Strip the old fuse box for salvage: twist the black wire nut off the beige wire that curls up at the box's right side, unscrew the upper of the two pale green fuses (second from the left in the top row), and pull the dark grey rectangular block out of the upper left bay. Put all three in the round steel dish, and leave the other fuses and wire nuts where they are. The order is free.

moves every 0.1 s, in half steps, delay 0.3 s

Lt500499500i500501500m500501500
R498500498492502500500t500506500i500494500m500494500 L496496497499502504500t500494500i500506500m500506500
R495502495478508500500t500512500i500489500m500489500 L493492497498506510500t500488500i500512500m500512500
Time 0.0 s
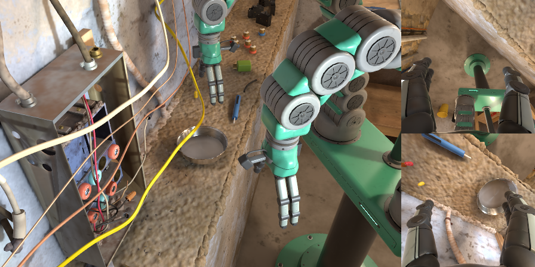C541 R503648474500600500530500404126t500425646i512574647m488574647e562572493 L534649372500600500470500595126t500575645i512426647m488426647e594572390

R491504492464512499500t500511500i500489500m500489500 L489488496499508516500t500488500i500512500m500512500
R490504490453516501500t500509499i500490499m500490499 L485486495498510520500t500490500i500511500m500511500
R490506488443518501500t500507500i500489500m500489500 L485486493498512522500t500493500i500511500m500511500
R489510484433522501500t500506500i500489500m500489500 L481484492497514524500t500495500i500511500m500511500
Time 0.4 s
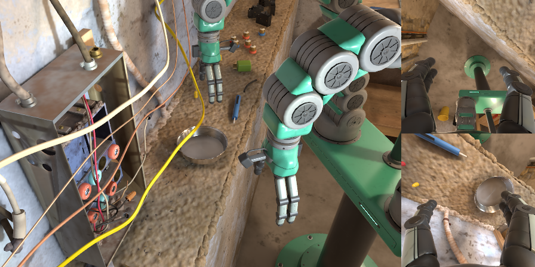C541 R502649473500599490526490404114t500434646i512565647m488565647e562572497 L533648372496600500473499596114t500566646i512435647m488435647e595572390

R487512481427524500500t500506500i500488500m500488500 L481484492497516526500t500495500i500511500m500511500
R489512482425524500500t500506500i500489500m500489500 L477480492498516530500t500494500i500511500m500511500
R490510480422524501500t500507500i500489500m500489500e506598638 L478478490498516532500t500493500i500511500m500511500
R488512477422524501500t500508500i500488500m500488500e506608619 L474478489498518534500t500492500i500512500m500512500
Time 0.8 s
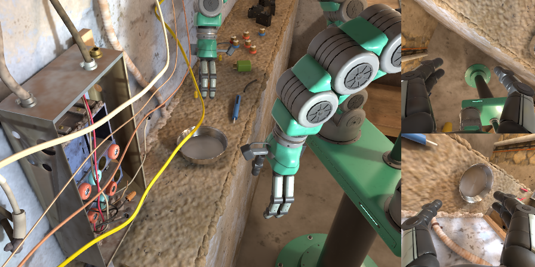C541 R499650469495587450514451414092t500443646i512552647m488552647e562576520 L529645370480598500482497598091t500557646i512448647m488448647e602570389

R488516477422526501500t500509500i500488500m500488500e503622602 L474480487495520536500t500491500i500512500m500512500
R488516477420526501500t500509500i500488500m500488500e496646593 L472476486495520538500t500491500i500512500m500512500
R486512477429526490500t500509500i500488500m500488500e489640567 L472474486496520540500t500491500i500512500m500512500
R484506475439524470500t500509500i500488500m500488500e481604533 L472476486496522540500t500491500i500506500m500506500
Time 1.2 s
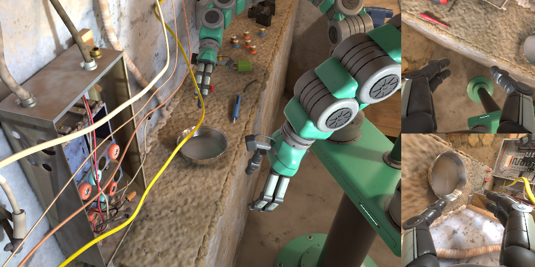C541 R496652464483549414502413450070t500451646i512539647m488539647e563595547 L524640368459591503496495600070t500549646i512462647m488462647e612570384

R483504472453518450500t500511500i500489500m500489500e474546497 L470476486496522540500t500489500i500505500m500505500
R483504472466510434500t500512500i500494500m500494500e470498474 L468478486497520538500t500488500
R483498474474504426500t500512500i500496500m500496500 L472480486497520536500t500497499i500504499m500504499
R483496472476504422500t500512500 L474480487498518534500t500488496i500511497m500511497
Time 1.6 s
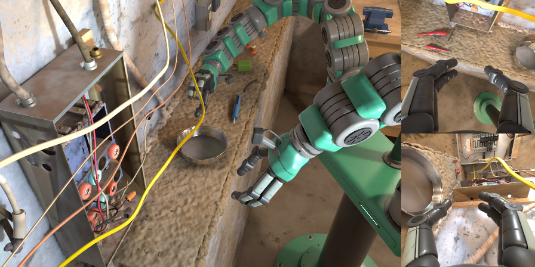C541 R493653458469507405485401498045t500462646i512525647m488525647e561621560 L517635365437577509512499599048t500538646i512473647m488473647e622573375

R483496472474504422500t500508498i500493498m500493498 L476480487498518534500t500496500i500500499m500500499
R483498472474504424500t500502500i500499500m500499500 L478482490498516530500t500492498i500503499m500503499
R483498474475504426500t500502500 L478484488499514528500t500501501i500494501m500494501
R484498477477504430500 L480486490499512524500i500496501m500496501
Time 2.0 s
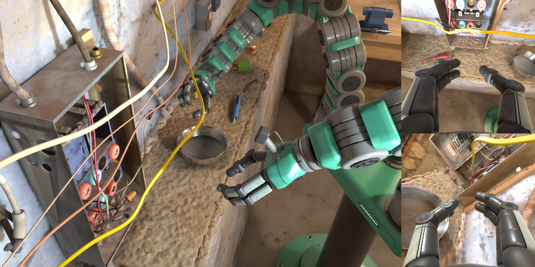C541 R489652453467505406438424518026t500476646i512519647m488519647e555618554 L510630363421559517525505597029t500527644i512480645m488480645e627581362

R486498479479504439500 L483490493498512522500
R487500481482504448500 L487492493499510518500t500501501
R491498484486502459500 L489494496499508516500
R494498489490502469500 L489496496500506512500
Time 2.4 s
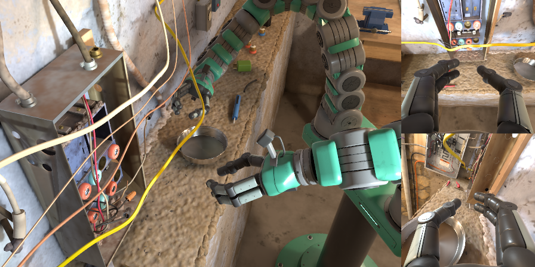C541 R486652447468505405410469529022t500479646i512518647m488518647e551614547 L506626361414544525533511594032t500525645i512476646m488476646e629591351

R497498493494502480500 L491496496500506508500
hold
R500500498498500498500 L500500500500500502500
hold
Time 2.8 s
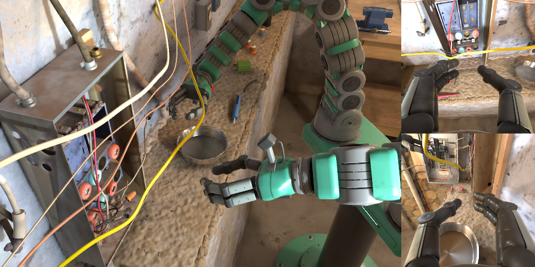C541 R484652445467505406405497533022t500480646i512518647m488518647e548613542 L503625361411536530537516591033t500526646i512475646m488475646e629599345

L500500500
R498498498498500491500e498488489 L494500499496500501500
R495494493492500476500 L485498501489504506500e489494506
R490488488488500459500 L479498502484506509500e482492507
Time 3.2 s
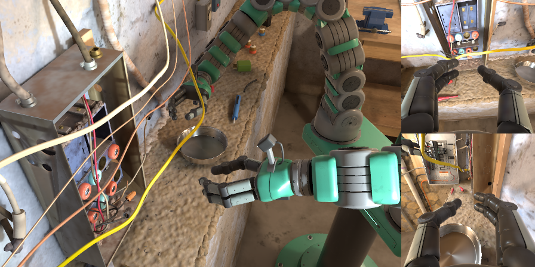C541 R484652444467504406406500533022t500480646i512518647m488518647e548613542 L503624360411534531538516591033t500526646i512475646m488475646e628601344

R487484483482502446500 L475498501480506510500e478494506
R484480479478504433500 L473496501477506512500e477500504
R483478474476504422500 L469496502475508512500
R481474472471504415500 L465498503471508515500
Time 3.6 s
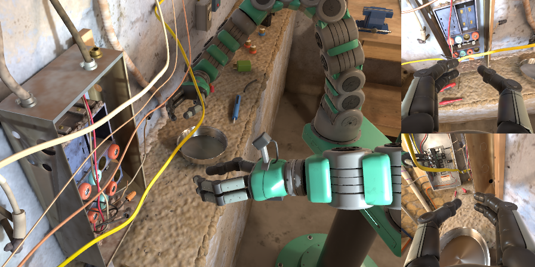C541 R482650442468505405408522532022t500480646i512518647m488518647e547610538 L500624361411533530539525588033t500526646i512475646m488475646e626600345

R479474472470504411500 L459498502466510516500e464508505
R479472472471504409500 L456498506464510518500e460504507
R481472470471504409500 L452498505462510519500e458504508
R485466471469506408500 L452498505460510519500e456508508
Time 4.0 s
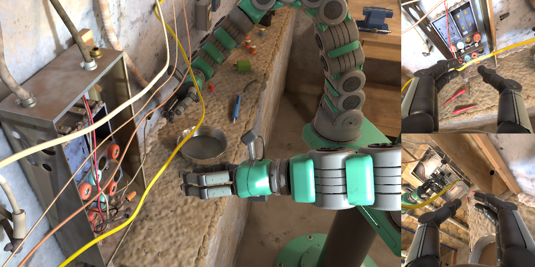C541 R479645437469505405436573525022t500480646i512518647m488518647e545605530 L493624361409530530541546579033t500526646i512475646m488475646e620601346

R489458471469506406500 L450498505460512519500e453510509
R491448474471506407500 L450496505460512519500e453508511
R493444472471504407500 L450500507462510517500e453510513
R495444471471504409500 L452504507464508516500e455512514
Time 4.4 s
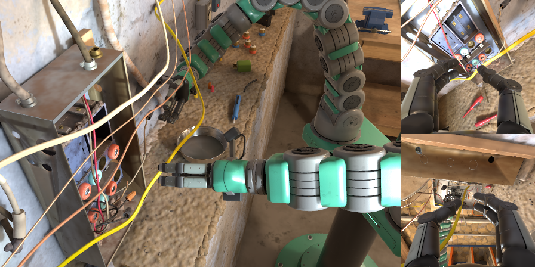C541 R475639431469505405495600506022t500480646i512518647m488518647e543601522 L483623362408527530540570559033t500526646i512475646m488475646e611602347

R495448471471506407500 L452504507466506516500e456510516
R495454473472506411500 L456502508469506514500e458508516
R493464474473506417500 L462502507471506513500e464508516
R493478474475504426500 L468502506476506510500
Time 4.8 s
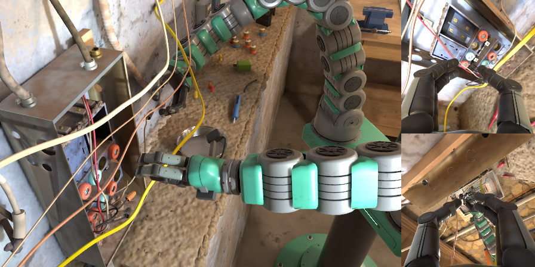C541 R474627425470505405557581486022t500480646i512518647m488518647e545595515 L473623363408524530534587535033t500526646i512475646m488475646e601604350

R492492476479504437500 L473502503480504508500
R494500480483504450500 L477502506482502507500
R497502485487502461500 L479502504486502508500
R498502489493502474500 L485500501491502504500
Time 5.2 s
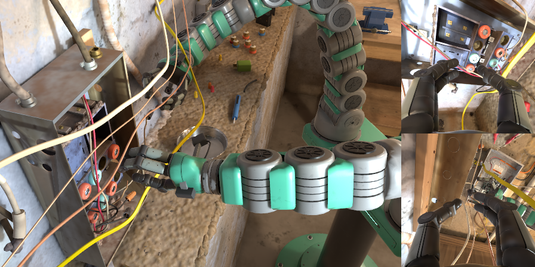C541 R472621420470505405590534473022t500480646i512518647m488518647e547592509 L465623365407522531528595516033t500526646i512475646m488475646e593605353

L492498498495500503500
R500500500498500498500
hold
R500500500
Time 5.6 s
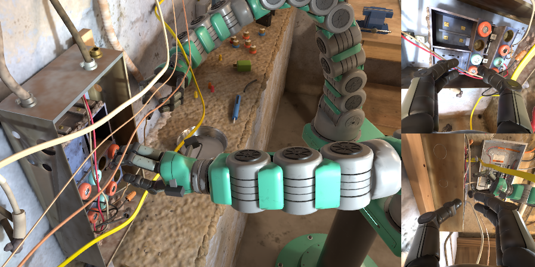C541 R471621417469505405595509470022t500480646i512518647m488518647e545593507 L461624365407521531524597507033t500526646i512475646m488475646e589607355

hold
R501502496 L494506501493502507500e496504499
R498504489 L481518504476506520500e486528497
R497504485 L472528507462508529500e478550500
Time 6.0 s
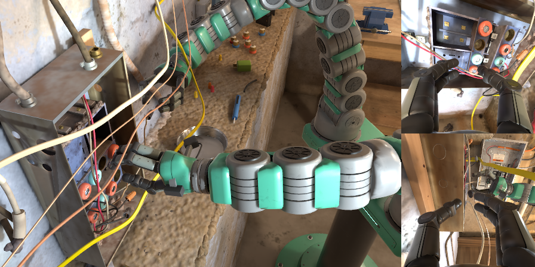C541 R471621417469504405595509470022t500480646i512518647m488518647e545593507 L461624365407521530524597507033t500526646i512475646m488475646e589608355

R495502483 L469532510453506532500e475560505
R495500483 L469534510449504533500e474554507
R495502483 L474532509447504535500e475544503
R495502483 L477528504447504535500e476536499
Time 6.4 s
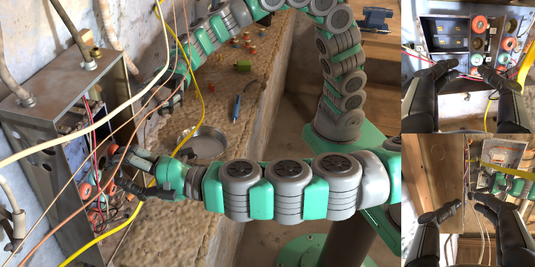C541 R471622415469504405595509470022t500480646i512518647m488518647e544593506 L457627367406512531509599488033t500526646i512475646m488475646e586613355

R493500482 L479520504446502528500e475522503
R493500482 L479510504445500522500e476508510
R495500485 L481504504454500516500e479502512
R496500487 L483502503468500510500e482500509
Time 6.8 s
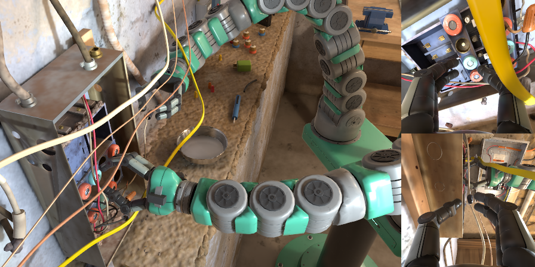C541 R470622411470504405595509470022t500480646i512518647m488518647e543594503 L452633368405501531485587453033t500526646i512475646m488475646e581622356

R496500489 L489500504483500505500e489498506
R498500491 L491500502e493496503
hold
hold
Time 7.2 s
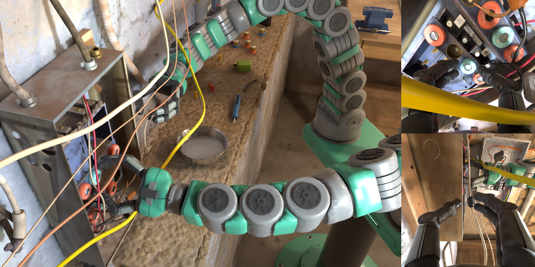C541 R468622408470504405595509470022t500480646i512518647m488518647e542595501 L448634369405500531477568430033t500526646i512475646m488475646e576623358

hold
hold
Lt500496500i500503500m500503500
Lt500495500i500504500m500504500
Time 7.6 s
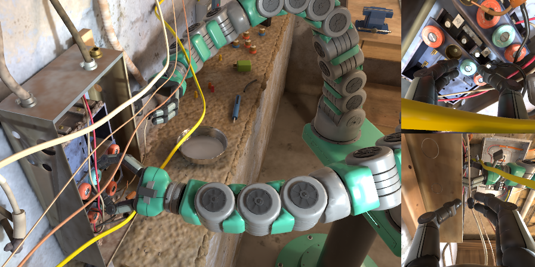C541 R468622407469504405595509470022t500480646i512518647m488518647e542595500 L447634369405500531477567429033t500526646i512475646m488475646e575623358

L498500500498500502500t500495500i500504500m500504500e498496498
Lt500500499i500504500m500504500e498494498
L500500500t500501499i500504500m500504500
Li500504500m500504500
Li500499500m500504500
L500500500504500499500i500501500m500501500
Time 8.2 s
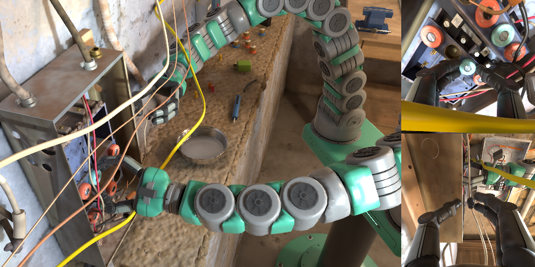C541 R468622407469504405595509470022t500480646i512518647m488518647e542595500 L447634369405500531477566429026t500523646i512479646m488479646e575622358

L500500500532500490500t500487496i500509497m500509497
L500502500563500479500t500476491i500519493m500517493
L500502502580500475500t500477491m500517493
L500502502586500474500t500475489i500520492m500518492
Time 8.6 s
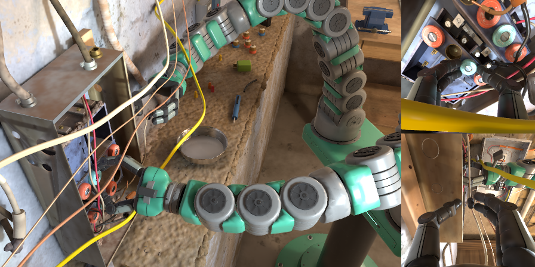C541 R468622407469504405595509470022t500480646i512518647m488518647e542595500 L447634369405500531477569431026t500524645i512480647m488481647e575622358

L502500502586500474500t500472487i500523491m500521491
L501500504587498472500t500470485i500525489m500523490
R500500500 L501498504585498471500
L501498504580498475500
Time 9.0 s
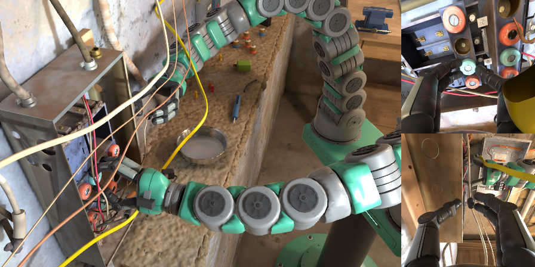C541 R468622407469504405595509470022t500480646i512518647m488518647e542595500 L447634369405500532493598479021t500521645i512481646m488483646e574620357

L501498504554496486500
hold
hold
R500500500t500503500i500497500m500497500 L501498504
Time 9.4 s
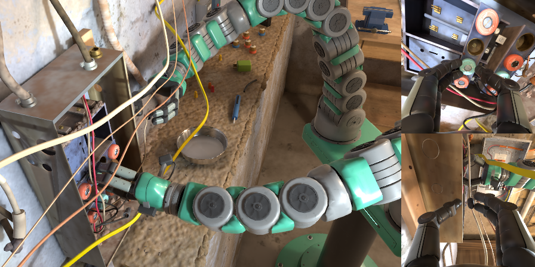C541 R468622407469504405595509470022t500480646i512518647m488518647e542595500 L447634369405501532513593534021t500521645i512482646m488484646e574617357

Rt500505500i500495500m500494500 Lt500478490i500518493m500516493
Rt500505500i500494500 Lt500493497i500504498m500502498
Rt500505500i500494500m500494500 Lt500504501i500495500m500493501
Rt500505500i500494500m500494500 L501496504500498502500t500506501i500494500m500492501
R500500500503500507500t500505500i500494500m500494500 Lt500506501i500494500m500491501
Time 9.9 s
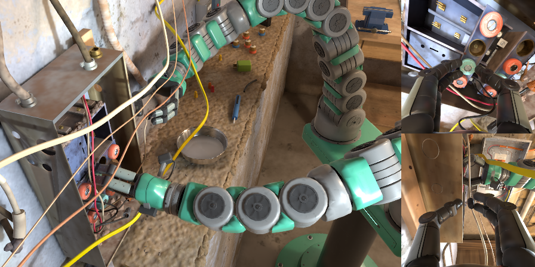C541 R468622407469504405595509470017t500482646i512516647m488516647e542595500 L447634369405501532513592538021t500521645i512481646m488483646e574616357

R500498500515498548500t500501500i500494500m500499500 L502496502t500505501m500492501
R502498500529496591500t500501499i500499499m500498499 L502496502493496505500i500499500m500492500
R502498500535496615500t500505498i500497498m500496498e505496497 L502496502456496516500
R502496500537494617500t500509496i500496497m500493497e505496497 L502496502417496529500
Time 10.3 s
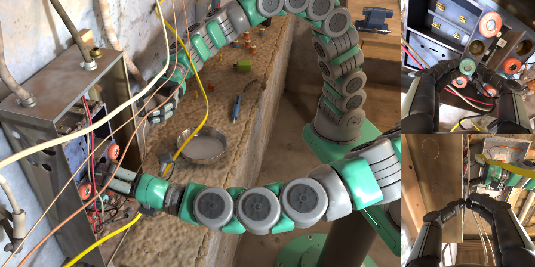C541 R468622407469504405595510470006t500487646i512510647m488510647e542595500 L448634369405501533514592537031t500526645i512476646m488479646e574616356

R502498498536494619500t500510496i500494497m500493497e502498498 L500498500395498537500m500495501
R503498496536494619500m500493497 L498500502389500538500t500499499
R504500499537494617500 L496502499389500538500m500495502
R504500499534496608500 L496502497398500535500m500502500
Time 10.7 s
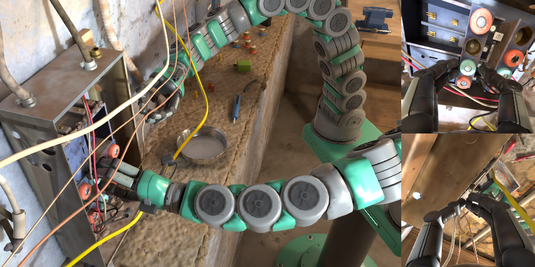C541 R468622407469505405563576483003t500488645i512508646m488509647e542594500 L448634369405502531505599509036t500528646i512474646m488476645e575617357

R502500498523498572500 L496504499432500526500t500499500m500504500
R500500500510498531500 L498504500469500512500
R500500500t500506498i500495498m500494498
Rt500505498i500496498m500495498 Lt500499500
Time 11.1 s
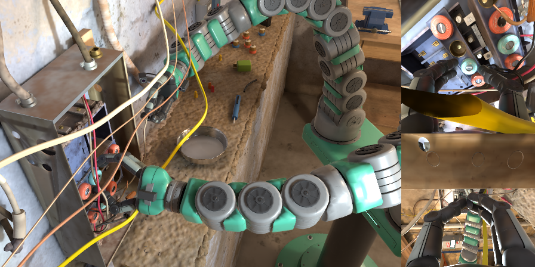C541 R469621407469504405487599509002t500489645i512508646m488509646e543594500 L448633369405501531481577439037t500527645i512474646m488471647e575621358

R500500500500500502500 Lt500498500i500502500m500503500
R500500500508500524500i500496499 Lt500495500i500505500m500506500
R500500500515498550500 Le499494496
R502500500520498565500 L500498500500500502500t500495500i500504500m500506500
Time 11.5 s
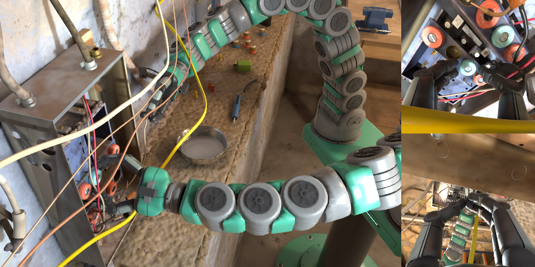C541 R469622407470505405473595513002t500489645i512508646m488509646e543594500 L447634369405501531477567429035t500526645i512474646m488474647e575622358

R502502500522496567500 Lt500501500i500504500m500506500
R502502498522496567500 L500500502498502502500i500499500m500506500
R500502498522496567500t500506498i500495498e501500496 L498502502502502500500t500498499i500501500m500502499
R502502498520496567500e503500496 L498502502528500491500t500493498i500503499m500503498
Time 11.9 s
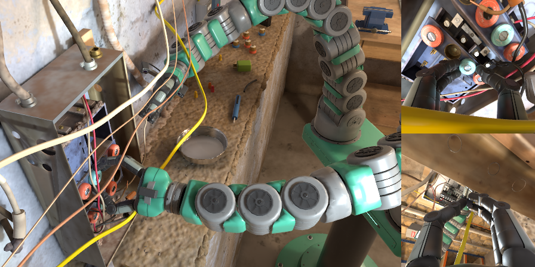C541 R469622407469504405447582521002t500489645i512508647m488509646e543594501 L447634369405500530478567429026t500523646i512478647m488480647e575621358

R502502500520496567500m500494498 L498502502561500481500t500490497i500506498m500506497
R500502500522498567500t500505498i500496498m500495498 L500502502580500475500t500490497i500507498m500507497
R500502500522498567500 L502502502586500474500
R500502500522496567500 L501500504586498474500
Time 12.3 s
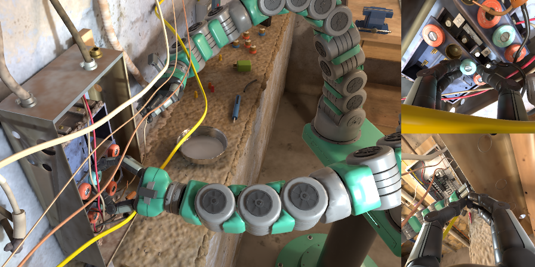C541 R470622407469505405415544529002t500489645i512508647m488509646e543594500 L447634369405500531478572434026t500523645i512479647m488482647e575621358

R500502500522496567500t500506497 L501500504586498474500m500507498
R500502500521496569500 L501498506589498472500
R500500500518496565500t500505498e500500500 L501498504585496473500
R500500502512498543500t500506498i500495498 L501498506558496483500
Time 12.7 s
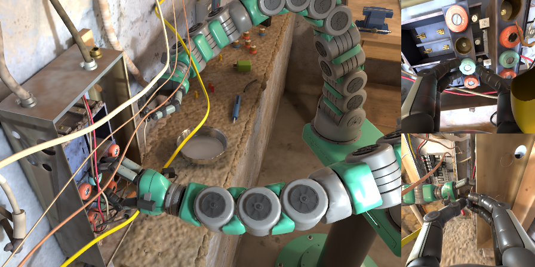C541 R470622407469505405405495531002t500489645i512508646m488509647e543595501 L447634369405500532495599484024t500522645i512479647m488482646e574619357

Rt500505498i500496498
Ri500496499
hold
Rt500504498i500497499m500496499 Li500506498m500507498
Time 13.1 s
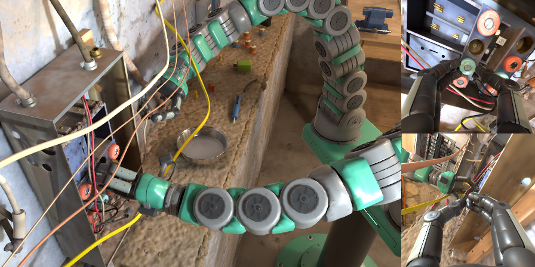C541 R470623407469504405415453525002t500489645i512508646m488509647e542595501 L448634369405501533513593535024t500522645i512479647m488482646e574616356

Rt500502499i500499499m500499499 Lt500494498i500504498m500504498
Rt500499500i500500499m500501500 L501496504502496502500t500499500i500499500m500498500
Rt500499500i500501500m500501500 Lt500504500i500496500m500494500
R500500500499500496500t500498500i500502500m500502500 L501496504495496503500t500504500i500496500m500493500
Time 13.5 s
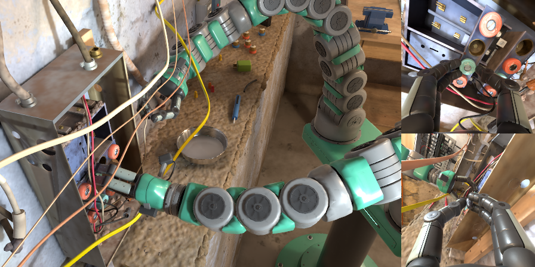C541 R470623407469504405416452525002t500489645i512508646m488509647e543595501 L448634369406501533514592537024t500522645i512480646m488482647e574616356

R500498500487502461500t500498500i500503500m500502500 L501496504462496515500t500504500m500493500
R500498500475504418500t500495500i500507500m500507500 L502496502425496528500m500493500
R500498498468504392500t500495500i500508500 L502498502404496535500
R500498498465506387500t500497500i500505500 L500500500398498535500m500495501e506518503
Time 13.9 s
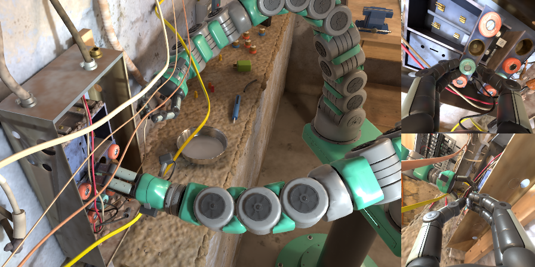C541 R470623407469504405416453525006t500487645i512510646m488510647e542595501 L448634369405501533514593535029t500525645i512476646m488479646e574616356

R500496500465506387500m500502500 L496502499393500537500m500496501
R500496500465506387500 L496502497393500537500t500499500m500501500
R500498500473504415500 L496502497419500527500m500502500
R500500498488502459500 L498504500461500515500
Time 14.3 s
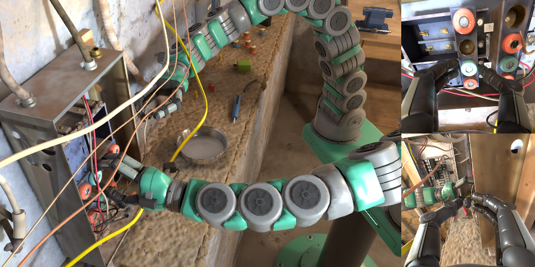C541 R469622407469505405407521531017t500482645i512517646m488517647e543595501 L448633370405501531493597476035t500527645i512475646m488474646e575618357

R500500498496500489500
R500500500 L500500500m500501500
R500500500500500500500
hold
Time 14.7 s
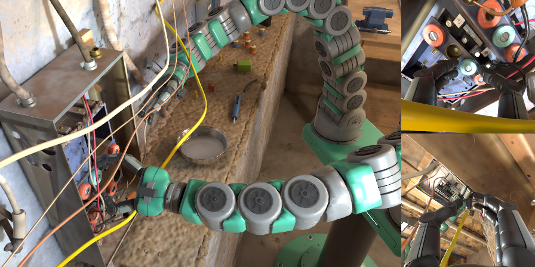C541 R469622407469504405436573524018t500482645i512517646m488517647e543594501 L448634369405501531478567430034t500526645i512475646m488474646e575621358

R500500500493502474500 Lt500495500i500504500m500505500
R500500500480504435500 L498500500498500502500
R498500502471504409500 Lt500495500i500504500m500505500
R498500502468504400500e500498492 Lt500501500i500504500m500505500
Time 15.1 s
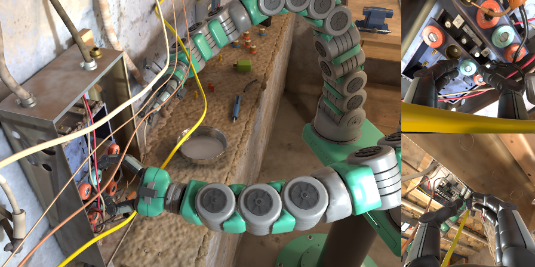C541 R469622407469504405438575524018t500482645i512517646m488517647e543594501 L448634369405500531477567430033t500526645i512475646m488475646e575621358

R498500502469504398500 L500498500500500502500i500504500m500505500
R496500501469504398500 Li500505500m500500499
R496500501469504398500 L500500500520500494500t500497499i500501499m500501499
R498500502469506398500 L500500500552500484500t500493498i500502499m500503499
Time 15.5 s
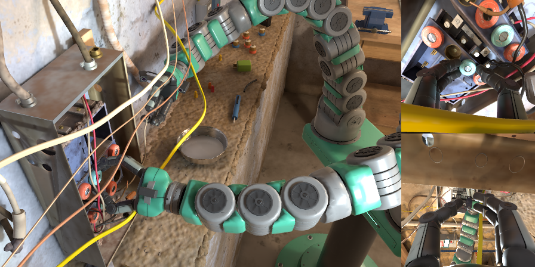C541 R469622407469504405496600506018t500482645i512517646m488517647e543594500 L448634369405500531477566429026t500524646i512479646m488480647e575622358

R498500500469506398500 L500500500576500476500t500490497i500504498m500506498
R498502500469506398500 L500502502585500473500t500493498i500504499m500504499
R498502502470504403500 L501502504586498474500t500492498i500504499m500504499
R500502502471504409500 L501500504586498474500t500492498i500505499m500505499
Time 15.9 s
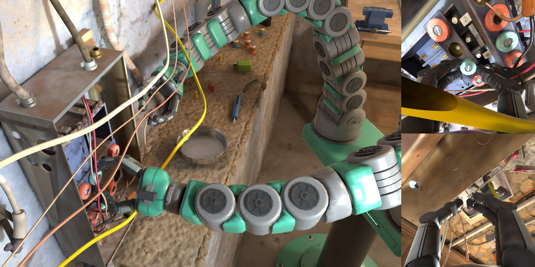C541 R469622407469505405563576483018t500482645i512517646m488517647e542594500 L448634369405500531482582446025t500523645i512481646m488482646e575621358

R500502500480504435500 L501498504586498474500t500491497i500506498
R500500500490502469500 L501498504586498474500m500506498
L501498504567498480500
L501498504532498490500
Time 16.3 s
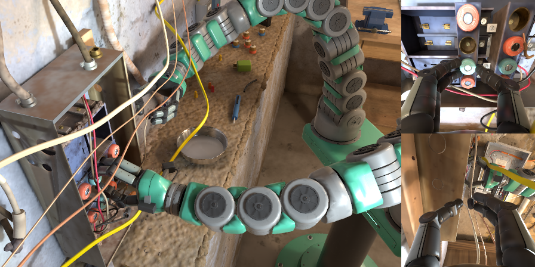C541 R468622407469504405594516470018t500482645i512517646m488517647e542595500 L448634369405500532501600502024t500522645i512480646m488482646e575619357

hold
hold
Rm500499500
Rt500504501i500496501m500494500 Lt500493498i500505499m500505499
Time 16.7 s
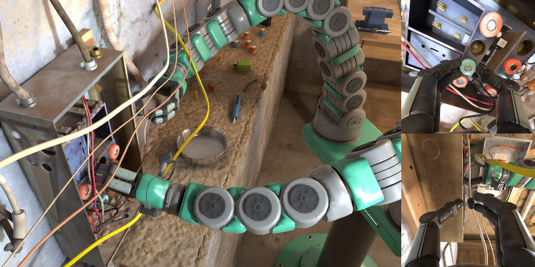C541 R468622407469504405595508469018t500482645i512517646m488517647e542595501 L448634369405501532514592537024t500522645i512481646m488482646e574616356

Rt500504501 L501498504502496502500t500498499i500500499m500499500
Rt500505500i500496500m500494500 L501498504500496502500t500502500i500496500m500495500
Rt500506500i500494500m500494500 L503498505493496505500t500504500i500495500m500493500e504498503
Rt500506500i500494500m500494500 L504498503456498516500i500495500m500493500
R500500500503500507500t500501500i500495500m500499500 L502496502417498529500t500503500m500493500
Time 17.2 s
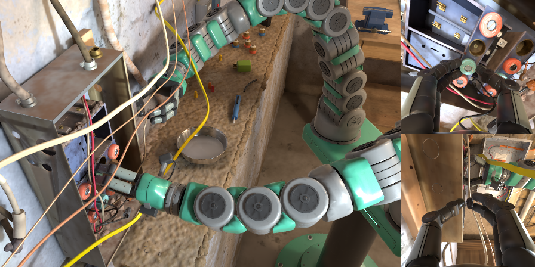C541 R468622407469504405595509469011t500485646i512514647m488513647e542595501 L448634369405501532513592537025t500523645i512480646m488481646e574616356

R502498500515498548500i500494499m500500499e503496493 L500496500395498537500i500499500m500495501
R502498500529496591500t500505498i500498499m500495498 L500500500391498538500
R502498500535494613500t500510496i500497498m500492497 L498502500389500538500m500497501
R502496498534494610500t500513495i500495498m500491497 L496502499394500535500m500501500
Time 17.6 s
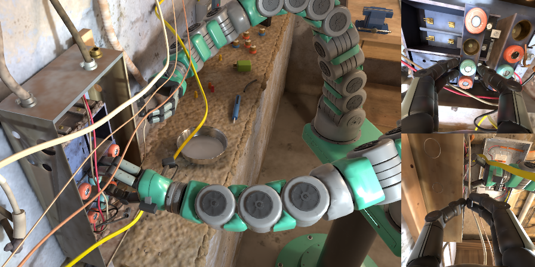C541 R468622408469504405594514470005t500488647i512509647m488510648e542595501 L448634369405501532501600499034t500526645i512475646m488476645e575616357

R500498498523496572500i500494497m500491497 L496504497430498523500m500502500
R500500500509500528500t500510496i500493497 L498504502
Rm500490496 L500500500495500503500t500499500
R500500500500500500500t500508497i500494498m500491497 L500498500
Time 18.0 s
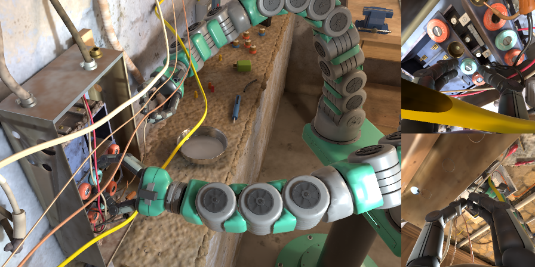C541 R469621407469504405558580485002t500490646i512509647m488510647e542594500 L448633369405501531479571433036t500527645i512475646m488473647e575620357

R500500500503500507500t500507497i500496498m500492497 L500498500500500502500t500498500i500502500m500503500
R500500500512498541500 Lt500495500i500504500m500505500
R502500500524496576500e503498496 Lm500505500
R502500498531496595500i500495498 L498500500498500502500t500495500i500504500m500505500
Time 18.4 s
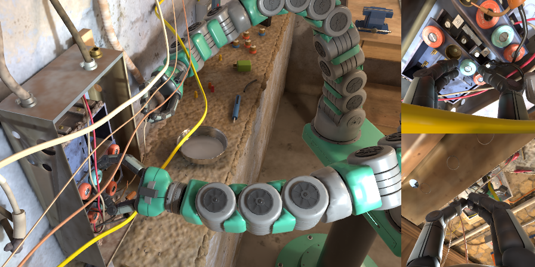C541 R469622407469505405554583486001t500490646i512509647m488509647e542594500 L448634369405501531478567429034t500526645i512475646m488475647e575621358

R502500498531496602500t500508496i500494498 Lt500501500i500504500m500505500
R502500498531494602500t500509496m500491496 Li500504501m500505500
R502500500531494602500t500510496 L500500500504500499500i500504501m500500499
R504502501531496602500e502498498 L500500500532500490500t500498499i500500499m500502499
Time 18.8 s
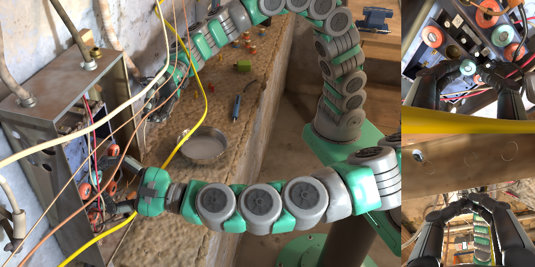C541 R469621407469505405504600504002t500490646i512509646m488509647e543594500 L448634369405500531477566428026t500523646i512479646m488480647e575622358

R504502499531496602500i500494497m500491496 L500500500565500482500t500494499i500502499m500505499
R502502498533496602500 L500500500582500475500t500491498i500505498m500508498
R500502500533494602500 L500502502585500473500t500490497i500507498m500508498
R500502500531494602500 L499502504586500474500
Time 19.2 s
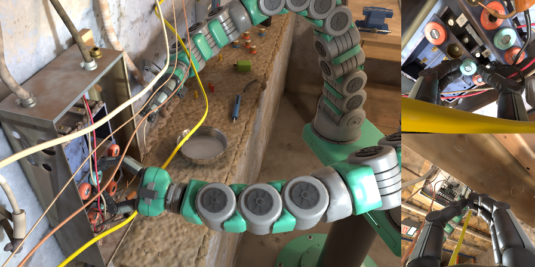C541 R470622407469504405437574524001t500490646i512509647m488509647e543594501 L448634369405500531481577439026t500524645i512480647m488481647e576621358

R500502500531494602500 L499500504586498474500e498482500
R500502500531496602500 L501500506587498472500
R500502500529496595500e500500498 L501500506583496473500
R500502500519498561500e500500498 L501498506554496484500
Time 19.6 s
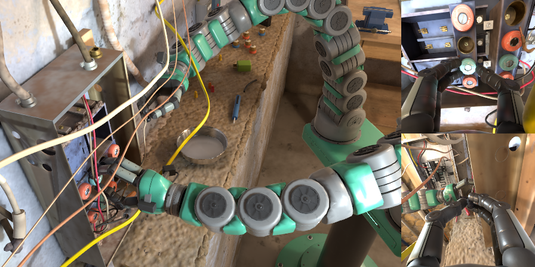C541 R470622407469504405405507531001t500490646i512508646m488509647e543594501 L448634369405500532498600494023t500522645i512480647m488483647e575619356

Re500500498
R502500500501500504500t500508497i500495499m500492497
Rt500507497i500496499m500493497
R500500500
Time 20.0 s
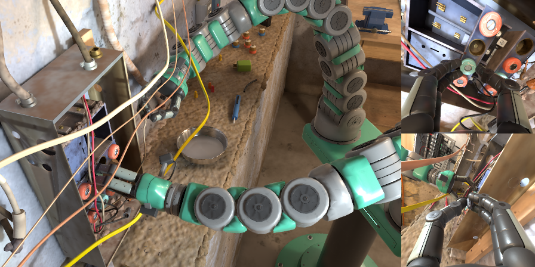C541 R470623407469504405416452525001t500490646i512508646m488509647e543595501 L448634369405501532514592537023t500522645i512481647m488483647e574615356

Rt500505498i500497499m500494498
Rt500502499i500499499m500498499 Lt500494498i500504498m500503498
Rt500499500i500501500m500501500 L501498504t500500499i500499500m500497500
Rt500499500i500501500m500501500 L501498504500496502500t500503500i500495500m500493500
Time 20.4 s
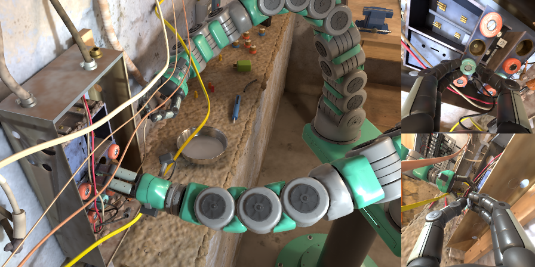C541 R470623407469504405416452525002t500490646i512509647m488509647e543595501 L448634369405501532514592537023t500522645i512481647m488483647e574615356

R500500500497500493500t500498500i500502500m500502500 L501498504493496505500t500504500i500495500m500493500
R500498500486502455500t500498500i500503500m500502500 L501496504458496516500t500504501i500495500m500492500
R500496500474504414500t500495500i500506500m500506500 L502496502421498528500t500503501i500498500m500493500
R500496500466504392500t500494500i500509500m500508499 L502496500399498536500
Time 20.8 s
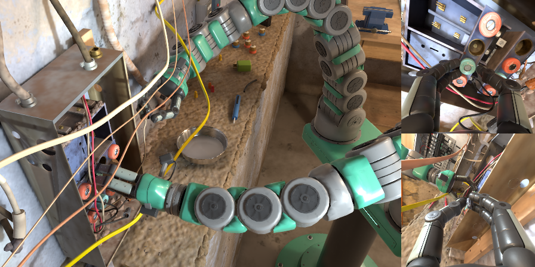C541 R470623407469504405416452525005t500488646i512510647m488511648e543595501 L448634369405501532514592536028t500524645i512477647m488480646e574615356

R500496500464506389500t500496499i500506500m500505499 L500500498395498537500
R500496500465506387500i500502500m500502499 L496502499393500537500
R500496500465506387500 L496504499393500537500m500501501
R500500500475504418500m500499500e502496492 L496504497423500528500
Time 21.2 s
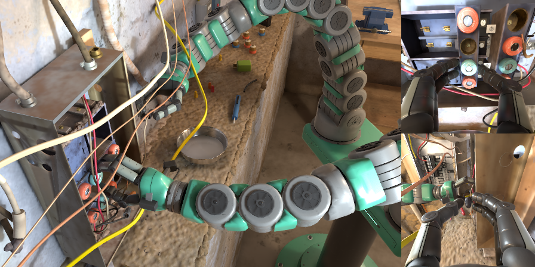C541 R470622407469504405406513531016t500483646i512516647m488517647e543595501 L448633369405501531496598483035t500527646i512474647m488474646e575617356

R500500500489502463500 L498504502465500514500m500502500
R500500500498500491500 Lt500499500
L500500500
L500500498500498502500t500499499
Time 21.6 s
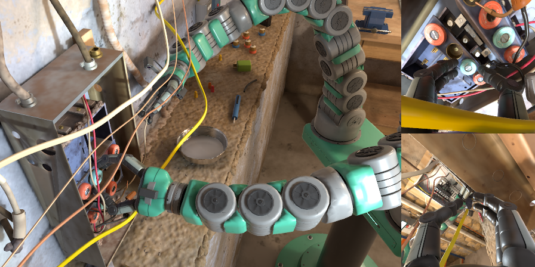C541 R470622407469505405436573524018t500482645i512517647m488517647e543594501 L448634369405501531477568431036t500527646i512474647m488474647e576621357

hold
hold
R498500500487502461500 Lt500499500i500501500m500501500
R498500500475504420500 Lt500496500i500505500m500505500
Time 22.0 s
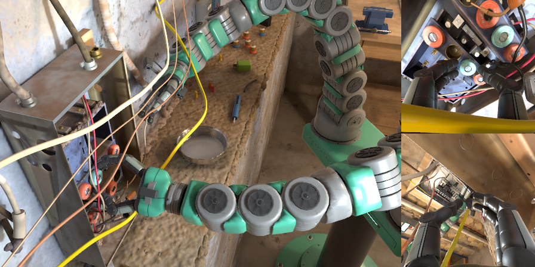C541 R470622407469505405437574524017t500482645i512517647m488517647e543594500 L448634369405500531477567429034t500526645i512474647m488475646e576622358

R498500500468504400500 L500500500498500502500
R498498502469504398500 Lt500496500i500505500m500505500
R498500502469504398500 Lt500501500i500505500m500505500
R498500502469506398500 L500498502504500499500i500505500m500505500
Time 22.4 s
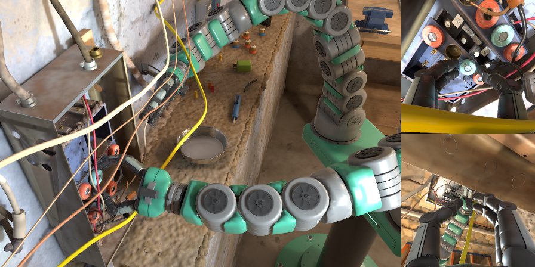C541 R469622407469504405468593515017t500482645i512517647m488517647e543594501 L448634369405500531477567429030t500524645i512477647m488477646e576622358

R498502500469506398500 L500498502532500490500t500499500i500501500m500501500
R498502500469504398500e500498492 L500500500565500480500t500494499i500503499m500502499
R498502500469504398500 L500502500582500475500t500490498i500505498m500504498
R498502502469504398500 L500502502585500473500t500489497i500507497m500506498
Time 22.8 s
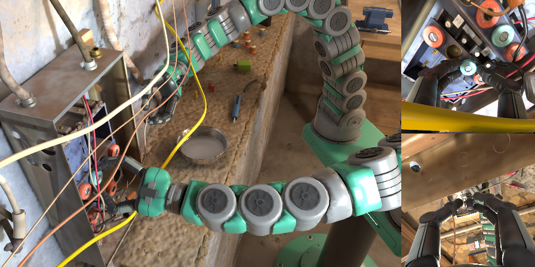C541 R469621408469504405538592492017t500482645i512517647m488517647e542594501 L448634369405500531477568431026t500525645i512481647m488481647e576622358

R500502500469504405500 L499502504585500473500e496478497
R500502500473504417500 L499500504587500472500e496478499
R500500500484502448500 L501500504587498472500i500507498e500484502
L501498506580498475500e501488504
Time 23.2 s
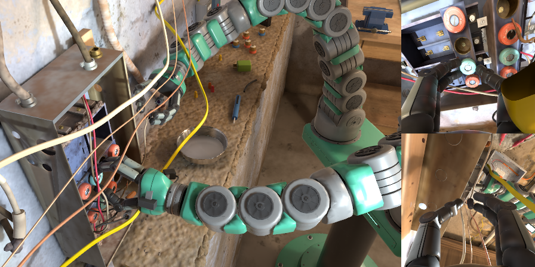C541 R468622408469505405588540474017t500482645i512517647m488517647e542594500 L448634369405500531493597479024t500522645i512480647m488482646e575620357

L501498506554498486500
R500500500
hold
L499498504502496500500
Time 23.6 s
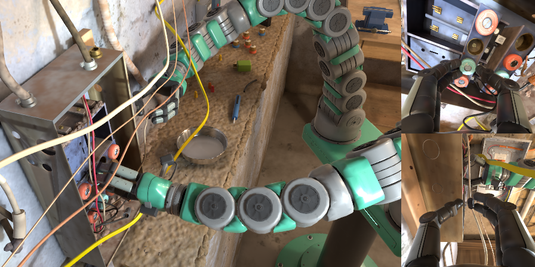C541 R468622408469504405595508470017t500482645i512517647m488517647e542595500 L448634369405501532512593534024t500522645i512480647m488482646e574616356

hold
hold
Rt500502500i500497500m500497500 L501498504
Rt500505500i500495500m500495500 L501496504500498502500t500494498i500504499m500503499
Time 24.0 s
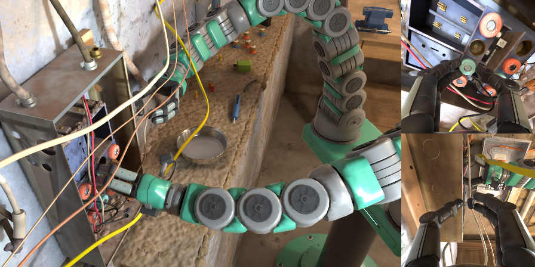C541 R468622408469504405595509470017t500482645i512517647m488517647e542595500 L448634369405501532514591538024t500522645i512480647m488482646e574616356

Ri500495500m500495500 L502496502t500500499i500499499m500497500
Rt500505500i500495500m500495500 L502496502491496504500t500504500i500496500m500494500
Rt500505500i500495500m500495500 L502496502456496516500t500504500i500495500m500493500
R500500500503500507500t500499500i500495500m500499500 L502496502417498529500t500504500m500493500
R502498500515498548500t500499500i500495500 L502498500393498537500i500498500m500494501
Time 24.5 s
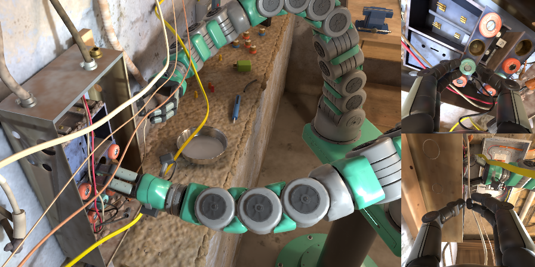C541 R468622408469504405595509470009t500486645i512513647m488513647e542595500 L448634369405501532514592537026t500523645i512479647m488481646e574615356

R502496500527496591500i500494499m500500499 L500502500389498538500m500498500
R502496500535496613500t500505498i500499499m500496499 L498504500387500537500m500499501
R500498500534496610500t500509497i500499499m500494498e505496497 L496504499396500535500m500501500
R500500498523496572500t500511496i500497498m500492497e503498494 L496502497432500524500
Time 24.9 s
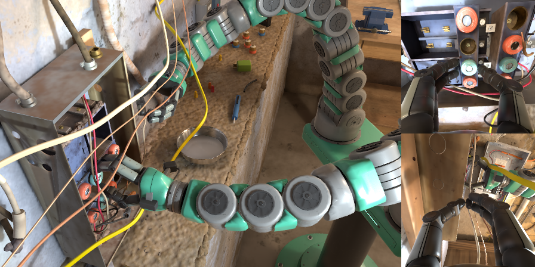C541 R468622408469504405591531472007t500486646i512508647m488512647e542594500 L449633369405501531494598480035t500527645i512475647m488474646e575617356

R500502500509498528500m500492497 L498502502471500511500t500500501
Rt500506498 Lt500499500
R500500500t500504499i500497499m500494498 L500500500t500499500
R500500500503500507500 L500500498t500497500i500503500m500503500
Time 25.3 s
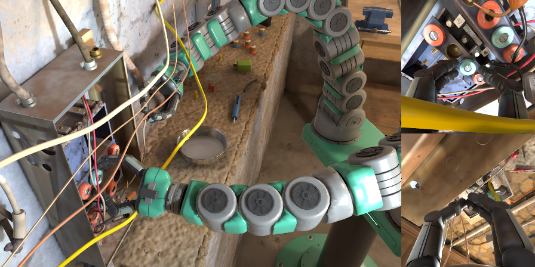C541 R469622408469505405555582486002t500490645i512508646m488511647e542594500 L448634369405501531478568430035t500527645i512475647m488474647e576621357

R502500500512498541500t500505498 Lt500495500i500505500m500505500
R502498498524496578500 Lt500495500i500505500m500505500
R502498498530496597500 Lt500495500i500505500m500505500
R502500500532496600500t500507497i500496498m500493497e505498497 L500500500498500502500t500501500i500505500m500505500
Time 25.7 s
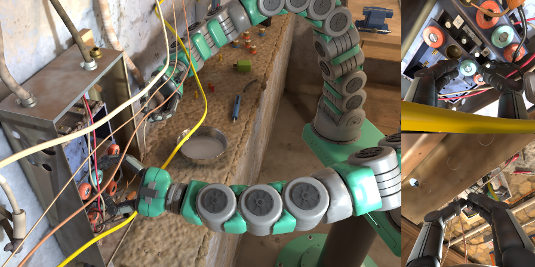C541 R469622408469505405551585488003t500489646i512507646m488511647e542594500 L448634369405500531477567429032t500526646i512476647m488476647e576622358

R502502500531496602500t500508497m500492497e505498497 Lt500501500i500502500m500505500
R502502500531496602500 L500500500504500499500t500497499m500501499
R502500498531496602500i500496498 L498500500532500490500t500493498i500503499m500502499
R502502498533496602500 L498500500565500480500t500490497i500506498m500505498
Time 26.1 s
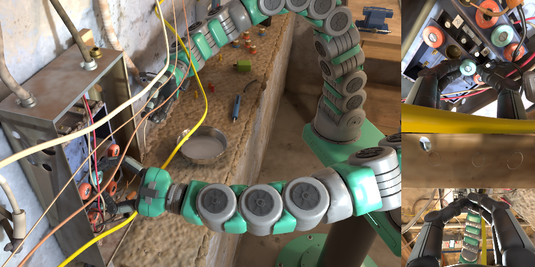C541 R469622408469505405486598509002t500489645i512507646m488511647e543594501 L448634369405500531477566429026t500524646i512481647m488481647e576622358

R502502498533494602500 L500500502582500475500t500489497i500507498m500507498e497482495
R502502498531494602500 L502500502585500473500t500490497m500506498e499480496
R502502500531494602500 L502500502585498473500e498484498
R500502500531496602500 L501498504585498473500m500506498e500486502
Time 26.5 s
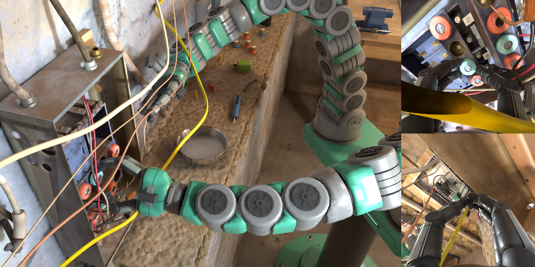C541 R470622408469505405425560528002t500490645i512507646m488510647e543594501 L448634369405500531484586451024t500522645i512481647m488482646e575621357

R500502500531496602500 L501498504586498474500e500486502
R500502500531496595500 L501498504582496475500
R500502500519496561500 L501498504554496484500
R500500500508498524500
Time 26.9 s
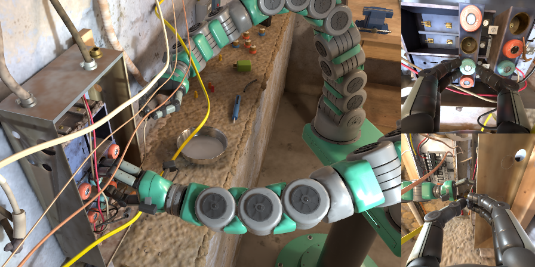C541 R470622407469504405406488530002t500490645i512507646m488511647e543594501 L448634369405501533503600508023t500522645i512481647m488481646e575617356

Rt500506497i500497499m500493497
Rt500505498i500498499m500494498
hold
hold
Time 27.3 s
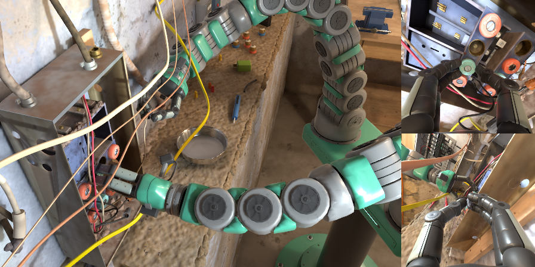C541 R470623407469505405416451525002t500490645i512507646m488511647e542595502 L448634369406501533514592538023t500522645i512481647m488481646e574615356

R502500502 Lt500494498i500504498m500503499
R503500507 Lt500500499i500499499m500498500
R502500511498500498500 L502496502500496502500t500504500i500495500m500494500
R504498513497500493500 L502496502491496504500t500505500i500495500m500494500
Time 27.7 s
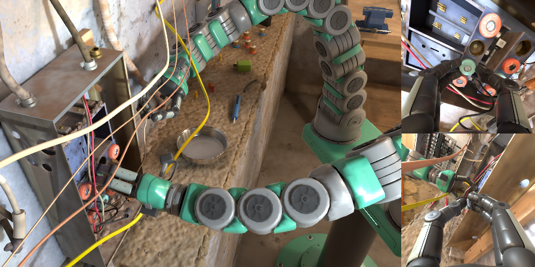C541 R470623408469505405416452525002t500489645i512508646m488511647e543595502 L448634369406501533514592538023t500522645i512481647m488481646e574615356

R505498517498500491500 L502496502456496518500i500496500m500494500
R506498520498500489500 L502496502417498531500t500503501i500498500m500494501
R508500522498500489500 L502496500395498537500t500502500
R509500526498502489500 L500498498389498538500m500499500
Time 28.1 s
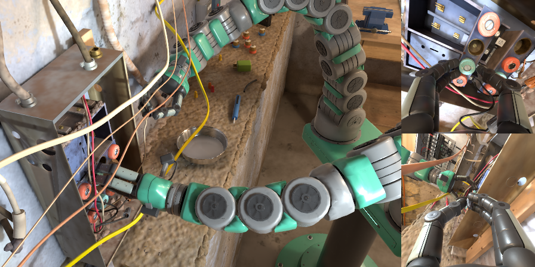C541 R471622410469504405415455526002t500489645i512508646m488511647e543595504 L448634369405502532512594533031t500525645i512476647m488478646e574615356

R509498528498502491500t500506497i500497499m500492497e515490515 L498500500387498537500
R509498526500502492500m500493497 L496502499396498535500m500501500
R505498515499500494500t500505498 L496502499433498522500m500501500
R503498507i500498499 Lt500499500
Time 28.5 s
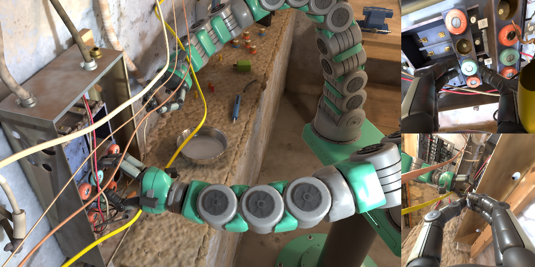C541 R472622415469504405412461527002t500489645i512508646m488511647e545594507 L449633369405500531488592462036t500527646i512475647m488474647e576618356

L500500502496500501500
Lt500498500
hold
hold
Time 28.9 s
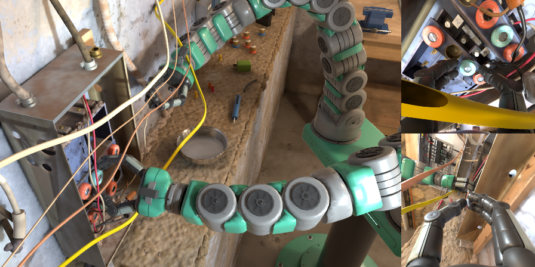C541 R473622417469504405411464527002t500489645i512508646m488510647e546593509 L448634369405500531477567429035t500527645i512475647m488474647e576622358

R500520510498500491500 Lt500495500i500505500m500505500
R502544523496502481500 L500498500498500502500
R502568533493502470500 L500500500t500495500i500505500m500505500
R506578542494504466500 Lt500501500i500505500m500505500
R526582556507508463500t500507497i500497499 Li500505500m500505500
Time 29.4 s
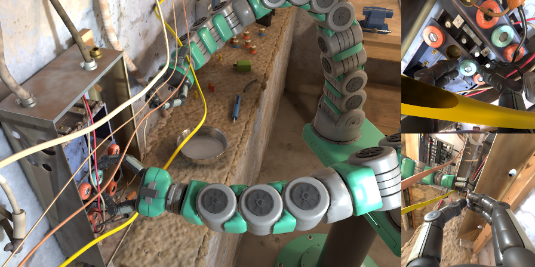C541 R473623418469504405410466528002t500489645i512508646m488510647e546594510 L448634369405500531477567429032t500525645i512475647m488475647e576622357

R550574571523512464500i500496499m500492497e562466518 L500498500504500499500t500498500i500501500m500501500
R568564580539516467500t500508497e599436493 L500500498532500490500t500494499i500503499m500502499
R578562584547518468500e617426461 L500500498563500479500t500490497i500505498m500505498
R576554582551520469500 L502500500580500475500t500489496i500507497m500507497
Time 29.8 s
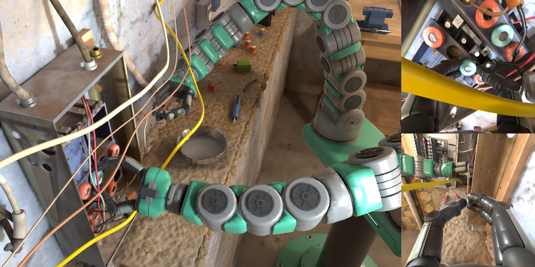C541 R475639427467509406406488532002t500489645i512508646m488510647e546598517 L448634369405500531477566429026t500524646i512481647m488481647e576622358

R568556570551520469500 L502500502585500473500
R543554539548520473500 L502500502585500473500i500507498m500506498
R519550506543518476500 L502500500585500473500
R503544484534516480500 L502500502586500474500t500489497
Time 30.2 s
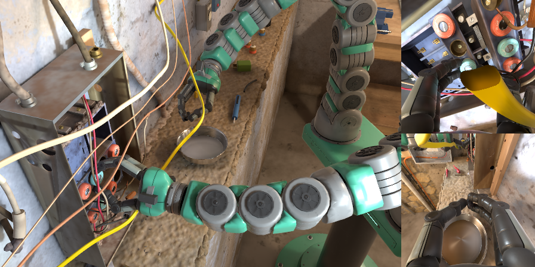C541 R491652444461542418409499542002t500490645i512507646m488510647e568586513 L448634369405500531486590458024t500522646i512481647m488482646e576620357

R497534481525514486500t500506497m500493497 L502500502580500475500e496480499
R498520489514508492500t500505498i500498499m500494498 L502500502552500483500
R499508496507504497500
hold
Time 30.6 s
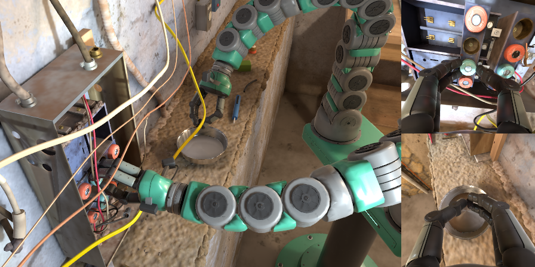C541 R496663447461569439416500554002t500490645i512507646m488510647e578583489 L448634369405500531505598517023t500522645i512482647m488482646e575618356

R498498500
R500500502 Lt500491497
R505506507502500498500 Lt500494498i500504498m500504499
R508516510505502497500 L502496500t500500499i500499499m500498500
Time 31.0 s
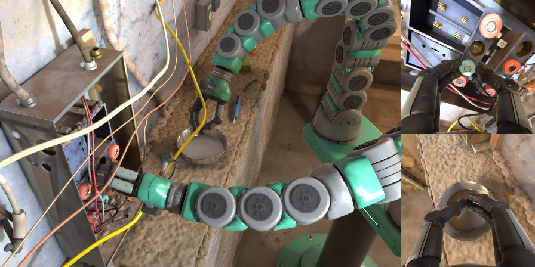C541 R496666446462575446418500558002t500489645i512508646m488511647e579584482 L448634369405500531513591539023t500521645i512481647m488481646e575616356

R512524512507504493500 L504496501498500502500t500504500i500495500m500495500
R511530514509506494500 L504496501489500504500t500505500i500495500m500494500
R512532512509504494500 L502498498454500516500i500495500m500494500
R508534510507504493500 L500498498415500529500t500503500i500498500
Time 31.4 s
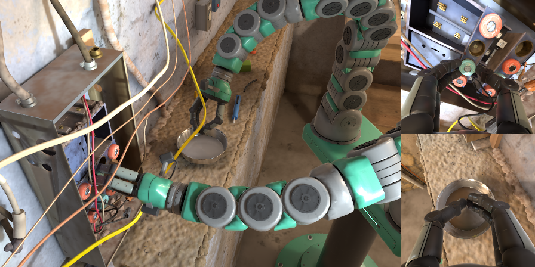C541 R497667447462576447419500558002t500490645i512508646m488511647e579585482 L448634369405501531513591539025t500522646i512480647m488480646e575616356

R505532505507504495500e496516481 L500500498394500535500m500496500
R504530503505502497500e495516483 L500502498390500534500m500499500
R500524498 L498504500390500534500m500500501
R497518495 L496502501398500533500
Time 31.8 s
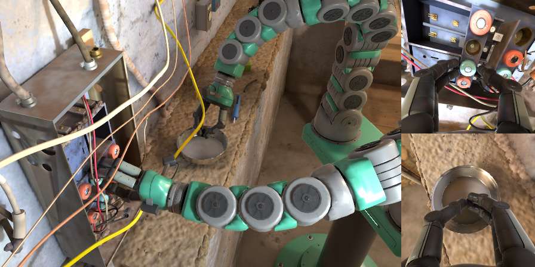C541 R499674450464580453420500561002t500490645i512508646m488511647e579587479 L449633369405500531503600509034t500527646i512475647m488475646e575617356

L498502500435498522500
R500504500 L500502502474498509500t500499500m500501500
hold
R500500500 L500498500
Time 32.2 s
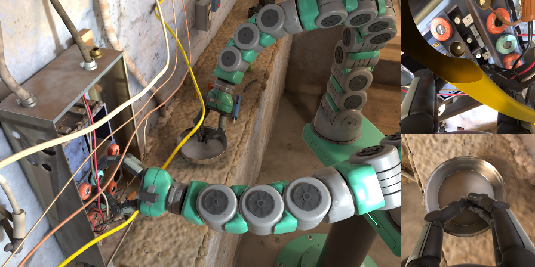C541 R499679450465582455421500561002t500490645i512508646m488511647e578590476 L448634369405500532480575438036t500527645i512475647m488474647e576621357

Lt500499500
R500500500 Lt500499500
hold
L500498500
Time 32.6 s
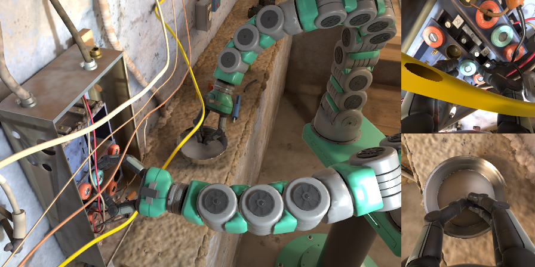C541 R499679450465582455421500561002t500490645i512508646m488511647e578590476 L448634369405500531477567429035t500527645i512475647m488475647e576622357

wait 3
Rt500502499i500499500m500496499 Lt500495500i500505500m500506500
Rt500501500i500499500m500499500
Rt500499500i500501500m500501500 L500500500498500500500t500495500i500505500m500506500
Rt500498500i500502500m500502500 Lt500501500i500505500m500506500
Rt500498500i500503500m500503500 L500500500498500502500i500501500m500506500
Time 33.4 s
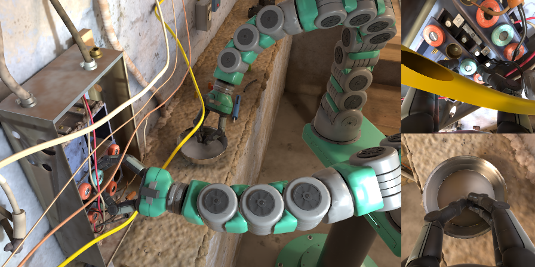C541 R499679450465582455421500561003t500489645i512508647m488511647e578590476 L448634369405500531477567429030t500524646i512477647m488477647e576621357

R502498502t500497500i500504500m500503500 L500500500502500500500t500498500m500501500
R508482510t500495500i500508500m500506500 L500500500520500494500t500494499i500503499m500503499
R516464521m500504499 L500500500539500487500t500491498i500505499m500505498
R526448535i500505500 L500500500548500485500i500506498
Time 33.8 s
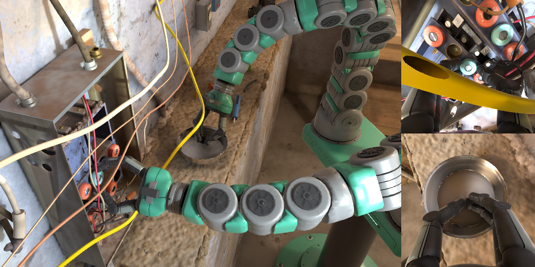C541 R499679450465582455421500561007t500487646i512510647m488513647e578590476 L448634369405500531477566428026t500525646i512480647m488482647e576621357

R534440547i500502500 L500500500550502485500t500492497
R547442562 L500500500552502485500m500505498
R554450571e556476527 L500500500548500485500
R541468551m500499500 L502500502531500490500t500491497i500506498m500506498
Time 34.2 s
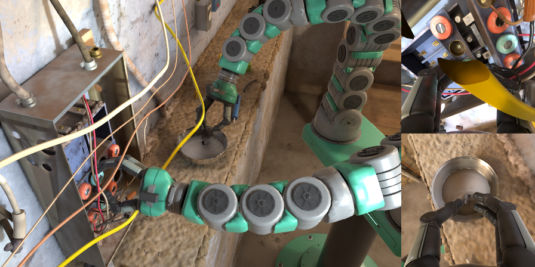C541 R503671455464582455421500562017t500482646i512517647m488517646e583587478 L448634369405500530484584449024t500523646i512480647m488483647e576620357

Lt500490497
Lt500489497i500507498m500507498
L500500500
R507496507 Li500506498m500506498
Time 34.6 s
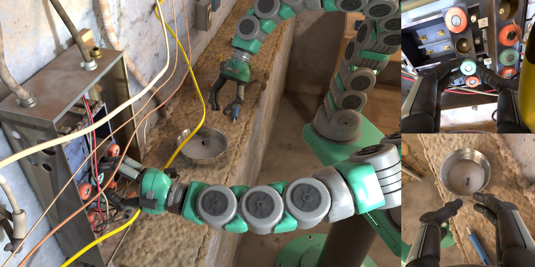C541 R512663466464582455421500562018t500482646i512517647m488517646e594582483 L448634369405500531492596474024t500523646i512481646m488483647e576619356

R534480545 Lt500493498i500503499m500503499
R561462585 L502500500498498502500t500499499i500498500m500497499
R570452601502502498500 Lt500503500i500495500m500492500
R562456600503506496500e545480521 L502500500491500502500t500503500i500494500m500492500
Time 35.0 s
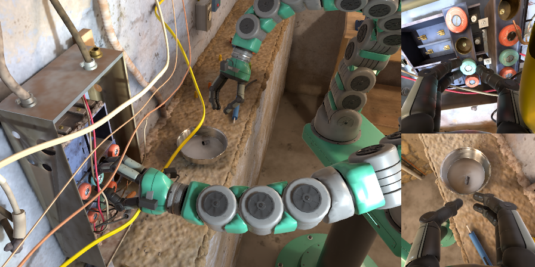C541 R513662468465582455421500561017t500482646i512517647m488517646e594582484 L448634369405500531492596474023t500523646i512481646m488483647e576619356

R550462589505506495500 L502500498468500510500
R538468581505506495500 L500500498444500518500t500502500i500498500e502504500
R530474567505506495500 L498500498431498521500e502506502
R523480551503506494500 L498500502433498522500e499508504
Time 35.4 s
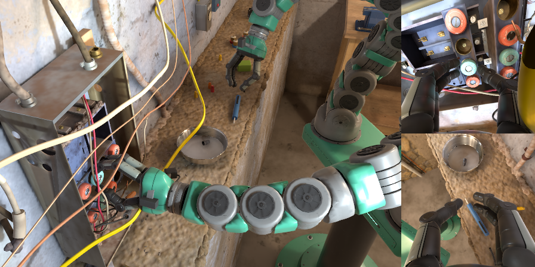C541 R527653487463582457423499564017t500482646i512517647m488517646e605577490 L449634369405500531490595469032t500526646i512476646m488476647e576619356

R513488529 L498500502457500514500t500499500e499508504
hold
hold
L500500500
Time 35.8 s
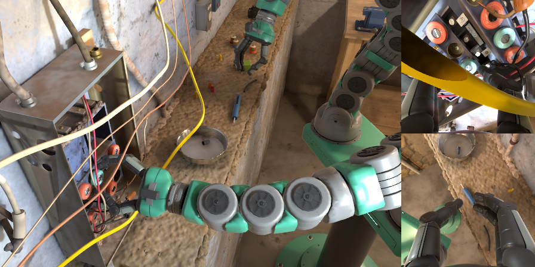C541 R533648500464585460426500567017t500482646i512517647m488517646e608574493 L448633369405500531478569431035t500527646i512475646m488475647e576620357

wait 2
Lt500494500i500505500m500505500
hold
L500500502498500502500t500494500m500505500
Lt500500499i500505500m500505500
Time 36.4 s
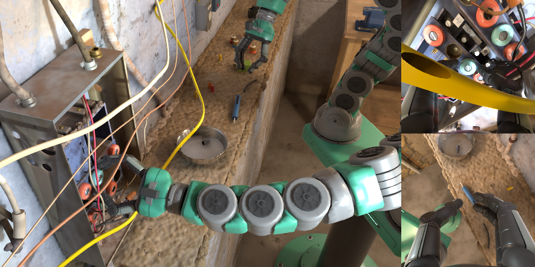C541 R533648500465585460426500567017t500482646i512517647m488517646e608573493 L448634369405500531477567429034t500526646i512475646m488475647e576621357

Li500499500m500505500
Lt500500499i500499500m500505500
L498500500t500498500i500501500m500501500
L498500500504500499500t500494499i500504499m500503499
L500500500532500490500t500491498i500507499m500505498
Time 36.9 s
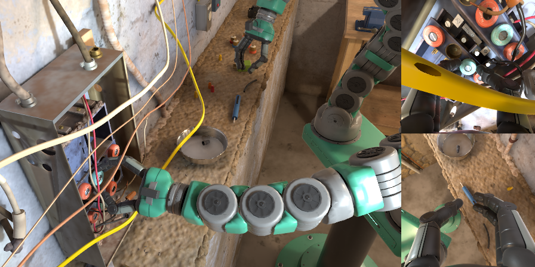C541 R533648500465585460426500567017t500482646i512517647m488517646e608574493 L448634369405500531477566429026t500524646i512479647m488481647e576621357

L500500500563500479500t500493498
L500500500580500475500t500493498
L502500500585500473500t500492497i500505498
L502500500585500473500i500506498m500505498
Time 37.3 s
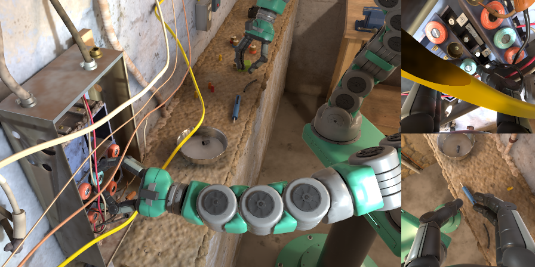C541 R533648500465585460426500567017t500482646i512517647m488517646e608574493 L448634369405500531480577439024t500523646i512481647m488482647e576621357

L502500500585500473500t500491497m500506498
L500500502585502473500
L502500500580500477500
L504500501554500484500
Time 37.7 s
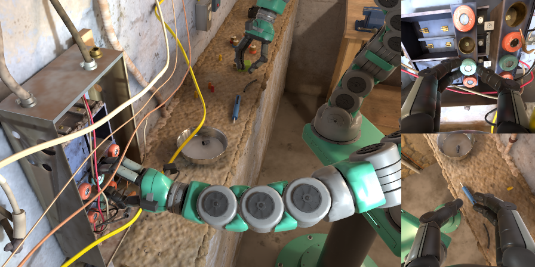C541 R533648500465585460426500567017t500482646i512517647m488517646e608574493 L448634369405500530498600494023t500522645i512481647m488482646e576618356

L509498498524500492500
L511498496t500490497i500507498
L515498495
L522500492m500506498
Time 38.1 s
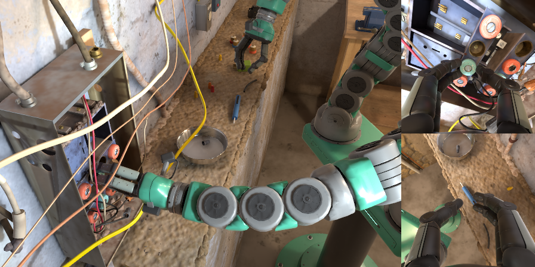C541 R533648500465585460426500567017t500482646i512517647m488517646e608574493 L449634369405500531513591539023t500522645i512481647m488483646e575616356

R502500500 L526500491
L532498492
L533494496e531486488
L523494498e522488492
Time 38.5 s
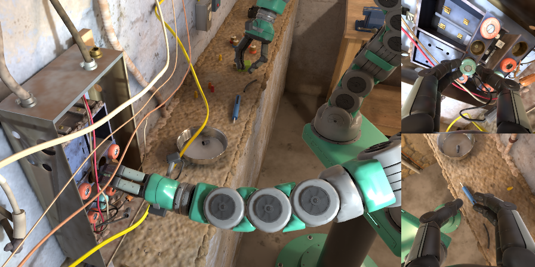C541 R533648500465585460426500567017t500482646i512517647m488517646e608573493 L452633368405500531513591540023t500522645i512481647m488482646e578615355

L511496498e509492496
hold
hold
hold
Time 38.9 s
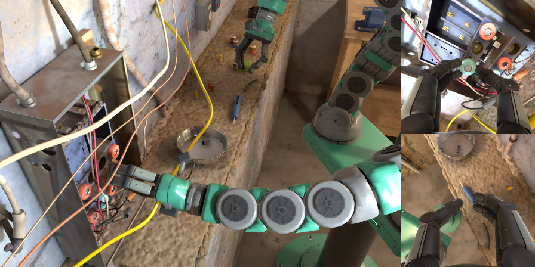C541 R533648500465585460426500567017t500482646i512517647m488517646e608573493 L457633367405500531513591540023t500522645i512480647m488482646e584614352

L523488498503500496500t500489496i500509497m500508497
L545476497505500493500t500487496i500510497m500510497
R500500500 L569468499510500488500
L583472504516500483500
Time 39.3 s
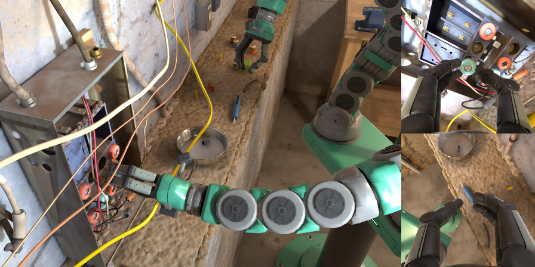C541 R533648500465585460426500567017t500482646i512517647m488517646e608573493 L457632367405500531513591540023t500522645i512480647m488482646e584614352

L600468507527498477500i500511496
L613478516534498470500
L613494538537496466500e596418551
L606516561537494466500e585430567
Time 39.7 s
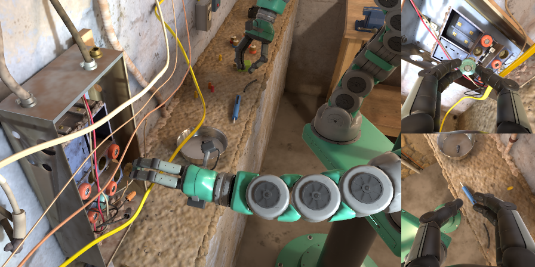C541 R533648500465585460426501567017t500482646i512517647m488517646e608573493 L472626367405506530520585549023t500521645i512480647m488482647e596606351

L599528578537494466500e576446574
L592536585535494466500e567454576
L582542591533492468500e554462580
L571546595530492471500e543472575
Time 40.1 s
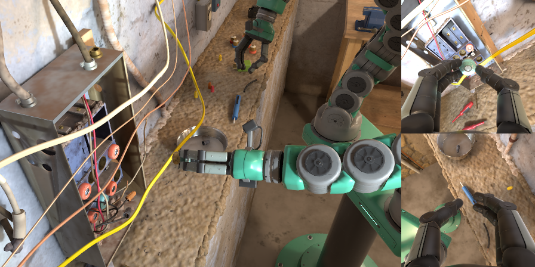C541 R533648500465585460426500567017t500482646i512517647m488517646e608574493 L495627376406519528533563570022t500521645i512481647m488483647e617592358

L549544583523494476500e526484556
L531538571516494481500e510498531
L520536565513494484500e500504522
L523546580512494480500e491486555
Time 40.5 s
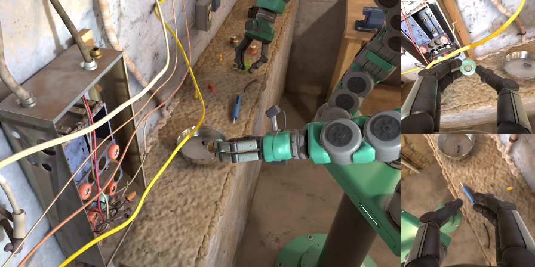C541 R533648500465585460426500567017t500482646i512517647m488517646e608574493 L511636394409531528539538584022t500521645i512481647m488483647e631587370

L529560595514492472500
L531566606514490468500
L530560608516490468500
L524554596514490472500
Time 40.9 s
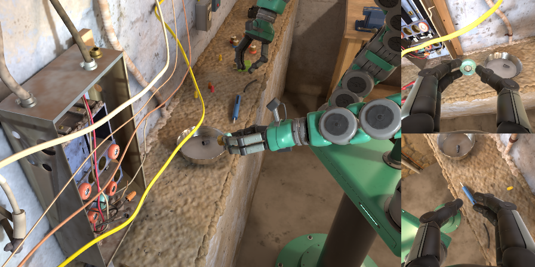C541 R533648500465585460426500567017t500482646i512517647m488517646e608574493 L516644409412540527538525589022t500521645i512481647m488483647e632587377

L515548582511492476500
L503538570512492482500
L494530554511492486500
L492518533
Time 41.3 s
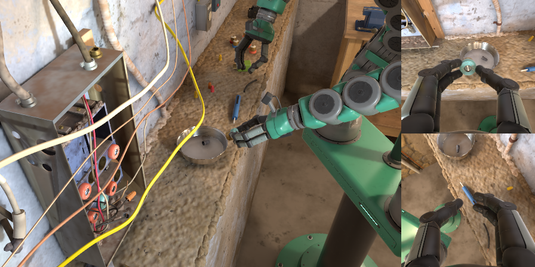C541 R533648500465585461426500567017t500482646i512517647m488517646e608574493 L522657429420555525535508593022t500521645i512481647m488483647e628582398

L495508513503498496500
hold
hold
L498498500
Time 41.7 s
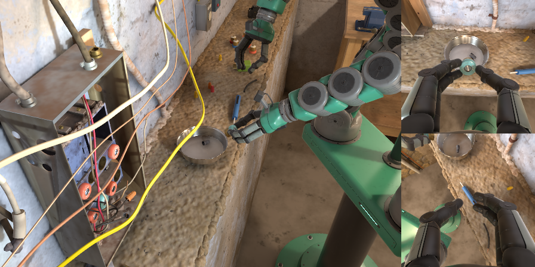C541 R533648500465585460426500567017t500482646i512517647m488517646e608574493 L521662439424560525531500595022t500521645i512481647m488483647e623582407

hold
L496500501
L480506506
L463510513
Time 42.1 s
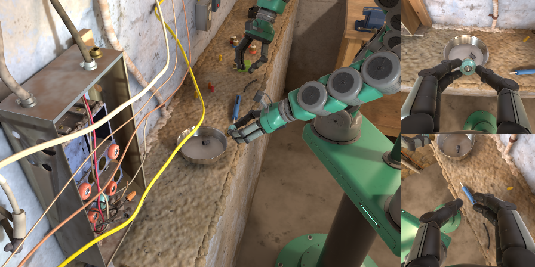C541 R533648500465585460426500567017t500482646i512517647m488517646e608573493 L521662439424560525531500595022t500521645i512481647m488483647e622582407

L447514520498500498500
L438514525
L432516526500500498500
L428520527
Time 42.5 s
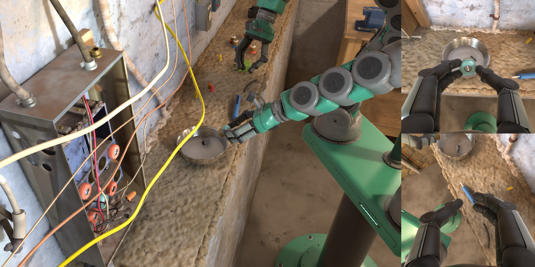C541 R533648500465585460426500567017t500482646i512517647m488517646e608574493 L516664441424561524531500595022t500521645i512481647m488483647e618582408

L430524525498498498500
L438532525497500495500
L450530519499500496500e444522524
L465534512499498496500e458518529
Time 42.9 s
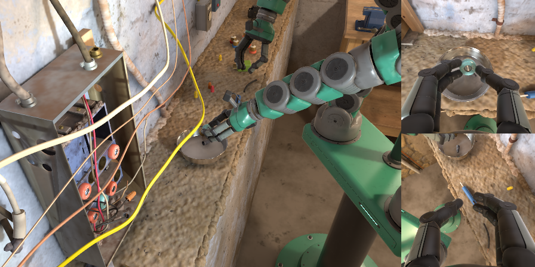C541 R533648500465585460426500567017t500482646i512517647m488517646e608574493 L502668446426563525531499595022t500521645i512481647m488483647e603586409

L478528506496498497500e473514523
L489520504
L496512501
L498504500
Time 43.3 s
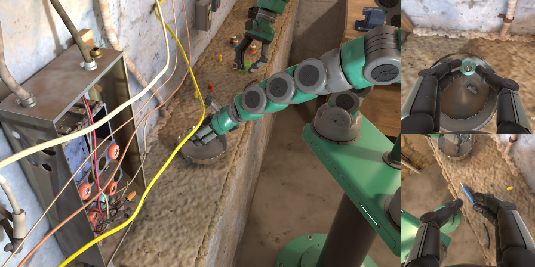C541 R533648500465585460426500567017t500482646i512517647m488517646e608574493 L492675450429566524531499595022t500521645i512481647m488483647e589591412

hold
hold
hold
hold
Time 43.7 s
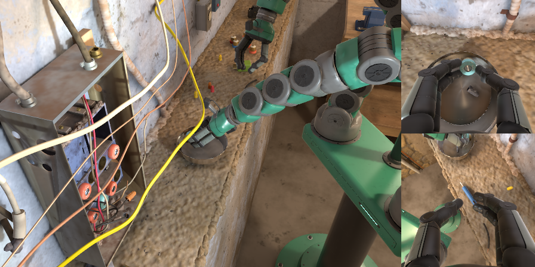C541 R533648500465585460426500567017t500482646i512517647m488517646e608573493 L491677450429567523531500595022t500521645i512481647m488483646e587592414

L500502502
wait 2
L498500502i500510497
Lt500494498i500505499m500505499
Lt500501500i500500501m500500501
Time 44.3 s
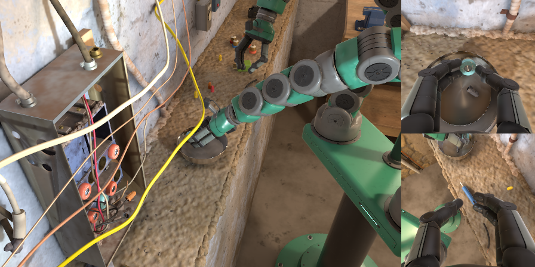C541 R533648500465585460426500567017t500482646i512517647m488517646e608573493 L491677450429567523531500595022t500521645i512481647m488483646e587592415

Li500499500m500499500
Lt500502500i500499499m500499499
Lt500502500i500498499m500498499
Lt500503500i500497500m500497500
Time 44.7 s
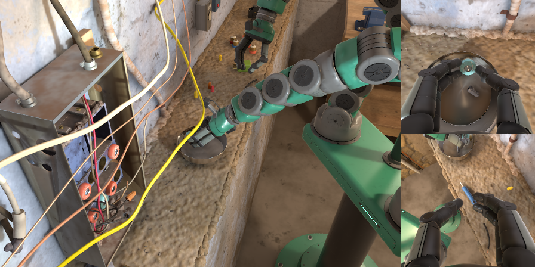C541 R533648500465585460426500567017t500482646i512517647m488517646e608573493 L491677450429567523531500595024t500522645i512480647m488482647e587592415

Lt500506500i500493500m500490500
Lt500505500m500492500
Lt500503500i500496500
Lm500498500
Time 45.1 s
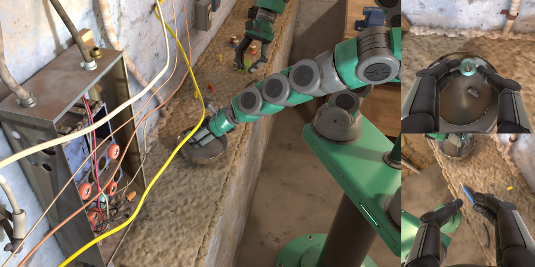C541 R533648500465585460426500567017t500482646i512517647m488517646e608573493 L491677450429567523531500595029t500525646i512478647m488479647e587592415

hold
hold
hold
hold
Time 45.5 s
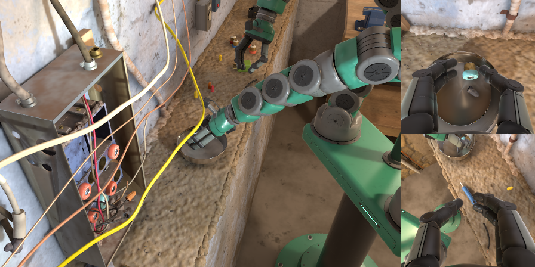C541 R533648500465585460426500567017t500482646i512517647m488517646e608573493 L491677450429567523531500595040t500529646i512472647m488472647e587592415

L511490496
L528476491501500504500
L550462485504500509500
L568458476504500511500
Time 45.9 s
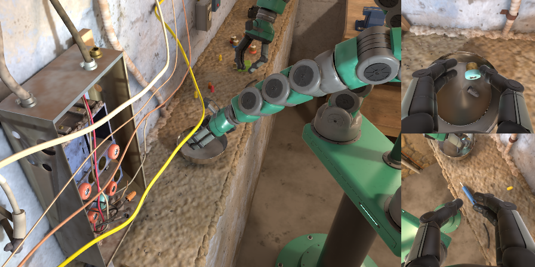C541 R533648500465585460426500567017t500482646i512517647m488517646e608573493 L491677450429567523531500595040t500529646i512472647m488472647e587592415

L581462471502500511500
L583466469502502509500
L577472470503502505500
L564476476
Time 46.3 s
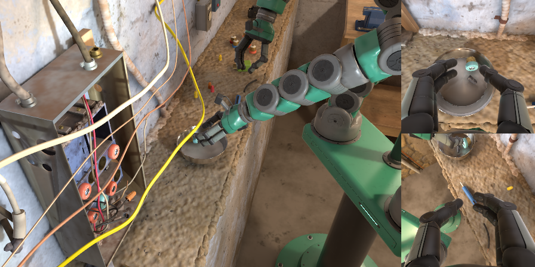C541 R533648500465585460426501567017t500482646i512517647m488517646e608573493 L500670447425562524530500595040t500529646i512472647m488472647e600587417

L541488486
L520492494
hold
hold
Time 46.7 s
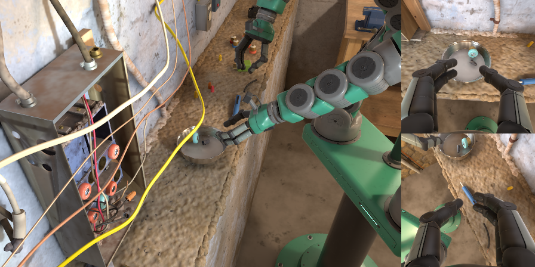C541 R533648500465585460426501567017t500482646i512517647m488517646e608573493 L516664441422558525530500595040t500529646i512472647m488472647e618583416

hold
Lt500503501i500497501m500497501
Lt500515504i500485503m500485503
Lt500529504i500469503m500472503
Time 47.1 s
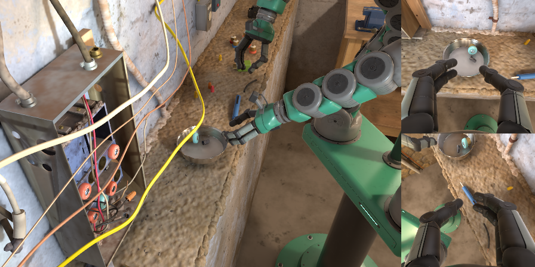C541 R533648500465585460426500567017t500482646i512517647m488517646e608573493 L518663440423558525531500595040t500529646i512472647m488472647e620582412

Lt500536500i500465500m500461499
Lt500530497i500468497m500471498
Lm500480496
Lt500510497
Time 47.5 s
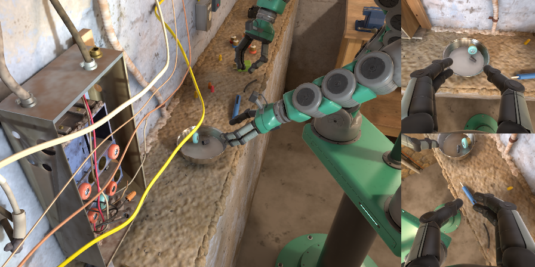C541 R533648500465585460426500567017t500482646i512517647m488517646e608573493 L518663440423558525531500595068t500543650i512458650m488458650e620582412

hold
Lt500502499m500500499
L504494491496502499500t500494499i500505499m500506500
L511486476493504503500t500488499i500511499m500512500
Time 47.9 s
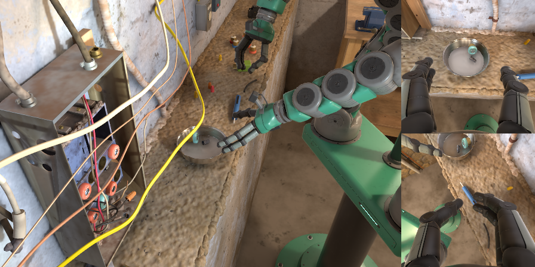C541 R533648500465585460426500567017t500482646i512517647m488517646e608573493 L518663440423558525531500595126t500573647i512427647m488427647e620582412

L512476460491506506500t500489499i500510499m500512500
L508472447488508510500t500491500i500511500m500512500
L502466437487508514500t500493500i500512500m500512500
L497464432486508518500t500494500i500512500m500512500e527500456
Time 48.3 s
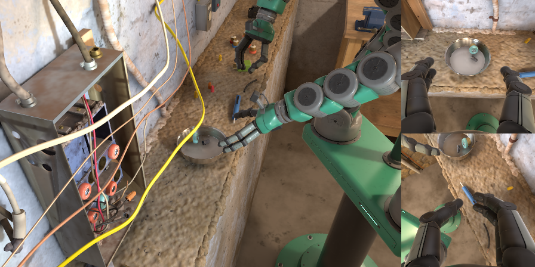C541 R533648500465585460426500567017t500482646i512517647m488517646e608573493 L519662438423558525532502595118t500568646i512433647m488433647e621582408

L489460431488506522500t500494500i500511500m500512500e522498482
L483458430489506524500t500493500i500512497m500512495e514496511
L481460427489504524500t500492500i500512492m500512490e504496521
L481460427489504524500t500491500i500512487m500513485e497498514
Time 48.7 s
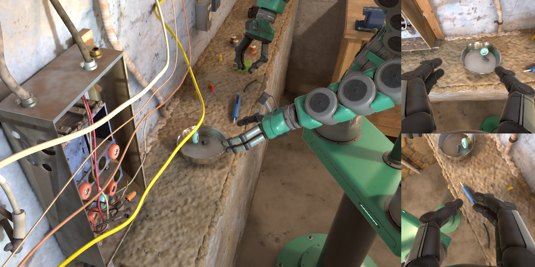C541 R533648500465585460426501567017t500482646i512517647m488517646e608573493 L519655426419553524537514592093t500558645i512447647m488448647e627582398

L479458427488504522500t500491497i500512487m500511488
L479458427486504518500t500491493i500511491m500510493
L477458428485504515500t500491490i500509496m500503498
L475458426485502515500t500489487i500502499m500504500
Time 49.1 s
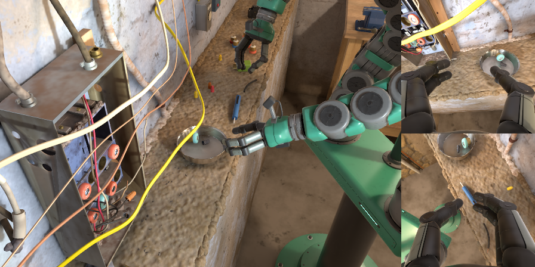C541 R533648500465585460426500567017t500482646i512517647m488517646e608573493 L515646411411540523536527589068t500549646i512463639m488465637e628581399

L473462430485502515500t500489490i500503500m500503500
L469468429485500515500t500491494
L461474429485498515500t500493498
L454476432482496517500t500501503i500505498m500505498
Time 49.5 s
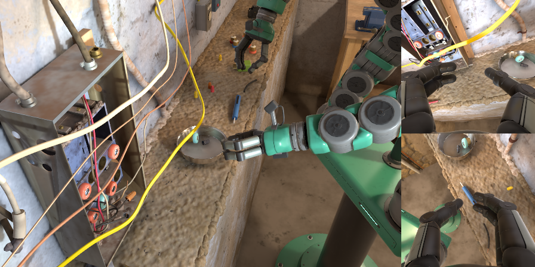C541 R533648500465585460426500567017t500482646i512517647m488517646e608573493 L510637396408532522535541585046t500536635i512473631m488473631e626580395

L450484433482494517500t500506502i500501500m500501500
L445490435482494517500t500500499
L443492436482492517500t500496498m500498501
L443490438482492517500i500499500
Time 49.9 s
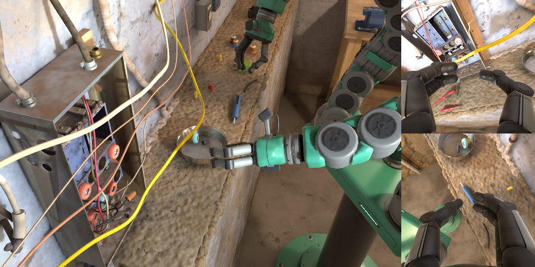C541 R533648500465585460426500567017t500482646i512517647m488517646e608573493 L502630382405525519530553579034t500527630i512476630m488476630e619580390

L441492438483492515500
L441492438485492515500
L435496445487492516500
L429498454487494514500
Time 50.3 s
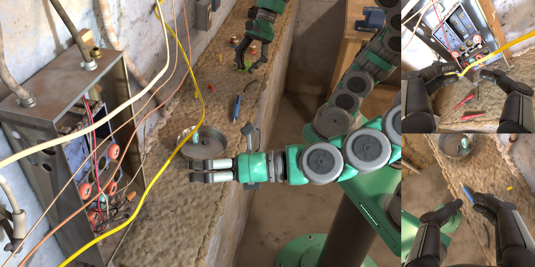C541 R533648500465585460426500567017t500482646i512517647m488517646e608573493 L491628368402516512520566573034t500527629i512476631m488476631e607584384

L428500470490496510500
L428506484495496505500
L432502495497496504500
L436508502
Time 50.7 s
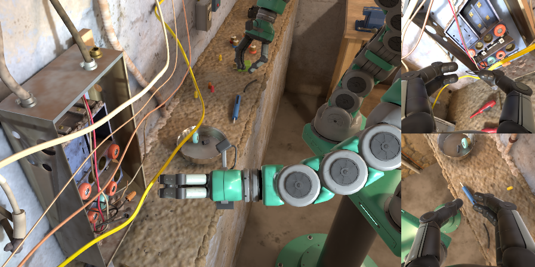C541 R533648500465585460426500567017t500482646i512517647m488517646e608573493 L477626357401508507511574566033t500526629i512476630m488476631e595589379

L448506506
L459500512
L465504512
L465504512
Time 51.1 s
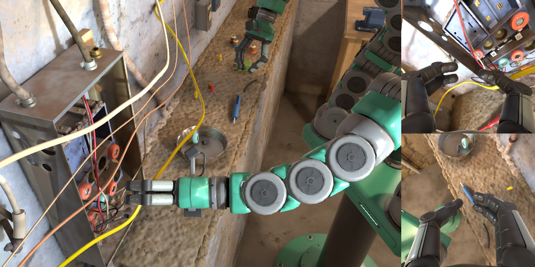C541 R533648500465585460426500567017t500482646i512517647m488517646e608573493 L463627354400506506508577564033t500526629i512476630m488476631e583594376

L465502512
L467500512
L469500512
L469500512
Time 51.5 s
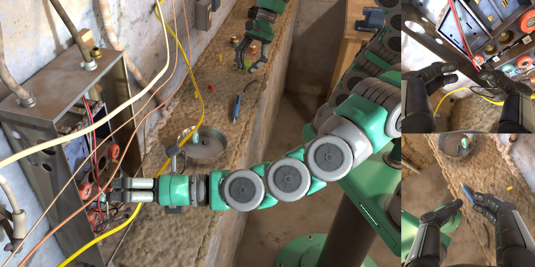C541 R533648500465585460426500567017t500482646i512517647m488517646e608573493 L455628357400506505508576564033t500526629i512476630m488476631e577597377

L473500513
L477500512
L486500510
L493500505
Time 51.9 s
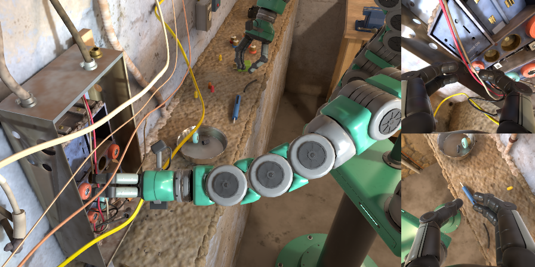C541 R533648500465585460426500567017t500482646i512517647m488517646e608573493 L448628359400506505508576564033t500526629i512476630m488476631e572599378

hold
hold
Lm500501500
L500500502t500494500i500506500m500506500
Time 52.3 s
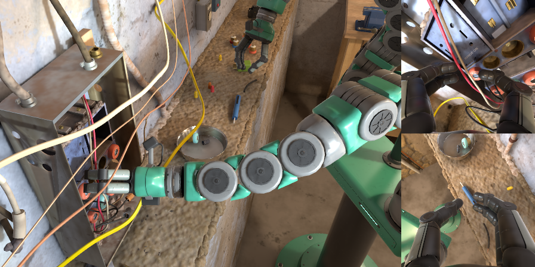C541 R533648500465585460426500567017t500482646i512517647m488517646e608573493 L445628361400506505508576564033t500526629i512476630m488476631e569600379

L499500506t500489500i500512500m500512500
L497498506t500489500
L497498504t500492500i500505500m500505500
L497500504t500501500i500504500m500503500
L497502506t500500499
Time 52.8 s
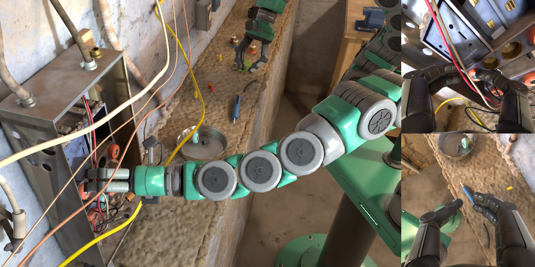C541 R533648500465585460426500567017t500482646i512517647m488517646e608573493 L445628362400506505507576564019t500519630i512483631m488483631e569600380

L495500505t500503500i500501500m500501500
L495500503t500494496i500506497m500506497
L493500503t500488493i500510494m500511494
L491500504t500499500i500501500m500501500
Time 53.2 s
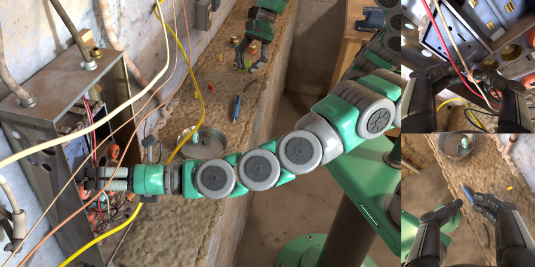C541 R533648500465585460426500567017t500482646i512517647m488517646e608573493 L444627362400506505507576564011t500516629i512487631m488487631e569600380

L489500506t500502503i500497502m500496502
L489500504i500494503
L491500502i500497502
L493498503i500499501
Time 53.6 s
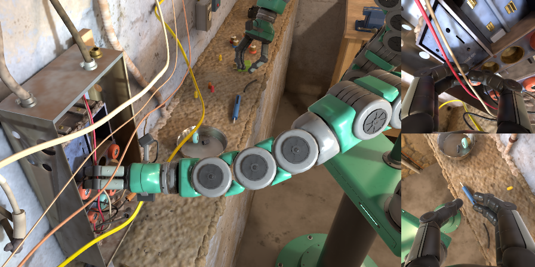C541 R533648500465585460426500567017t500482646i512517647m488517646e608573493 L443627363400506505508576564000t500510626i512492628m488493628e568601380

L495498503m500498502
Lm500498502
Lt500501501
Lm500497502
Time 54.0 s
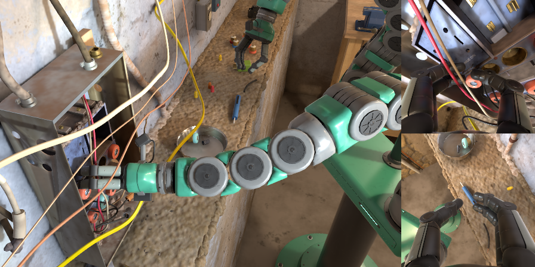C541 R533648500465585460426500567017t500482646i512517647m488517646e608573493 L441628363400506505507576564007t500513629i512488631m488489629e567601381

Lt500498501i500503500m500501502
Lt500496501i500505500m500503502
Lt500496501i500505500m500504501
Lt500496500i500506499m500504500
Lt500496500m500505501
L497500504t500500499i500501499m500499500
Lt500495496i500505497m500504498
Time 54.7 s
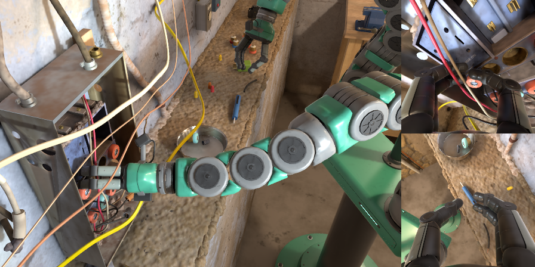C541 R533648500465585460426500567017t500482646i512517647m488517646e608573493 L441628363400506505507576564000t500509630i512492631m488491630e567601380

L497502504t500488490i500511493m500509494
L497502504t500484487i500515490m500514491
L497504504t500487490
L499504504t500486490m500516491
L504504503
L506504501i500514492m500516490
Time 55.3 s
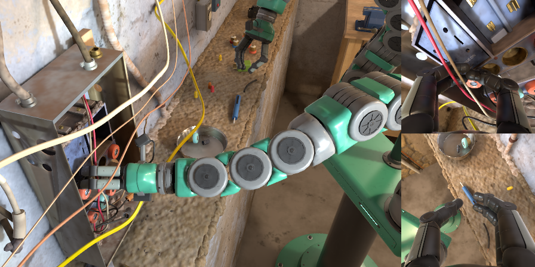C541 R533648500465585460426500567017t500482646i512517647m488517646e608573493 L441628363400505505507577564000t500505627i512495629m488493629e566602380

L508506500m500516489
L512506500
L515506499
L517508497t500487487m500516487
L520510494t500486486i500514490m500514490
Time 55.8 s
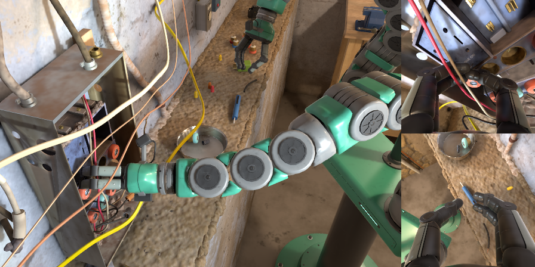C541 R533648500465585460426500567017t500482646i512517647m488517646e608573493 L442628363400505505507577564000t500504629i512495630m488493631e567602380

L520512494t500484485i500518489m500517489
L520512490t500485487i500517490m500512494
L520514490500500500500t500487489i500516491m500510495
L521514488t500489490i500515491m500509495
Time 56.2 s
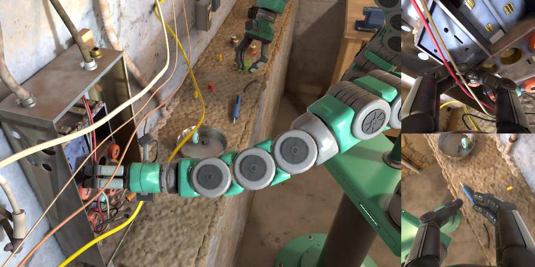C541 R533648500465585460426500567017t500482646i512517647m488517646e608573493 L443628364400505505507577564000t500503630i512495631m488497628e568601381

L519516487t500490492i500513492m500507496
L511512494t500492494i500511494m500506498
L507510497t500495496i500509495m500504499
R500500500 L507512495t500496497i500508496m500502499
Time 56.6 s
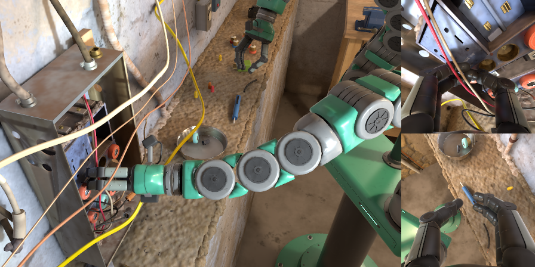C541 R533648500465585460426500567017t500482646i512517647m488517646e608573493 L445629363400505505507577564000t500502630i512495633m488499630e569601380

L507514495m500503498
L507516493
L510518492
R500500500 L507516493i500508495
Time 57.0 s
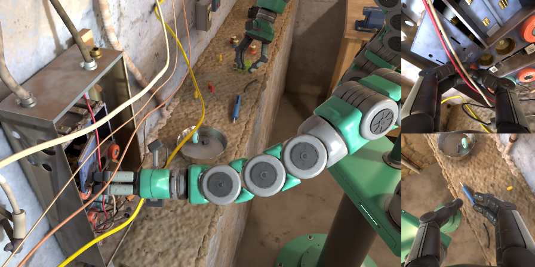C541 R533648500465585460426500567017t500482646i512517647m488517646e608573493 L447630362400505505507577564000t500503631i512495633m488498631e570601380

hold
hold
hold
Lt500498497i500505496m500501499
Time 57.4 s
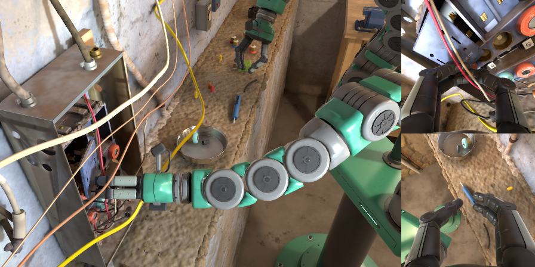C541 R533648500465585460426500567017t500482646i512517647m488517646e608573493 L448632361400505505507577564000t500504631i512496633m488498631e571601379

Lt500508499i500495497m500491500
L504502499t500518499i500488497m500487499
Lt500519499i500481499m500483500
Lt500516499i500482497m500483500
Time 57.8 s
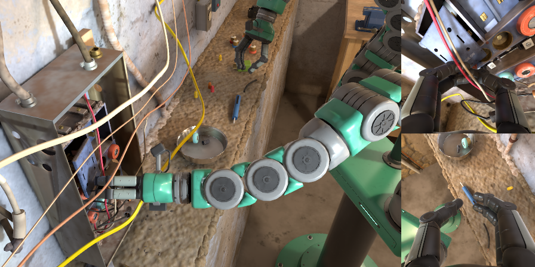C541 R533648500465585460426500567017t500482646i512517647m488517646e608573493 L448632361400505505507577564000t500504631i512496633m488498631e571601379

Li500484497
Lt500504500i500489497
hold
Li500501500
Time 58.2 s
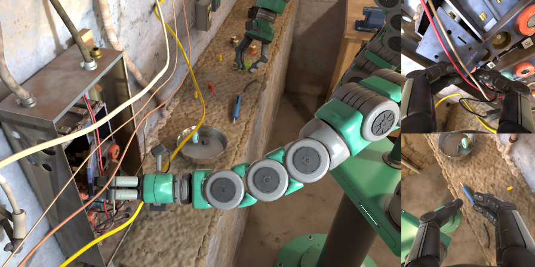C541 R533648500465585460426500567017t500482646i512517647m488517646e608573493 L449632361400505505507577564024t500522630i512480632m488482630e571601379

Li500505501
Li500506502
hold
L500498498
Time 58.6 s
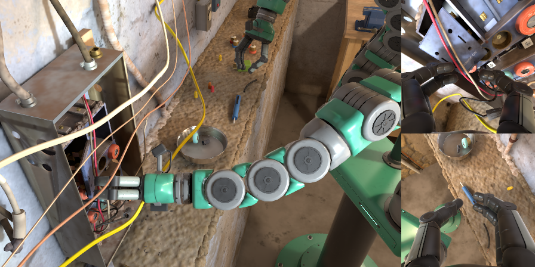C541 R533648500465585460426500567017t500482646i512517647m488517646e608573493 L449632361400505505507577564036t500526630i512471629m488475630e571601379

L503498496
L505496495
L505496493t500499500
L506494491
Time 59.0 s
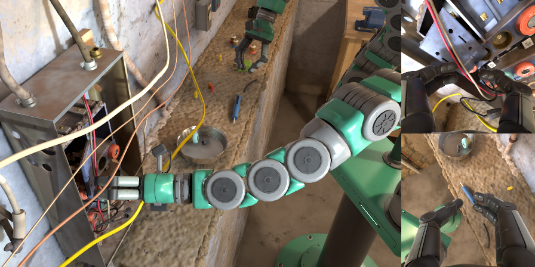C541 R533648500465585460426500567017t500482646i512517647m488517646e608573493 L449632361400505505507577564034t500526630i512475631m488475630e571601379

L510492488
L519488487
L529486487
L528488491
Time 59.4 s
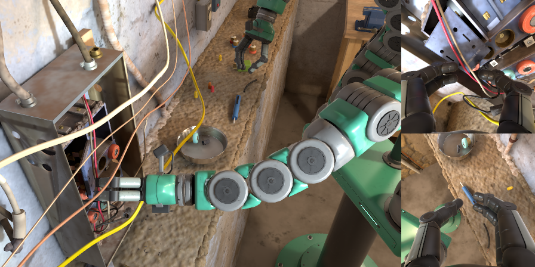C541 R533648500465585460426500567017t500482646i512517647m488517646e608573493 L450631359400505505507577564033t500526630i512476631m488475630e572600378

hold
hold
hold
hold
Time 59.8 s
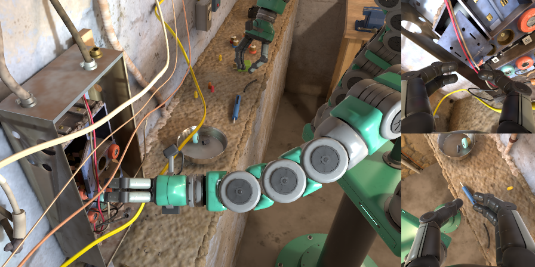C541 R533648500465585460426500567017t500482646i512517647m488517646e608573493 L455629357400505505507577564033t500525630i512476631m488475630e576598377

hold
hold
L502498498
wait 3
L511494496481502503500t500507499i500494500m500494500
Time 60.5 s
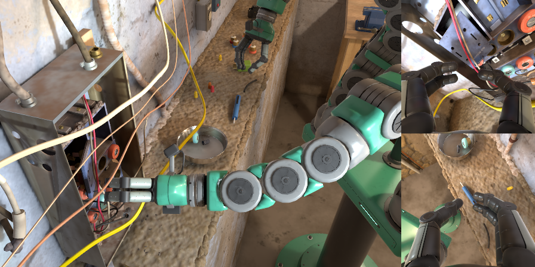C541 R533648500465585460426500567017t500482646i512517647m488517646e608573493 L455628357400505505507577564033t500525630i512476631m488475630e577597377

L523486494462504507500t500514503i500488505m500489506
L532480494449506509500t500520510i500484512m500486512
L531480496445506510500t500520515i500484514m500484515
L520486494444506508500t500516512i500483510m500483510
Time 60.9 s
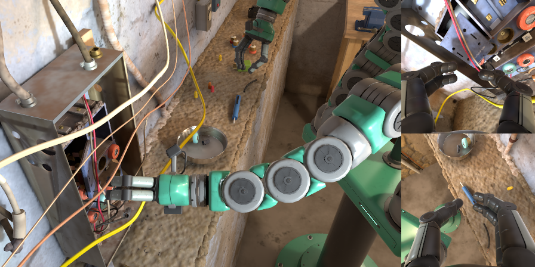C541 R533648500465585460426500567017t500482646i512517647m488517646e608573493 L457627356400504505506582557038t500529629i512473631m488472630e577597377

L505490495442504507500t500514506i500483505m500483505
L493492495442504505500t500513502i500483502m500483502e482518517
L489494496442502505500t500510500m500488500e481520515
L489494496448502506500e484518509
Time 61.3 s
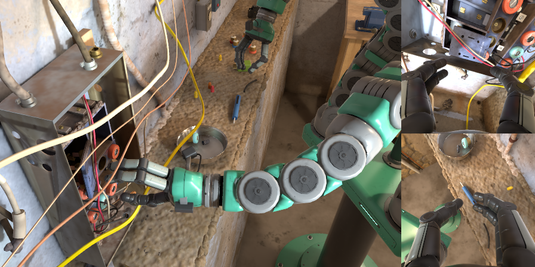C541 R533648500465585460426500567017t500482646i512517647m488517646e608573493 L462623355400500508502598521083t500552645i512451646m488452646e580597381

L490494498456502506500
L494496499473502503500m500499500
hold
hold
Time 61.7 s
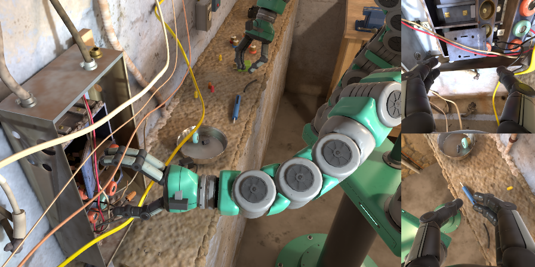C541 R533648500465585460426500567017t500482646i512517647m488517646e608573493 L460622354400500510498598482109t500563646i512438647m488438647e577600384

hold
L485502503
L470502508
L463502511502500500500
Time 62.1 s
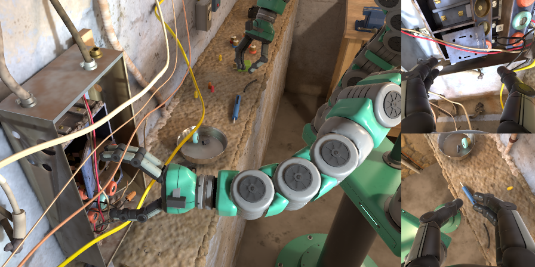C541 R533648500465585460426500567017t500482646i512517647m488517646e608573493 L459622354401500510497597474110t500564646i512437647m488437647e576601384

L465500514504500501500
L465500512506500499500
L469502510506500499500
L477500512509504498500
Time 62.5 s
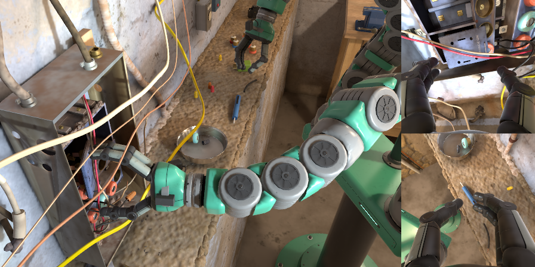C541 R533648500465585460426500567017t500482646i512517647m488517646e608573493 L453622356401500510497597475110t500564646i512437647m488437647e573603383

L485498515511508496500
L489496514511508494500
L493498513509508494500
L496498511509506498500
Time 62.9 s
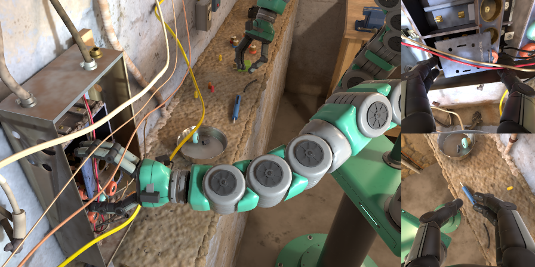C541 R533648500465585460426500567017t500482646i512517647m488517646e608573493 L448622358401501512499598480110t500564646i512437647m488437647e569604381

L496500509t500496501
L498500510504502499500t500494501
hold
L497500507504500501500t500493502
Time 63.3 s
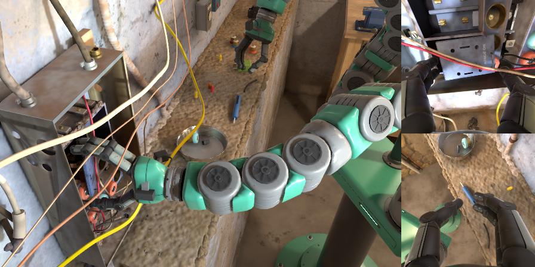C541 R533648500465585460426500567017t500482646i512517647m488517646e608573493 L447622360401504517501599486114t500568645i512437647m488437647e569603379

hold
Lt500492502
Lt500492502
Lt500495502i500502500m500503500
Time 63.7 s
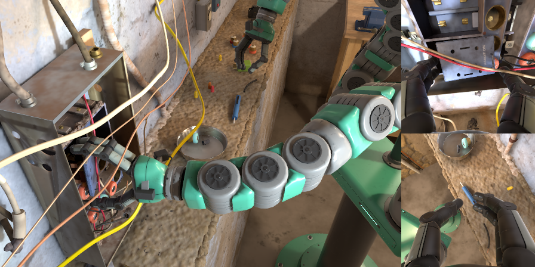C541 R533648500465585460426500567017t500482646i512517647m488517646e608573493 L447622360402505517502599485113t500567645i512437647m488437647e569603379

Lt500498501i500504500m500505500
Lm500505500
Li500504500m500505500
L497500507t500497501i500504500m500505500
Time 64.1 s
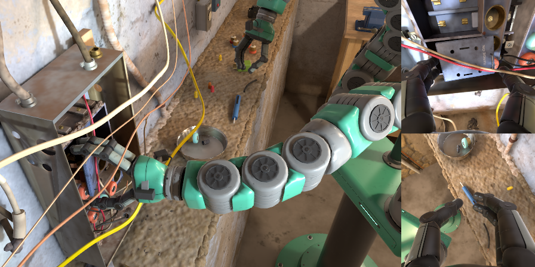C541 R533648500465585460426500567017t500482646i512517647m488517646e608573493 L447622360402505517502599485111t500567645i512438647m488438647e569603379

Li500504500m500505500
Li500504500m500505500
Li500504500m500505500
Li500504500m500505500
Li500504500m500505500
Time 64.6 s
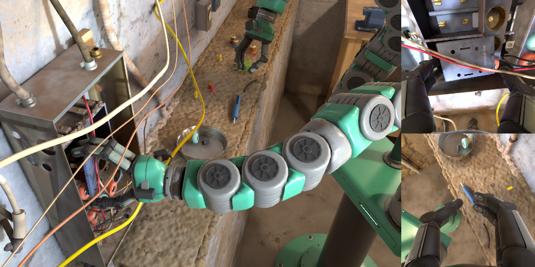C541 R533648500465585460426500567017t500482646i512517647m488517646e608573493 L447622360402505517502599485107t500568645i512444647m488445646e569603379

Li500504500m500505500
Li500499500m500505500
Li500499500m500505498
Lm500505496
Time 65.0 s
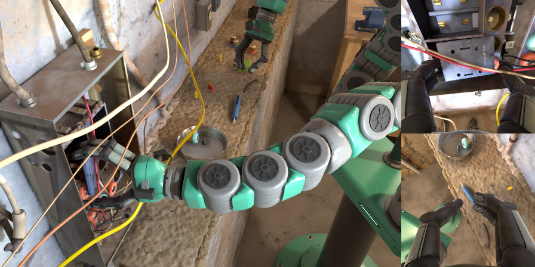C541 R533648500465585460426500567017t500482646i512517647m488517646e608573493 L447622360402505517502599485102t500569644i512448647m488451646e569603379

Lt500487502i500503500m500503501
Lt500475502i500512500m500511501
Lt500462501i500522499m500521500
Lt500454497i500530497m500527495
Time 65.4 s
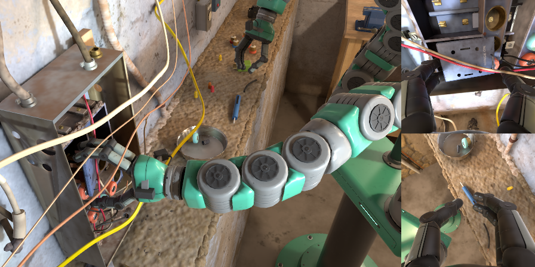C541 R533648500465585460426500567017t500482646i512517647m488517646e608573493 L447622361402505517502599485101t500570644i512447647m488456645e569603379

Lt500460495i500527496m500521491
Lm500519490
Lt500461494i500527496m500519489
Lt500461494i500527496m500519488
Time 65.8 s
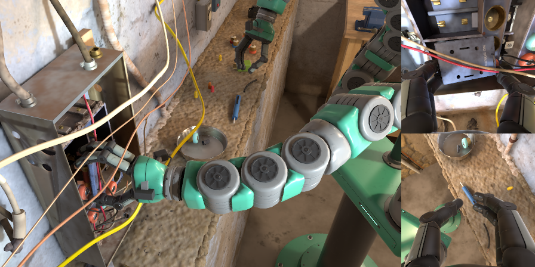C541 R533648500465585460426500567017t500482646i512517647m488517646e608573493 L446622360402505517502599486077t500555645i512455647m488467645e569603379

Lt500460494i500528496m500520488
Lt500460494i500527495m500521488
hold
L499492506i500526493m500521489
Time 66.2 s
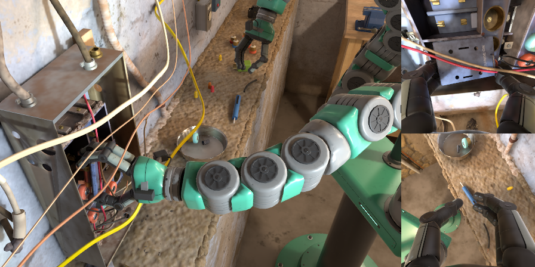C541 R533648500465585460426500567017t500482646i512517647m488517646e608573493 L446623361402505517502599486074t500553644i512458646m488466641e569603379

L501486504503500505500
L506478503503500507500
L509476504502498509500
L513474505500496510500
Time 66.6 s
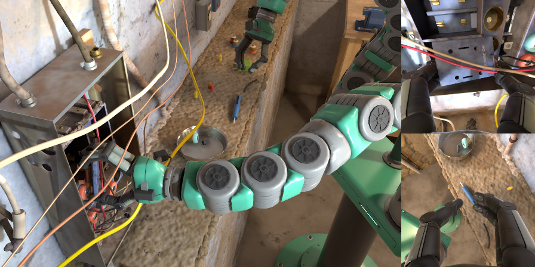C541 R533648500465585460426500567017t500482646i512517647m488517646e608573493 L446623361402505517503599486073t500553644i512460645m488466637e569603379

L518476501500496512500
L519478497500496512500
L517478495498496512500
L516478493498496510500
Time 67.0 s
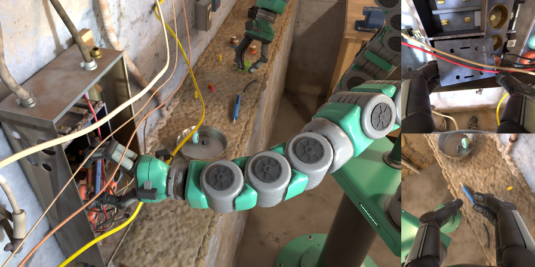C541 R533648500465585460426500567017t500482646i512517647m488517646e608573493 L448621360401502515500599486072t500554644i512462644m488467635e570602380

L513480486498498508500t500459493m500519493
L511480486499498506500
L513476486501496504500
L515474487502496502500
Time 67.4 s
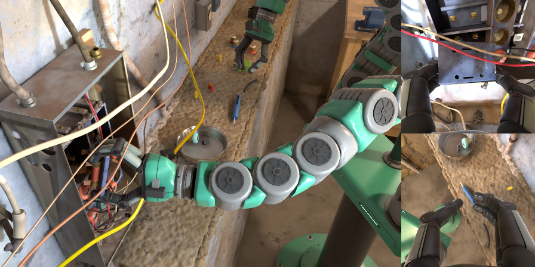C541 R533648500465585460426500567017t500482646i512517647m488517646e608573493 L451617358401496511494599484070t500552644i512463644m488466634e572602382

L521478486500494502500
L526484483500492500500
L534490482502492500500
L538494483502492498500
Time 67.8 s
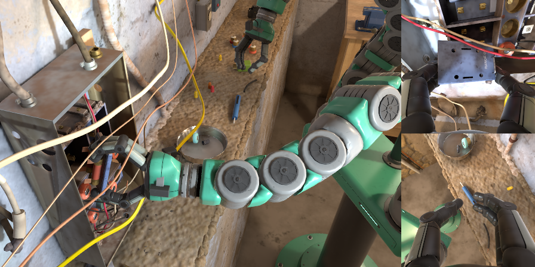C541 R533648500465585460426500567017t500482646i512517647m488517646e608573493 L453613355401493509492598483069t500550644i512463643m488465633e573600382

L546504482501494494500
L546514482502496490500
L531512488
hold
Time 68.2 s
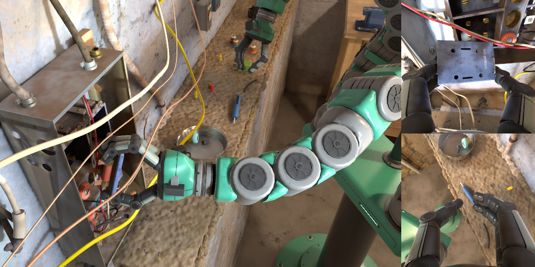C541 R533648500465585460426500567017t500482646i512517647m488517646e608573493 L459611352400492502492598482069t500550644i512462643m488465633e577598386

L505502495
hold
L507504495
L523514496507502497500
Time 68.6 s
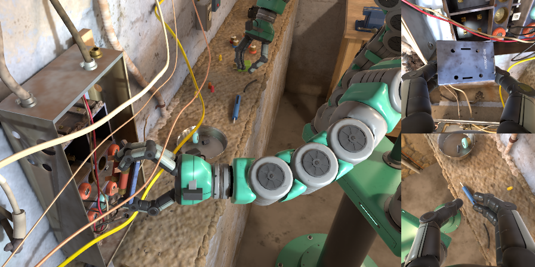C541 R533648500465585460426500567017t500482646i512517647m488517646e608573493 L465613350400496499496598482069t500550644i512462643m488465633e582595388

L543528498513506494500
L567534503526510493500
L582530510538512491500e556478486
L590524519550516485500e569468483
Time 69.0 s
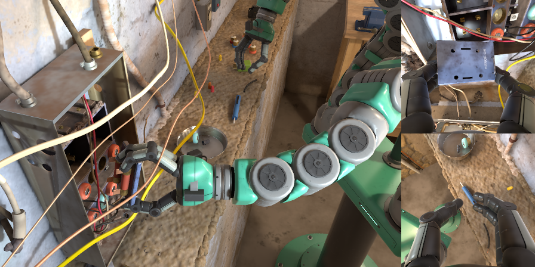C541 R533648500465585460426500567017t500482646i512517647m488517646e608573493 L467615350400498500498599483069t500550644i512462643m488465633e582595388

L590518531559518481500e575464480
R500500500 L584514549561514477500e576462494
L573520565562510475500e569468513
L559524585561506471500
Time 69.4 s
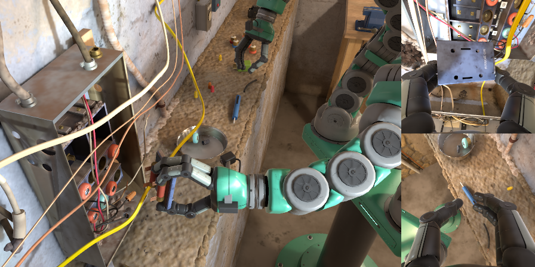C541 R533648500465585460426501567017t500482646i512517647m488517646e608573493 L482621351400504507504600508069t500550644i512462643m488465633e593591386

L553528596559502467500
L548532601559500467500
L545530604559500467500
L543534604555498466500
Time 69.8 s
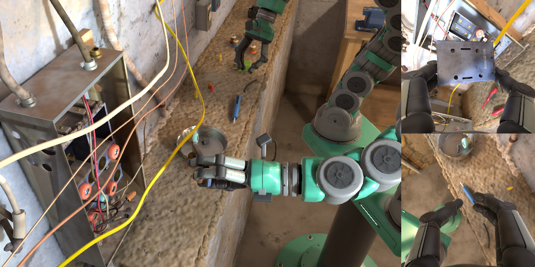C541 R533648500465585460426500567017t500482646i512517647m488517646e608573493 L498625364403514518521585548069t500550644i512462643m488465633e608584388

L543542604549496467500e537492550
L539548607538494473500
L533552604527492475500
L531560604521492476500
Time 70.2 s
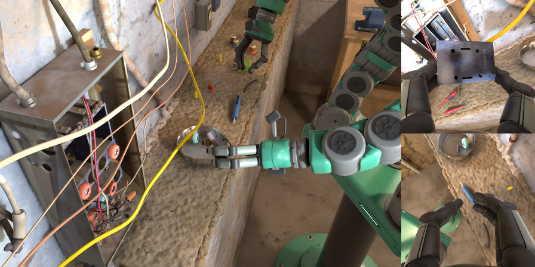C541 R533648500465585460426500567017t500482646i512517647m488517646e608573493 L508632385407528525537552577069t500550644i512462643m488465633e619580396

L529560603519490475500
L527558601516490470500
L526556597513490464500
L520550589510490467500e497496481
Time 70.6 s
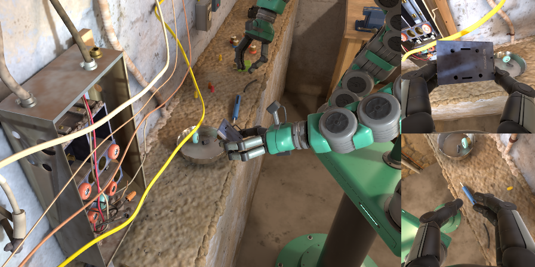C541 R533648500465585460426500567017t500482646i512517647m488517646e608573493 L515644407412538527539527588069t500549644i512462643m488464633e626581406

L511546582509490475500e483500533
L503540570510490481500e476504571
L494530554509492485500e476506571
L492518531505494493500e483506546
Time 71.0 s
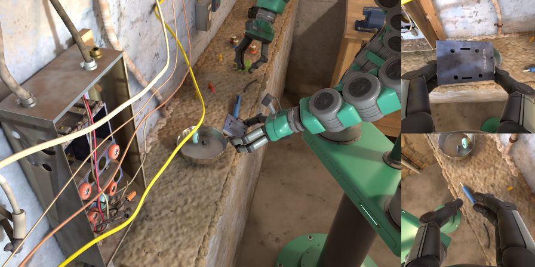C541 R533648500465585460426500567017t500482646i512517647m488517646e608573493 L521655426419553526536509593069t500549644i512462643m488464633e628580406

Le492504521
L500500502502500500500
hold
L498500500
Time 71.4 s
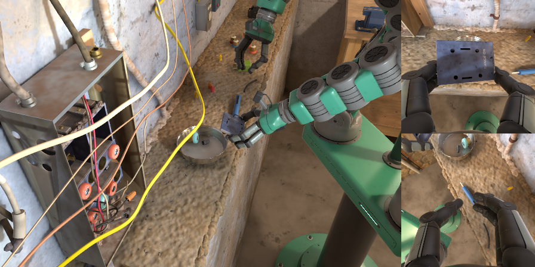C541 R533648500465585460426500567017t500482646i512517647m488517646e608573493 L521662438424560524531501595069t500549644i512462643m488464633e624581419

L487508506500500498500
L471516513498500498500
L453526520497500495500e442512515
L443530522498500491500e432516534
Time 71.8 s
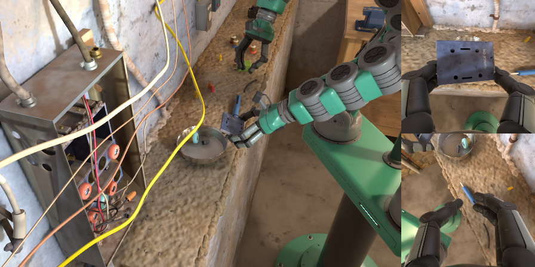C541 R533648500465585460426500567017t500482646i512517647m488517646e608573493 L520662438424560525531500595069t500549644i512462643m488464633e624582420

L448528518496500489500
L461528513495500485500
L471524511495500483500e461528574
L480526506496500481500e464526552
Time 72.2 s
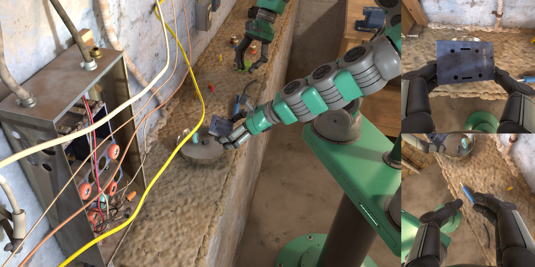C541 R533648500465585460426500567017t500482646i512517647m488517646e608573493 L512667442427564524531500595069t500549644i512462643m488464633e613584424

L487522504495500483500e469520533
L496514499498500489500
hold
hold
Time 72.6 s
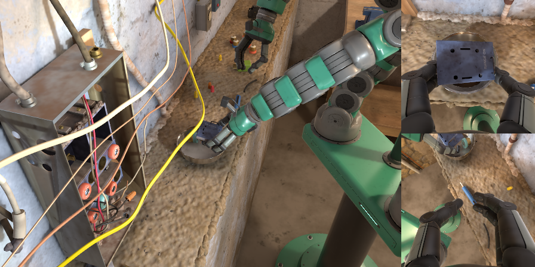C541 R533648500465585461426500567017t500482646i512517647m488517646e608574493 L505673444435573521531500595069t500549644i512462643m488464633e604590440

hold
hold
L500498502
hold
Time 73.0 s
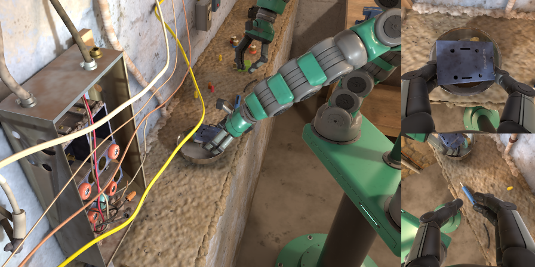C541 R533648500465585460426500567017t500482646i512517647m488517646e608573493 L505676444439577520531500595069t500549644i512462643m488464633e602591442

hold
Lt500465494i500522495m500520494
Lt500483499i500511499m500510498
Lt500501500i500500501m500500501
Li500500502m500499502
Lt500501500i500499503m500499503
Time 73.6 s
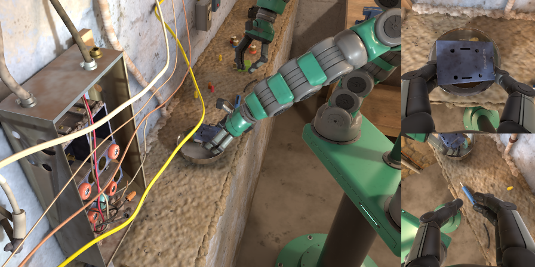C541 R533648500465585460426500567017t500482646i512517647m488517646e608573493 L505675445439576520531500595069t500549644i512461643m488464633e602591442

Lt500501500i500499503m500498504
Lt500502500i500498502m500497505
Lt500509501i500488501m500487511
Lt500513501i500484500m500483509
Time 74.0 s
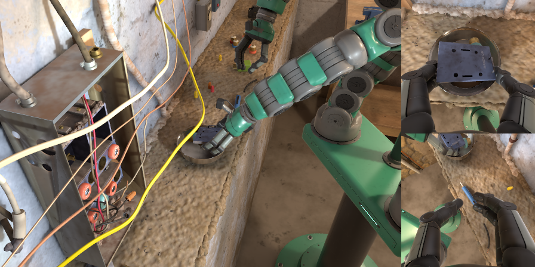C541 R533648500465585460426500567017t500482646i512517647m488517646e608573493 L505675445439576520531500595075t500553644i512458646m488462636e602591442

L500500502t500511500i500485499m500487505
Lt500509499i500493499
Lt500507499i500500499m500499500
Lt500508498
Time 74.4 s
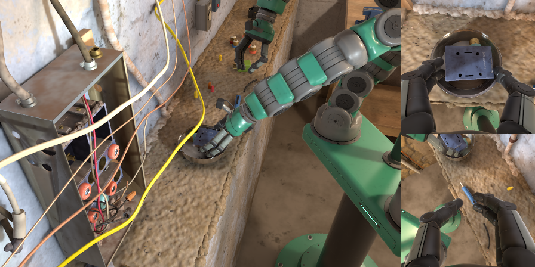C541 R533648500465585460426500567017t500482646i512517647m488517646e608573493 L505675444439576520530500595096t500560646i512445647m488446647e602591442

Lt500509498i500502500
L500500500t500509498
Lt500499500i500502500m500501500
L502498502t500492501i500505501m500503500
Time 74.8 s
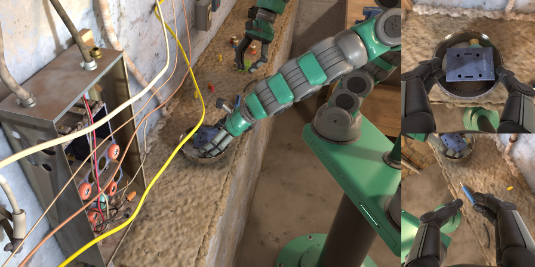C541 R533648500465585460426500567017t500482646i512517647m488517646e608573493 L505675445438576520530500595101t500562646i512443646m488445647e602591442

L502496502t500486501i500509501m500507500
L500496500t500485501i500509501m500508501
L500496500t500500499i500496500m500496500
L500496500t500504498m500494499
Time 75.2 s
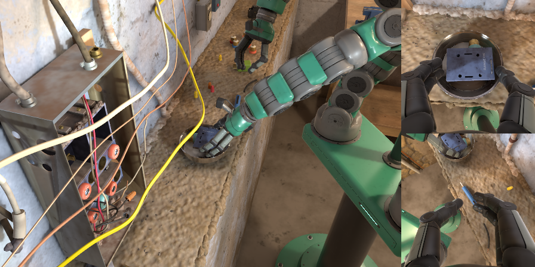C541 R533648500465585460426500567017t500482646i512517647m488517646e608573493 L505675445439576520531500595095t500559646i512446647m488447647e602591442

L502494500t500505498i500493499m500495499
L504494499t500503499m500498499
L511488496t500501500
L518482493t500500501m500501500
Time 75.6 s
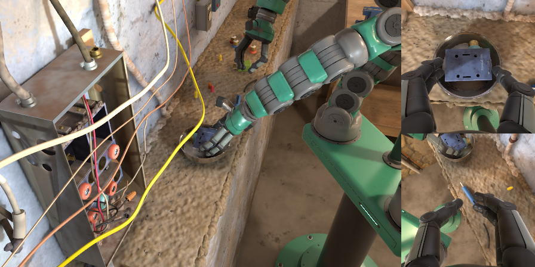C541 R533648500465585460426500567017t500482646i512517647m488517646e608573493 L505674445439576520531500595094t500556645i512446647m488445647e603591442

L526476491500500502500
L535476488501500504500
L546472484501500506500
L555466478502502509500
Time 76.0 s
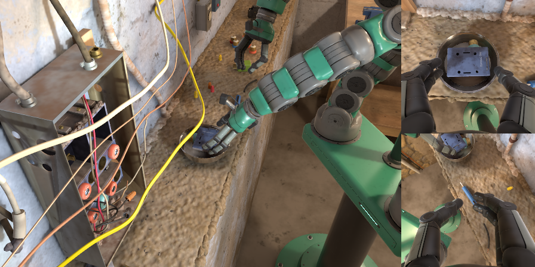C541 R533648500465585460426500567017t500482646i512517647m488517646e608573493 L508671444438576520531500595097t500558645i512444647m488444646e605590442

L559460467500502510500
L559458458498504510500
L554458453497504507500e566480472
L545464456497504506500e555486480
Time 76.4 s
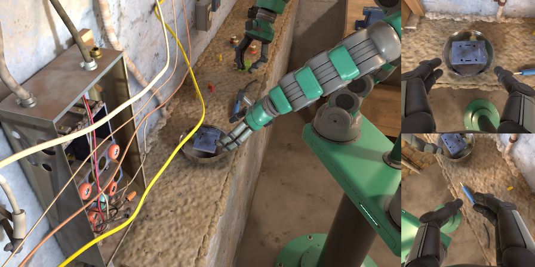C541 R533648500465585460426501567017t500482646i512517647m488517646e608573493 L517664440434572522532500595096t500558646i512444647m488444646e616585437

L535468464497502506500
L526476472497502504500
L516488481498502502500
L508496491
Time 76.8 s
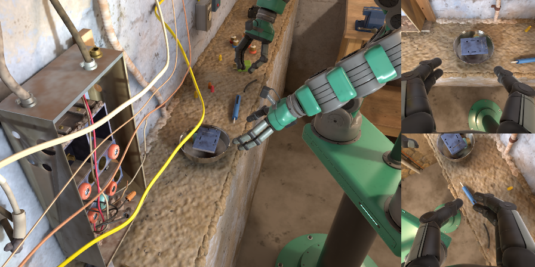C541 R533648500465585460426501567017t500482646i512517647m488517646e608573493 L528656431430568523534504594096t500558646i512444647m488444646e630580429

hold
hold
hold
hold
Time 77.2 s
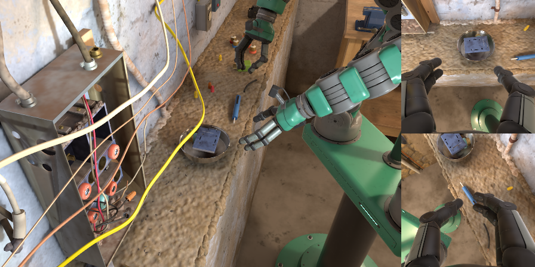C541 R533648500465585460426500567017t500482646i512517647m488517646e608573493 L531653428429567523535505593096t500558646i512444647m488444646e635579427

hold
hold
hold
hold
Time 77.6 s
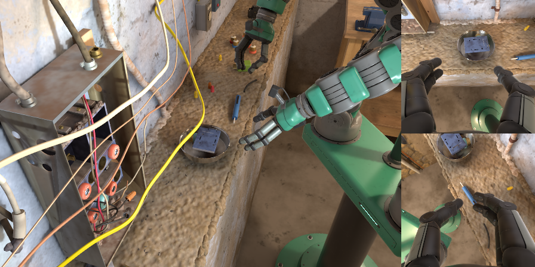C541 R533648500465585460426500567017t500482646i512517647m488517646e608573493 L531654428429567523535505593096t500558646i512444647m488444646e635579427

hold
hold
hold
hold
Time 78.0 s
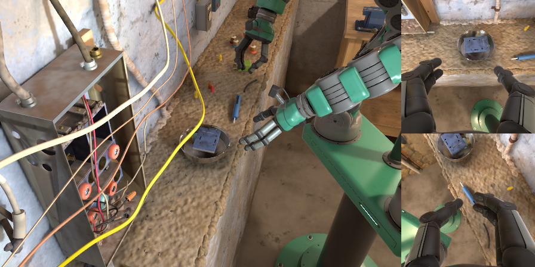C541 R533648500465585460426500567017t500482646i512517647m488517646e608573493 L531654428429567523535505593096t500558646i512444647m488444646e635579427

done
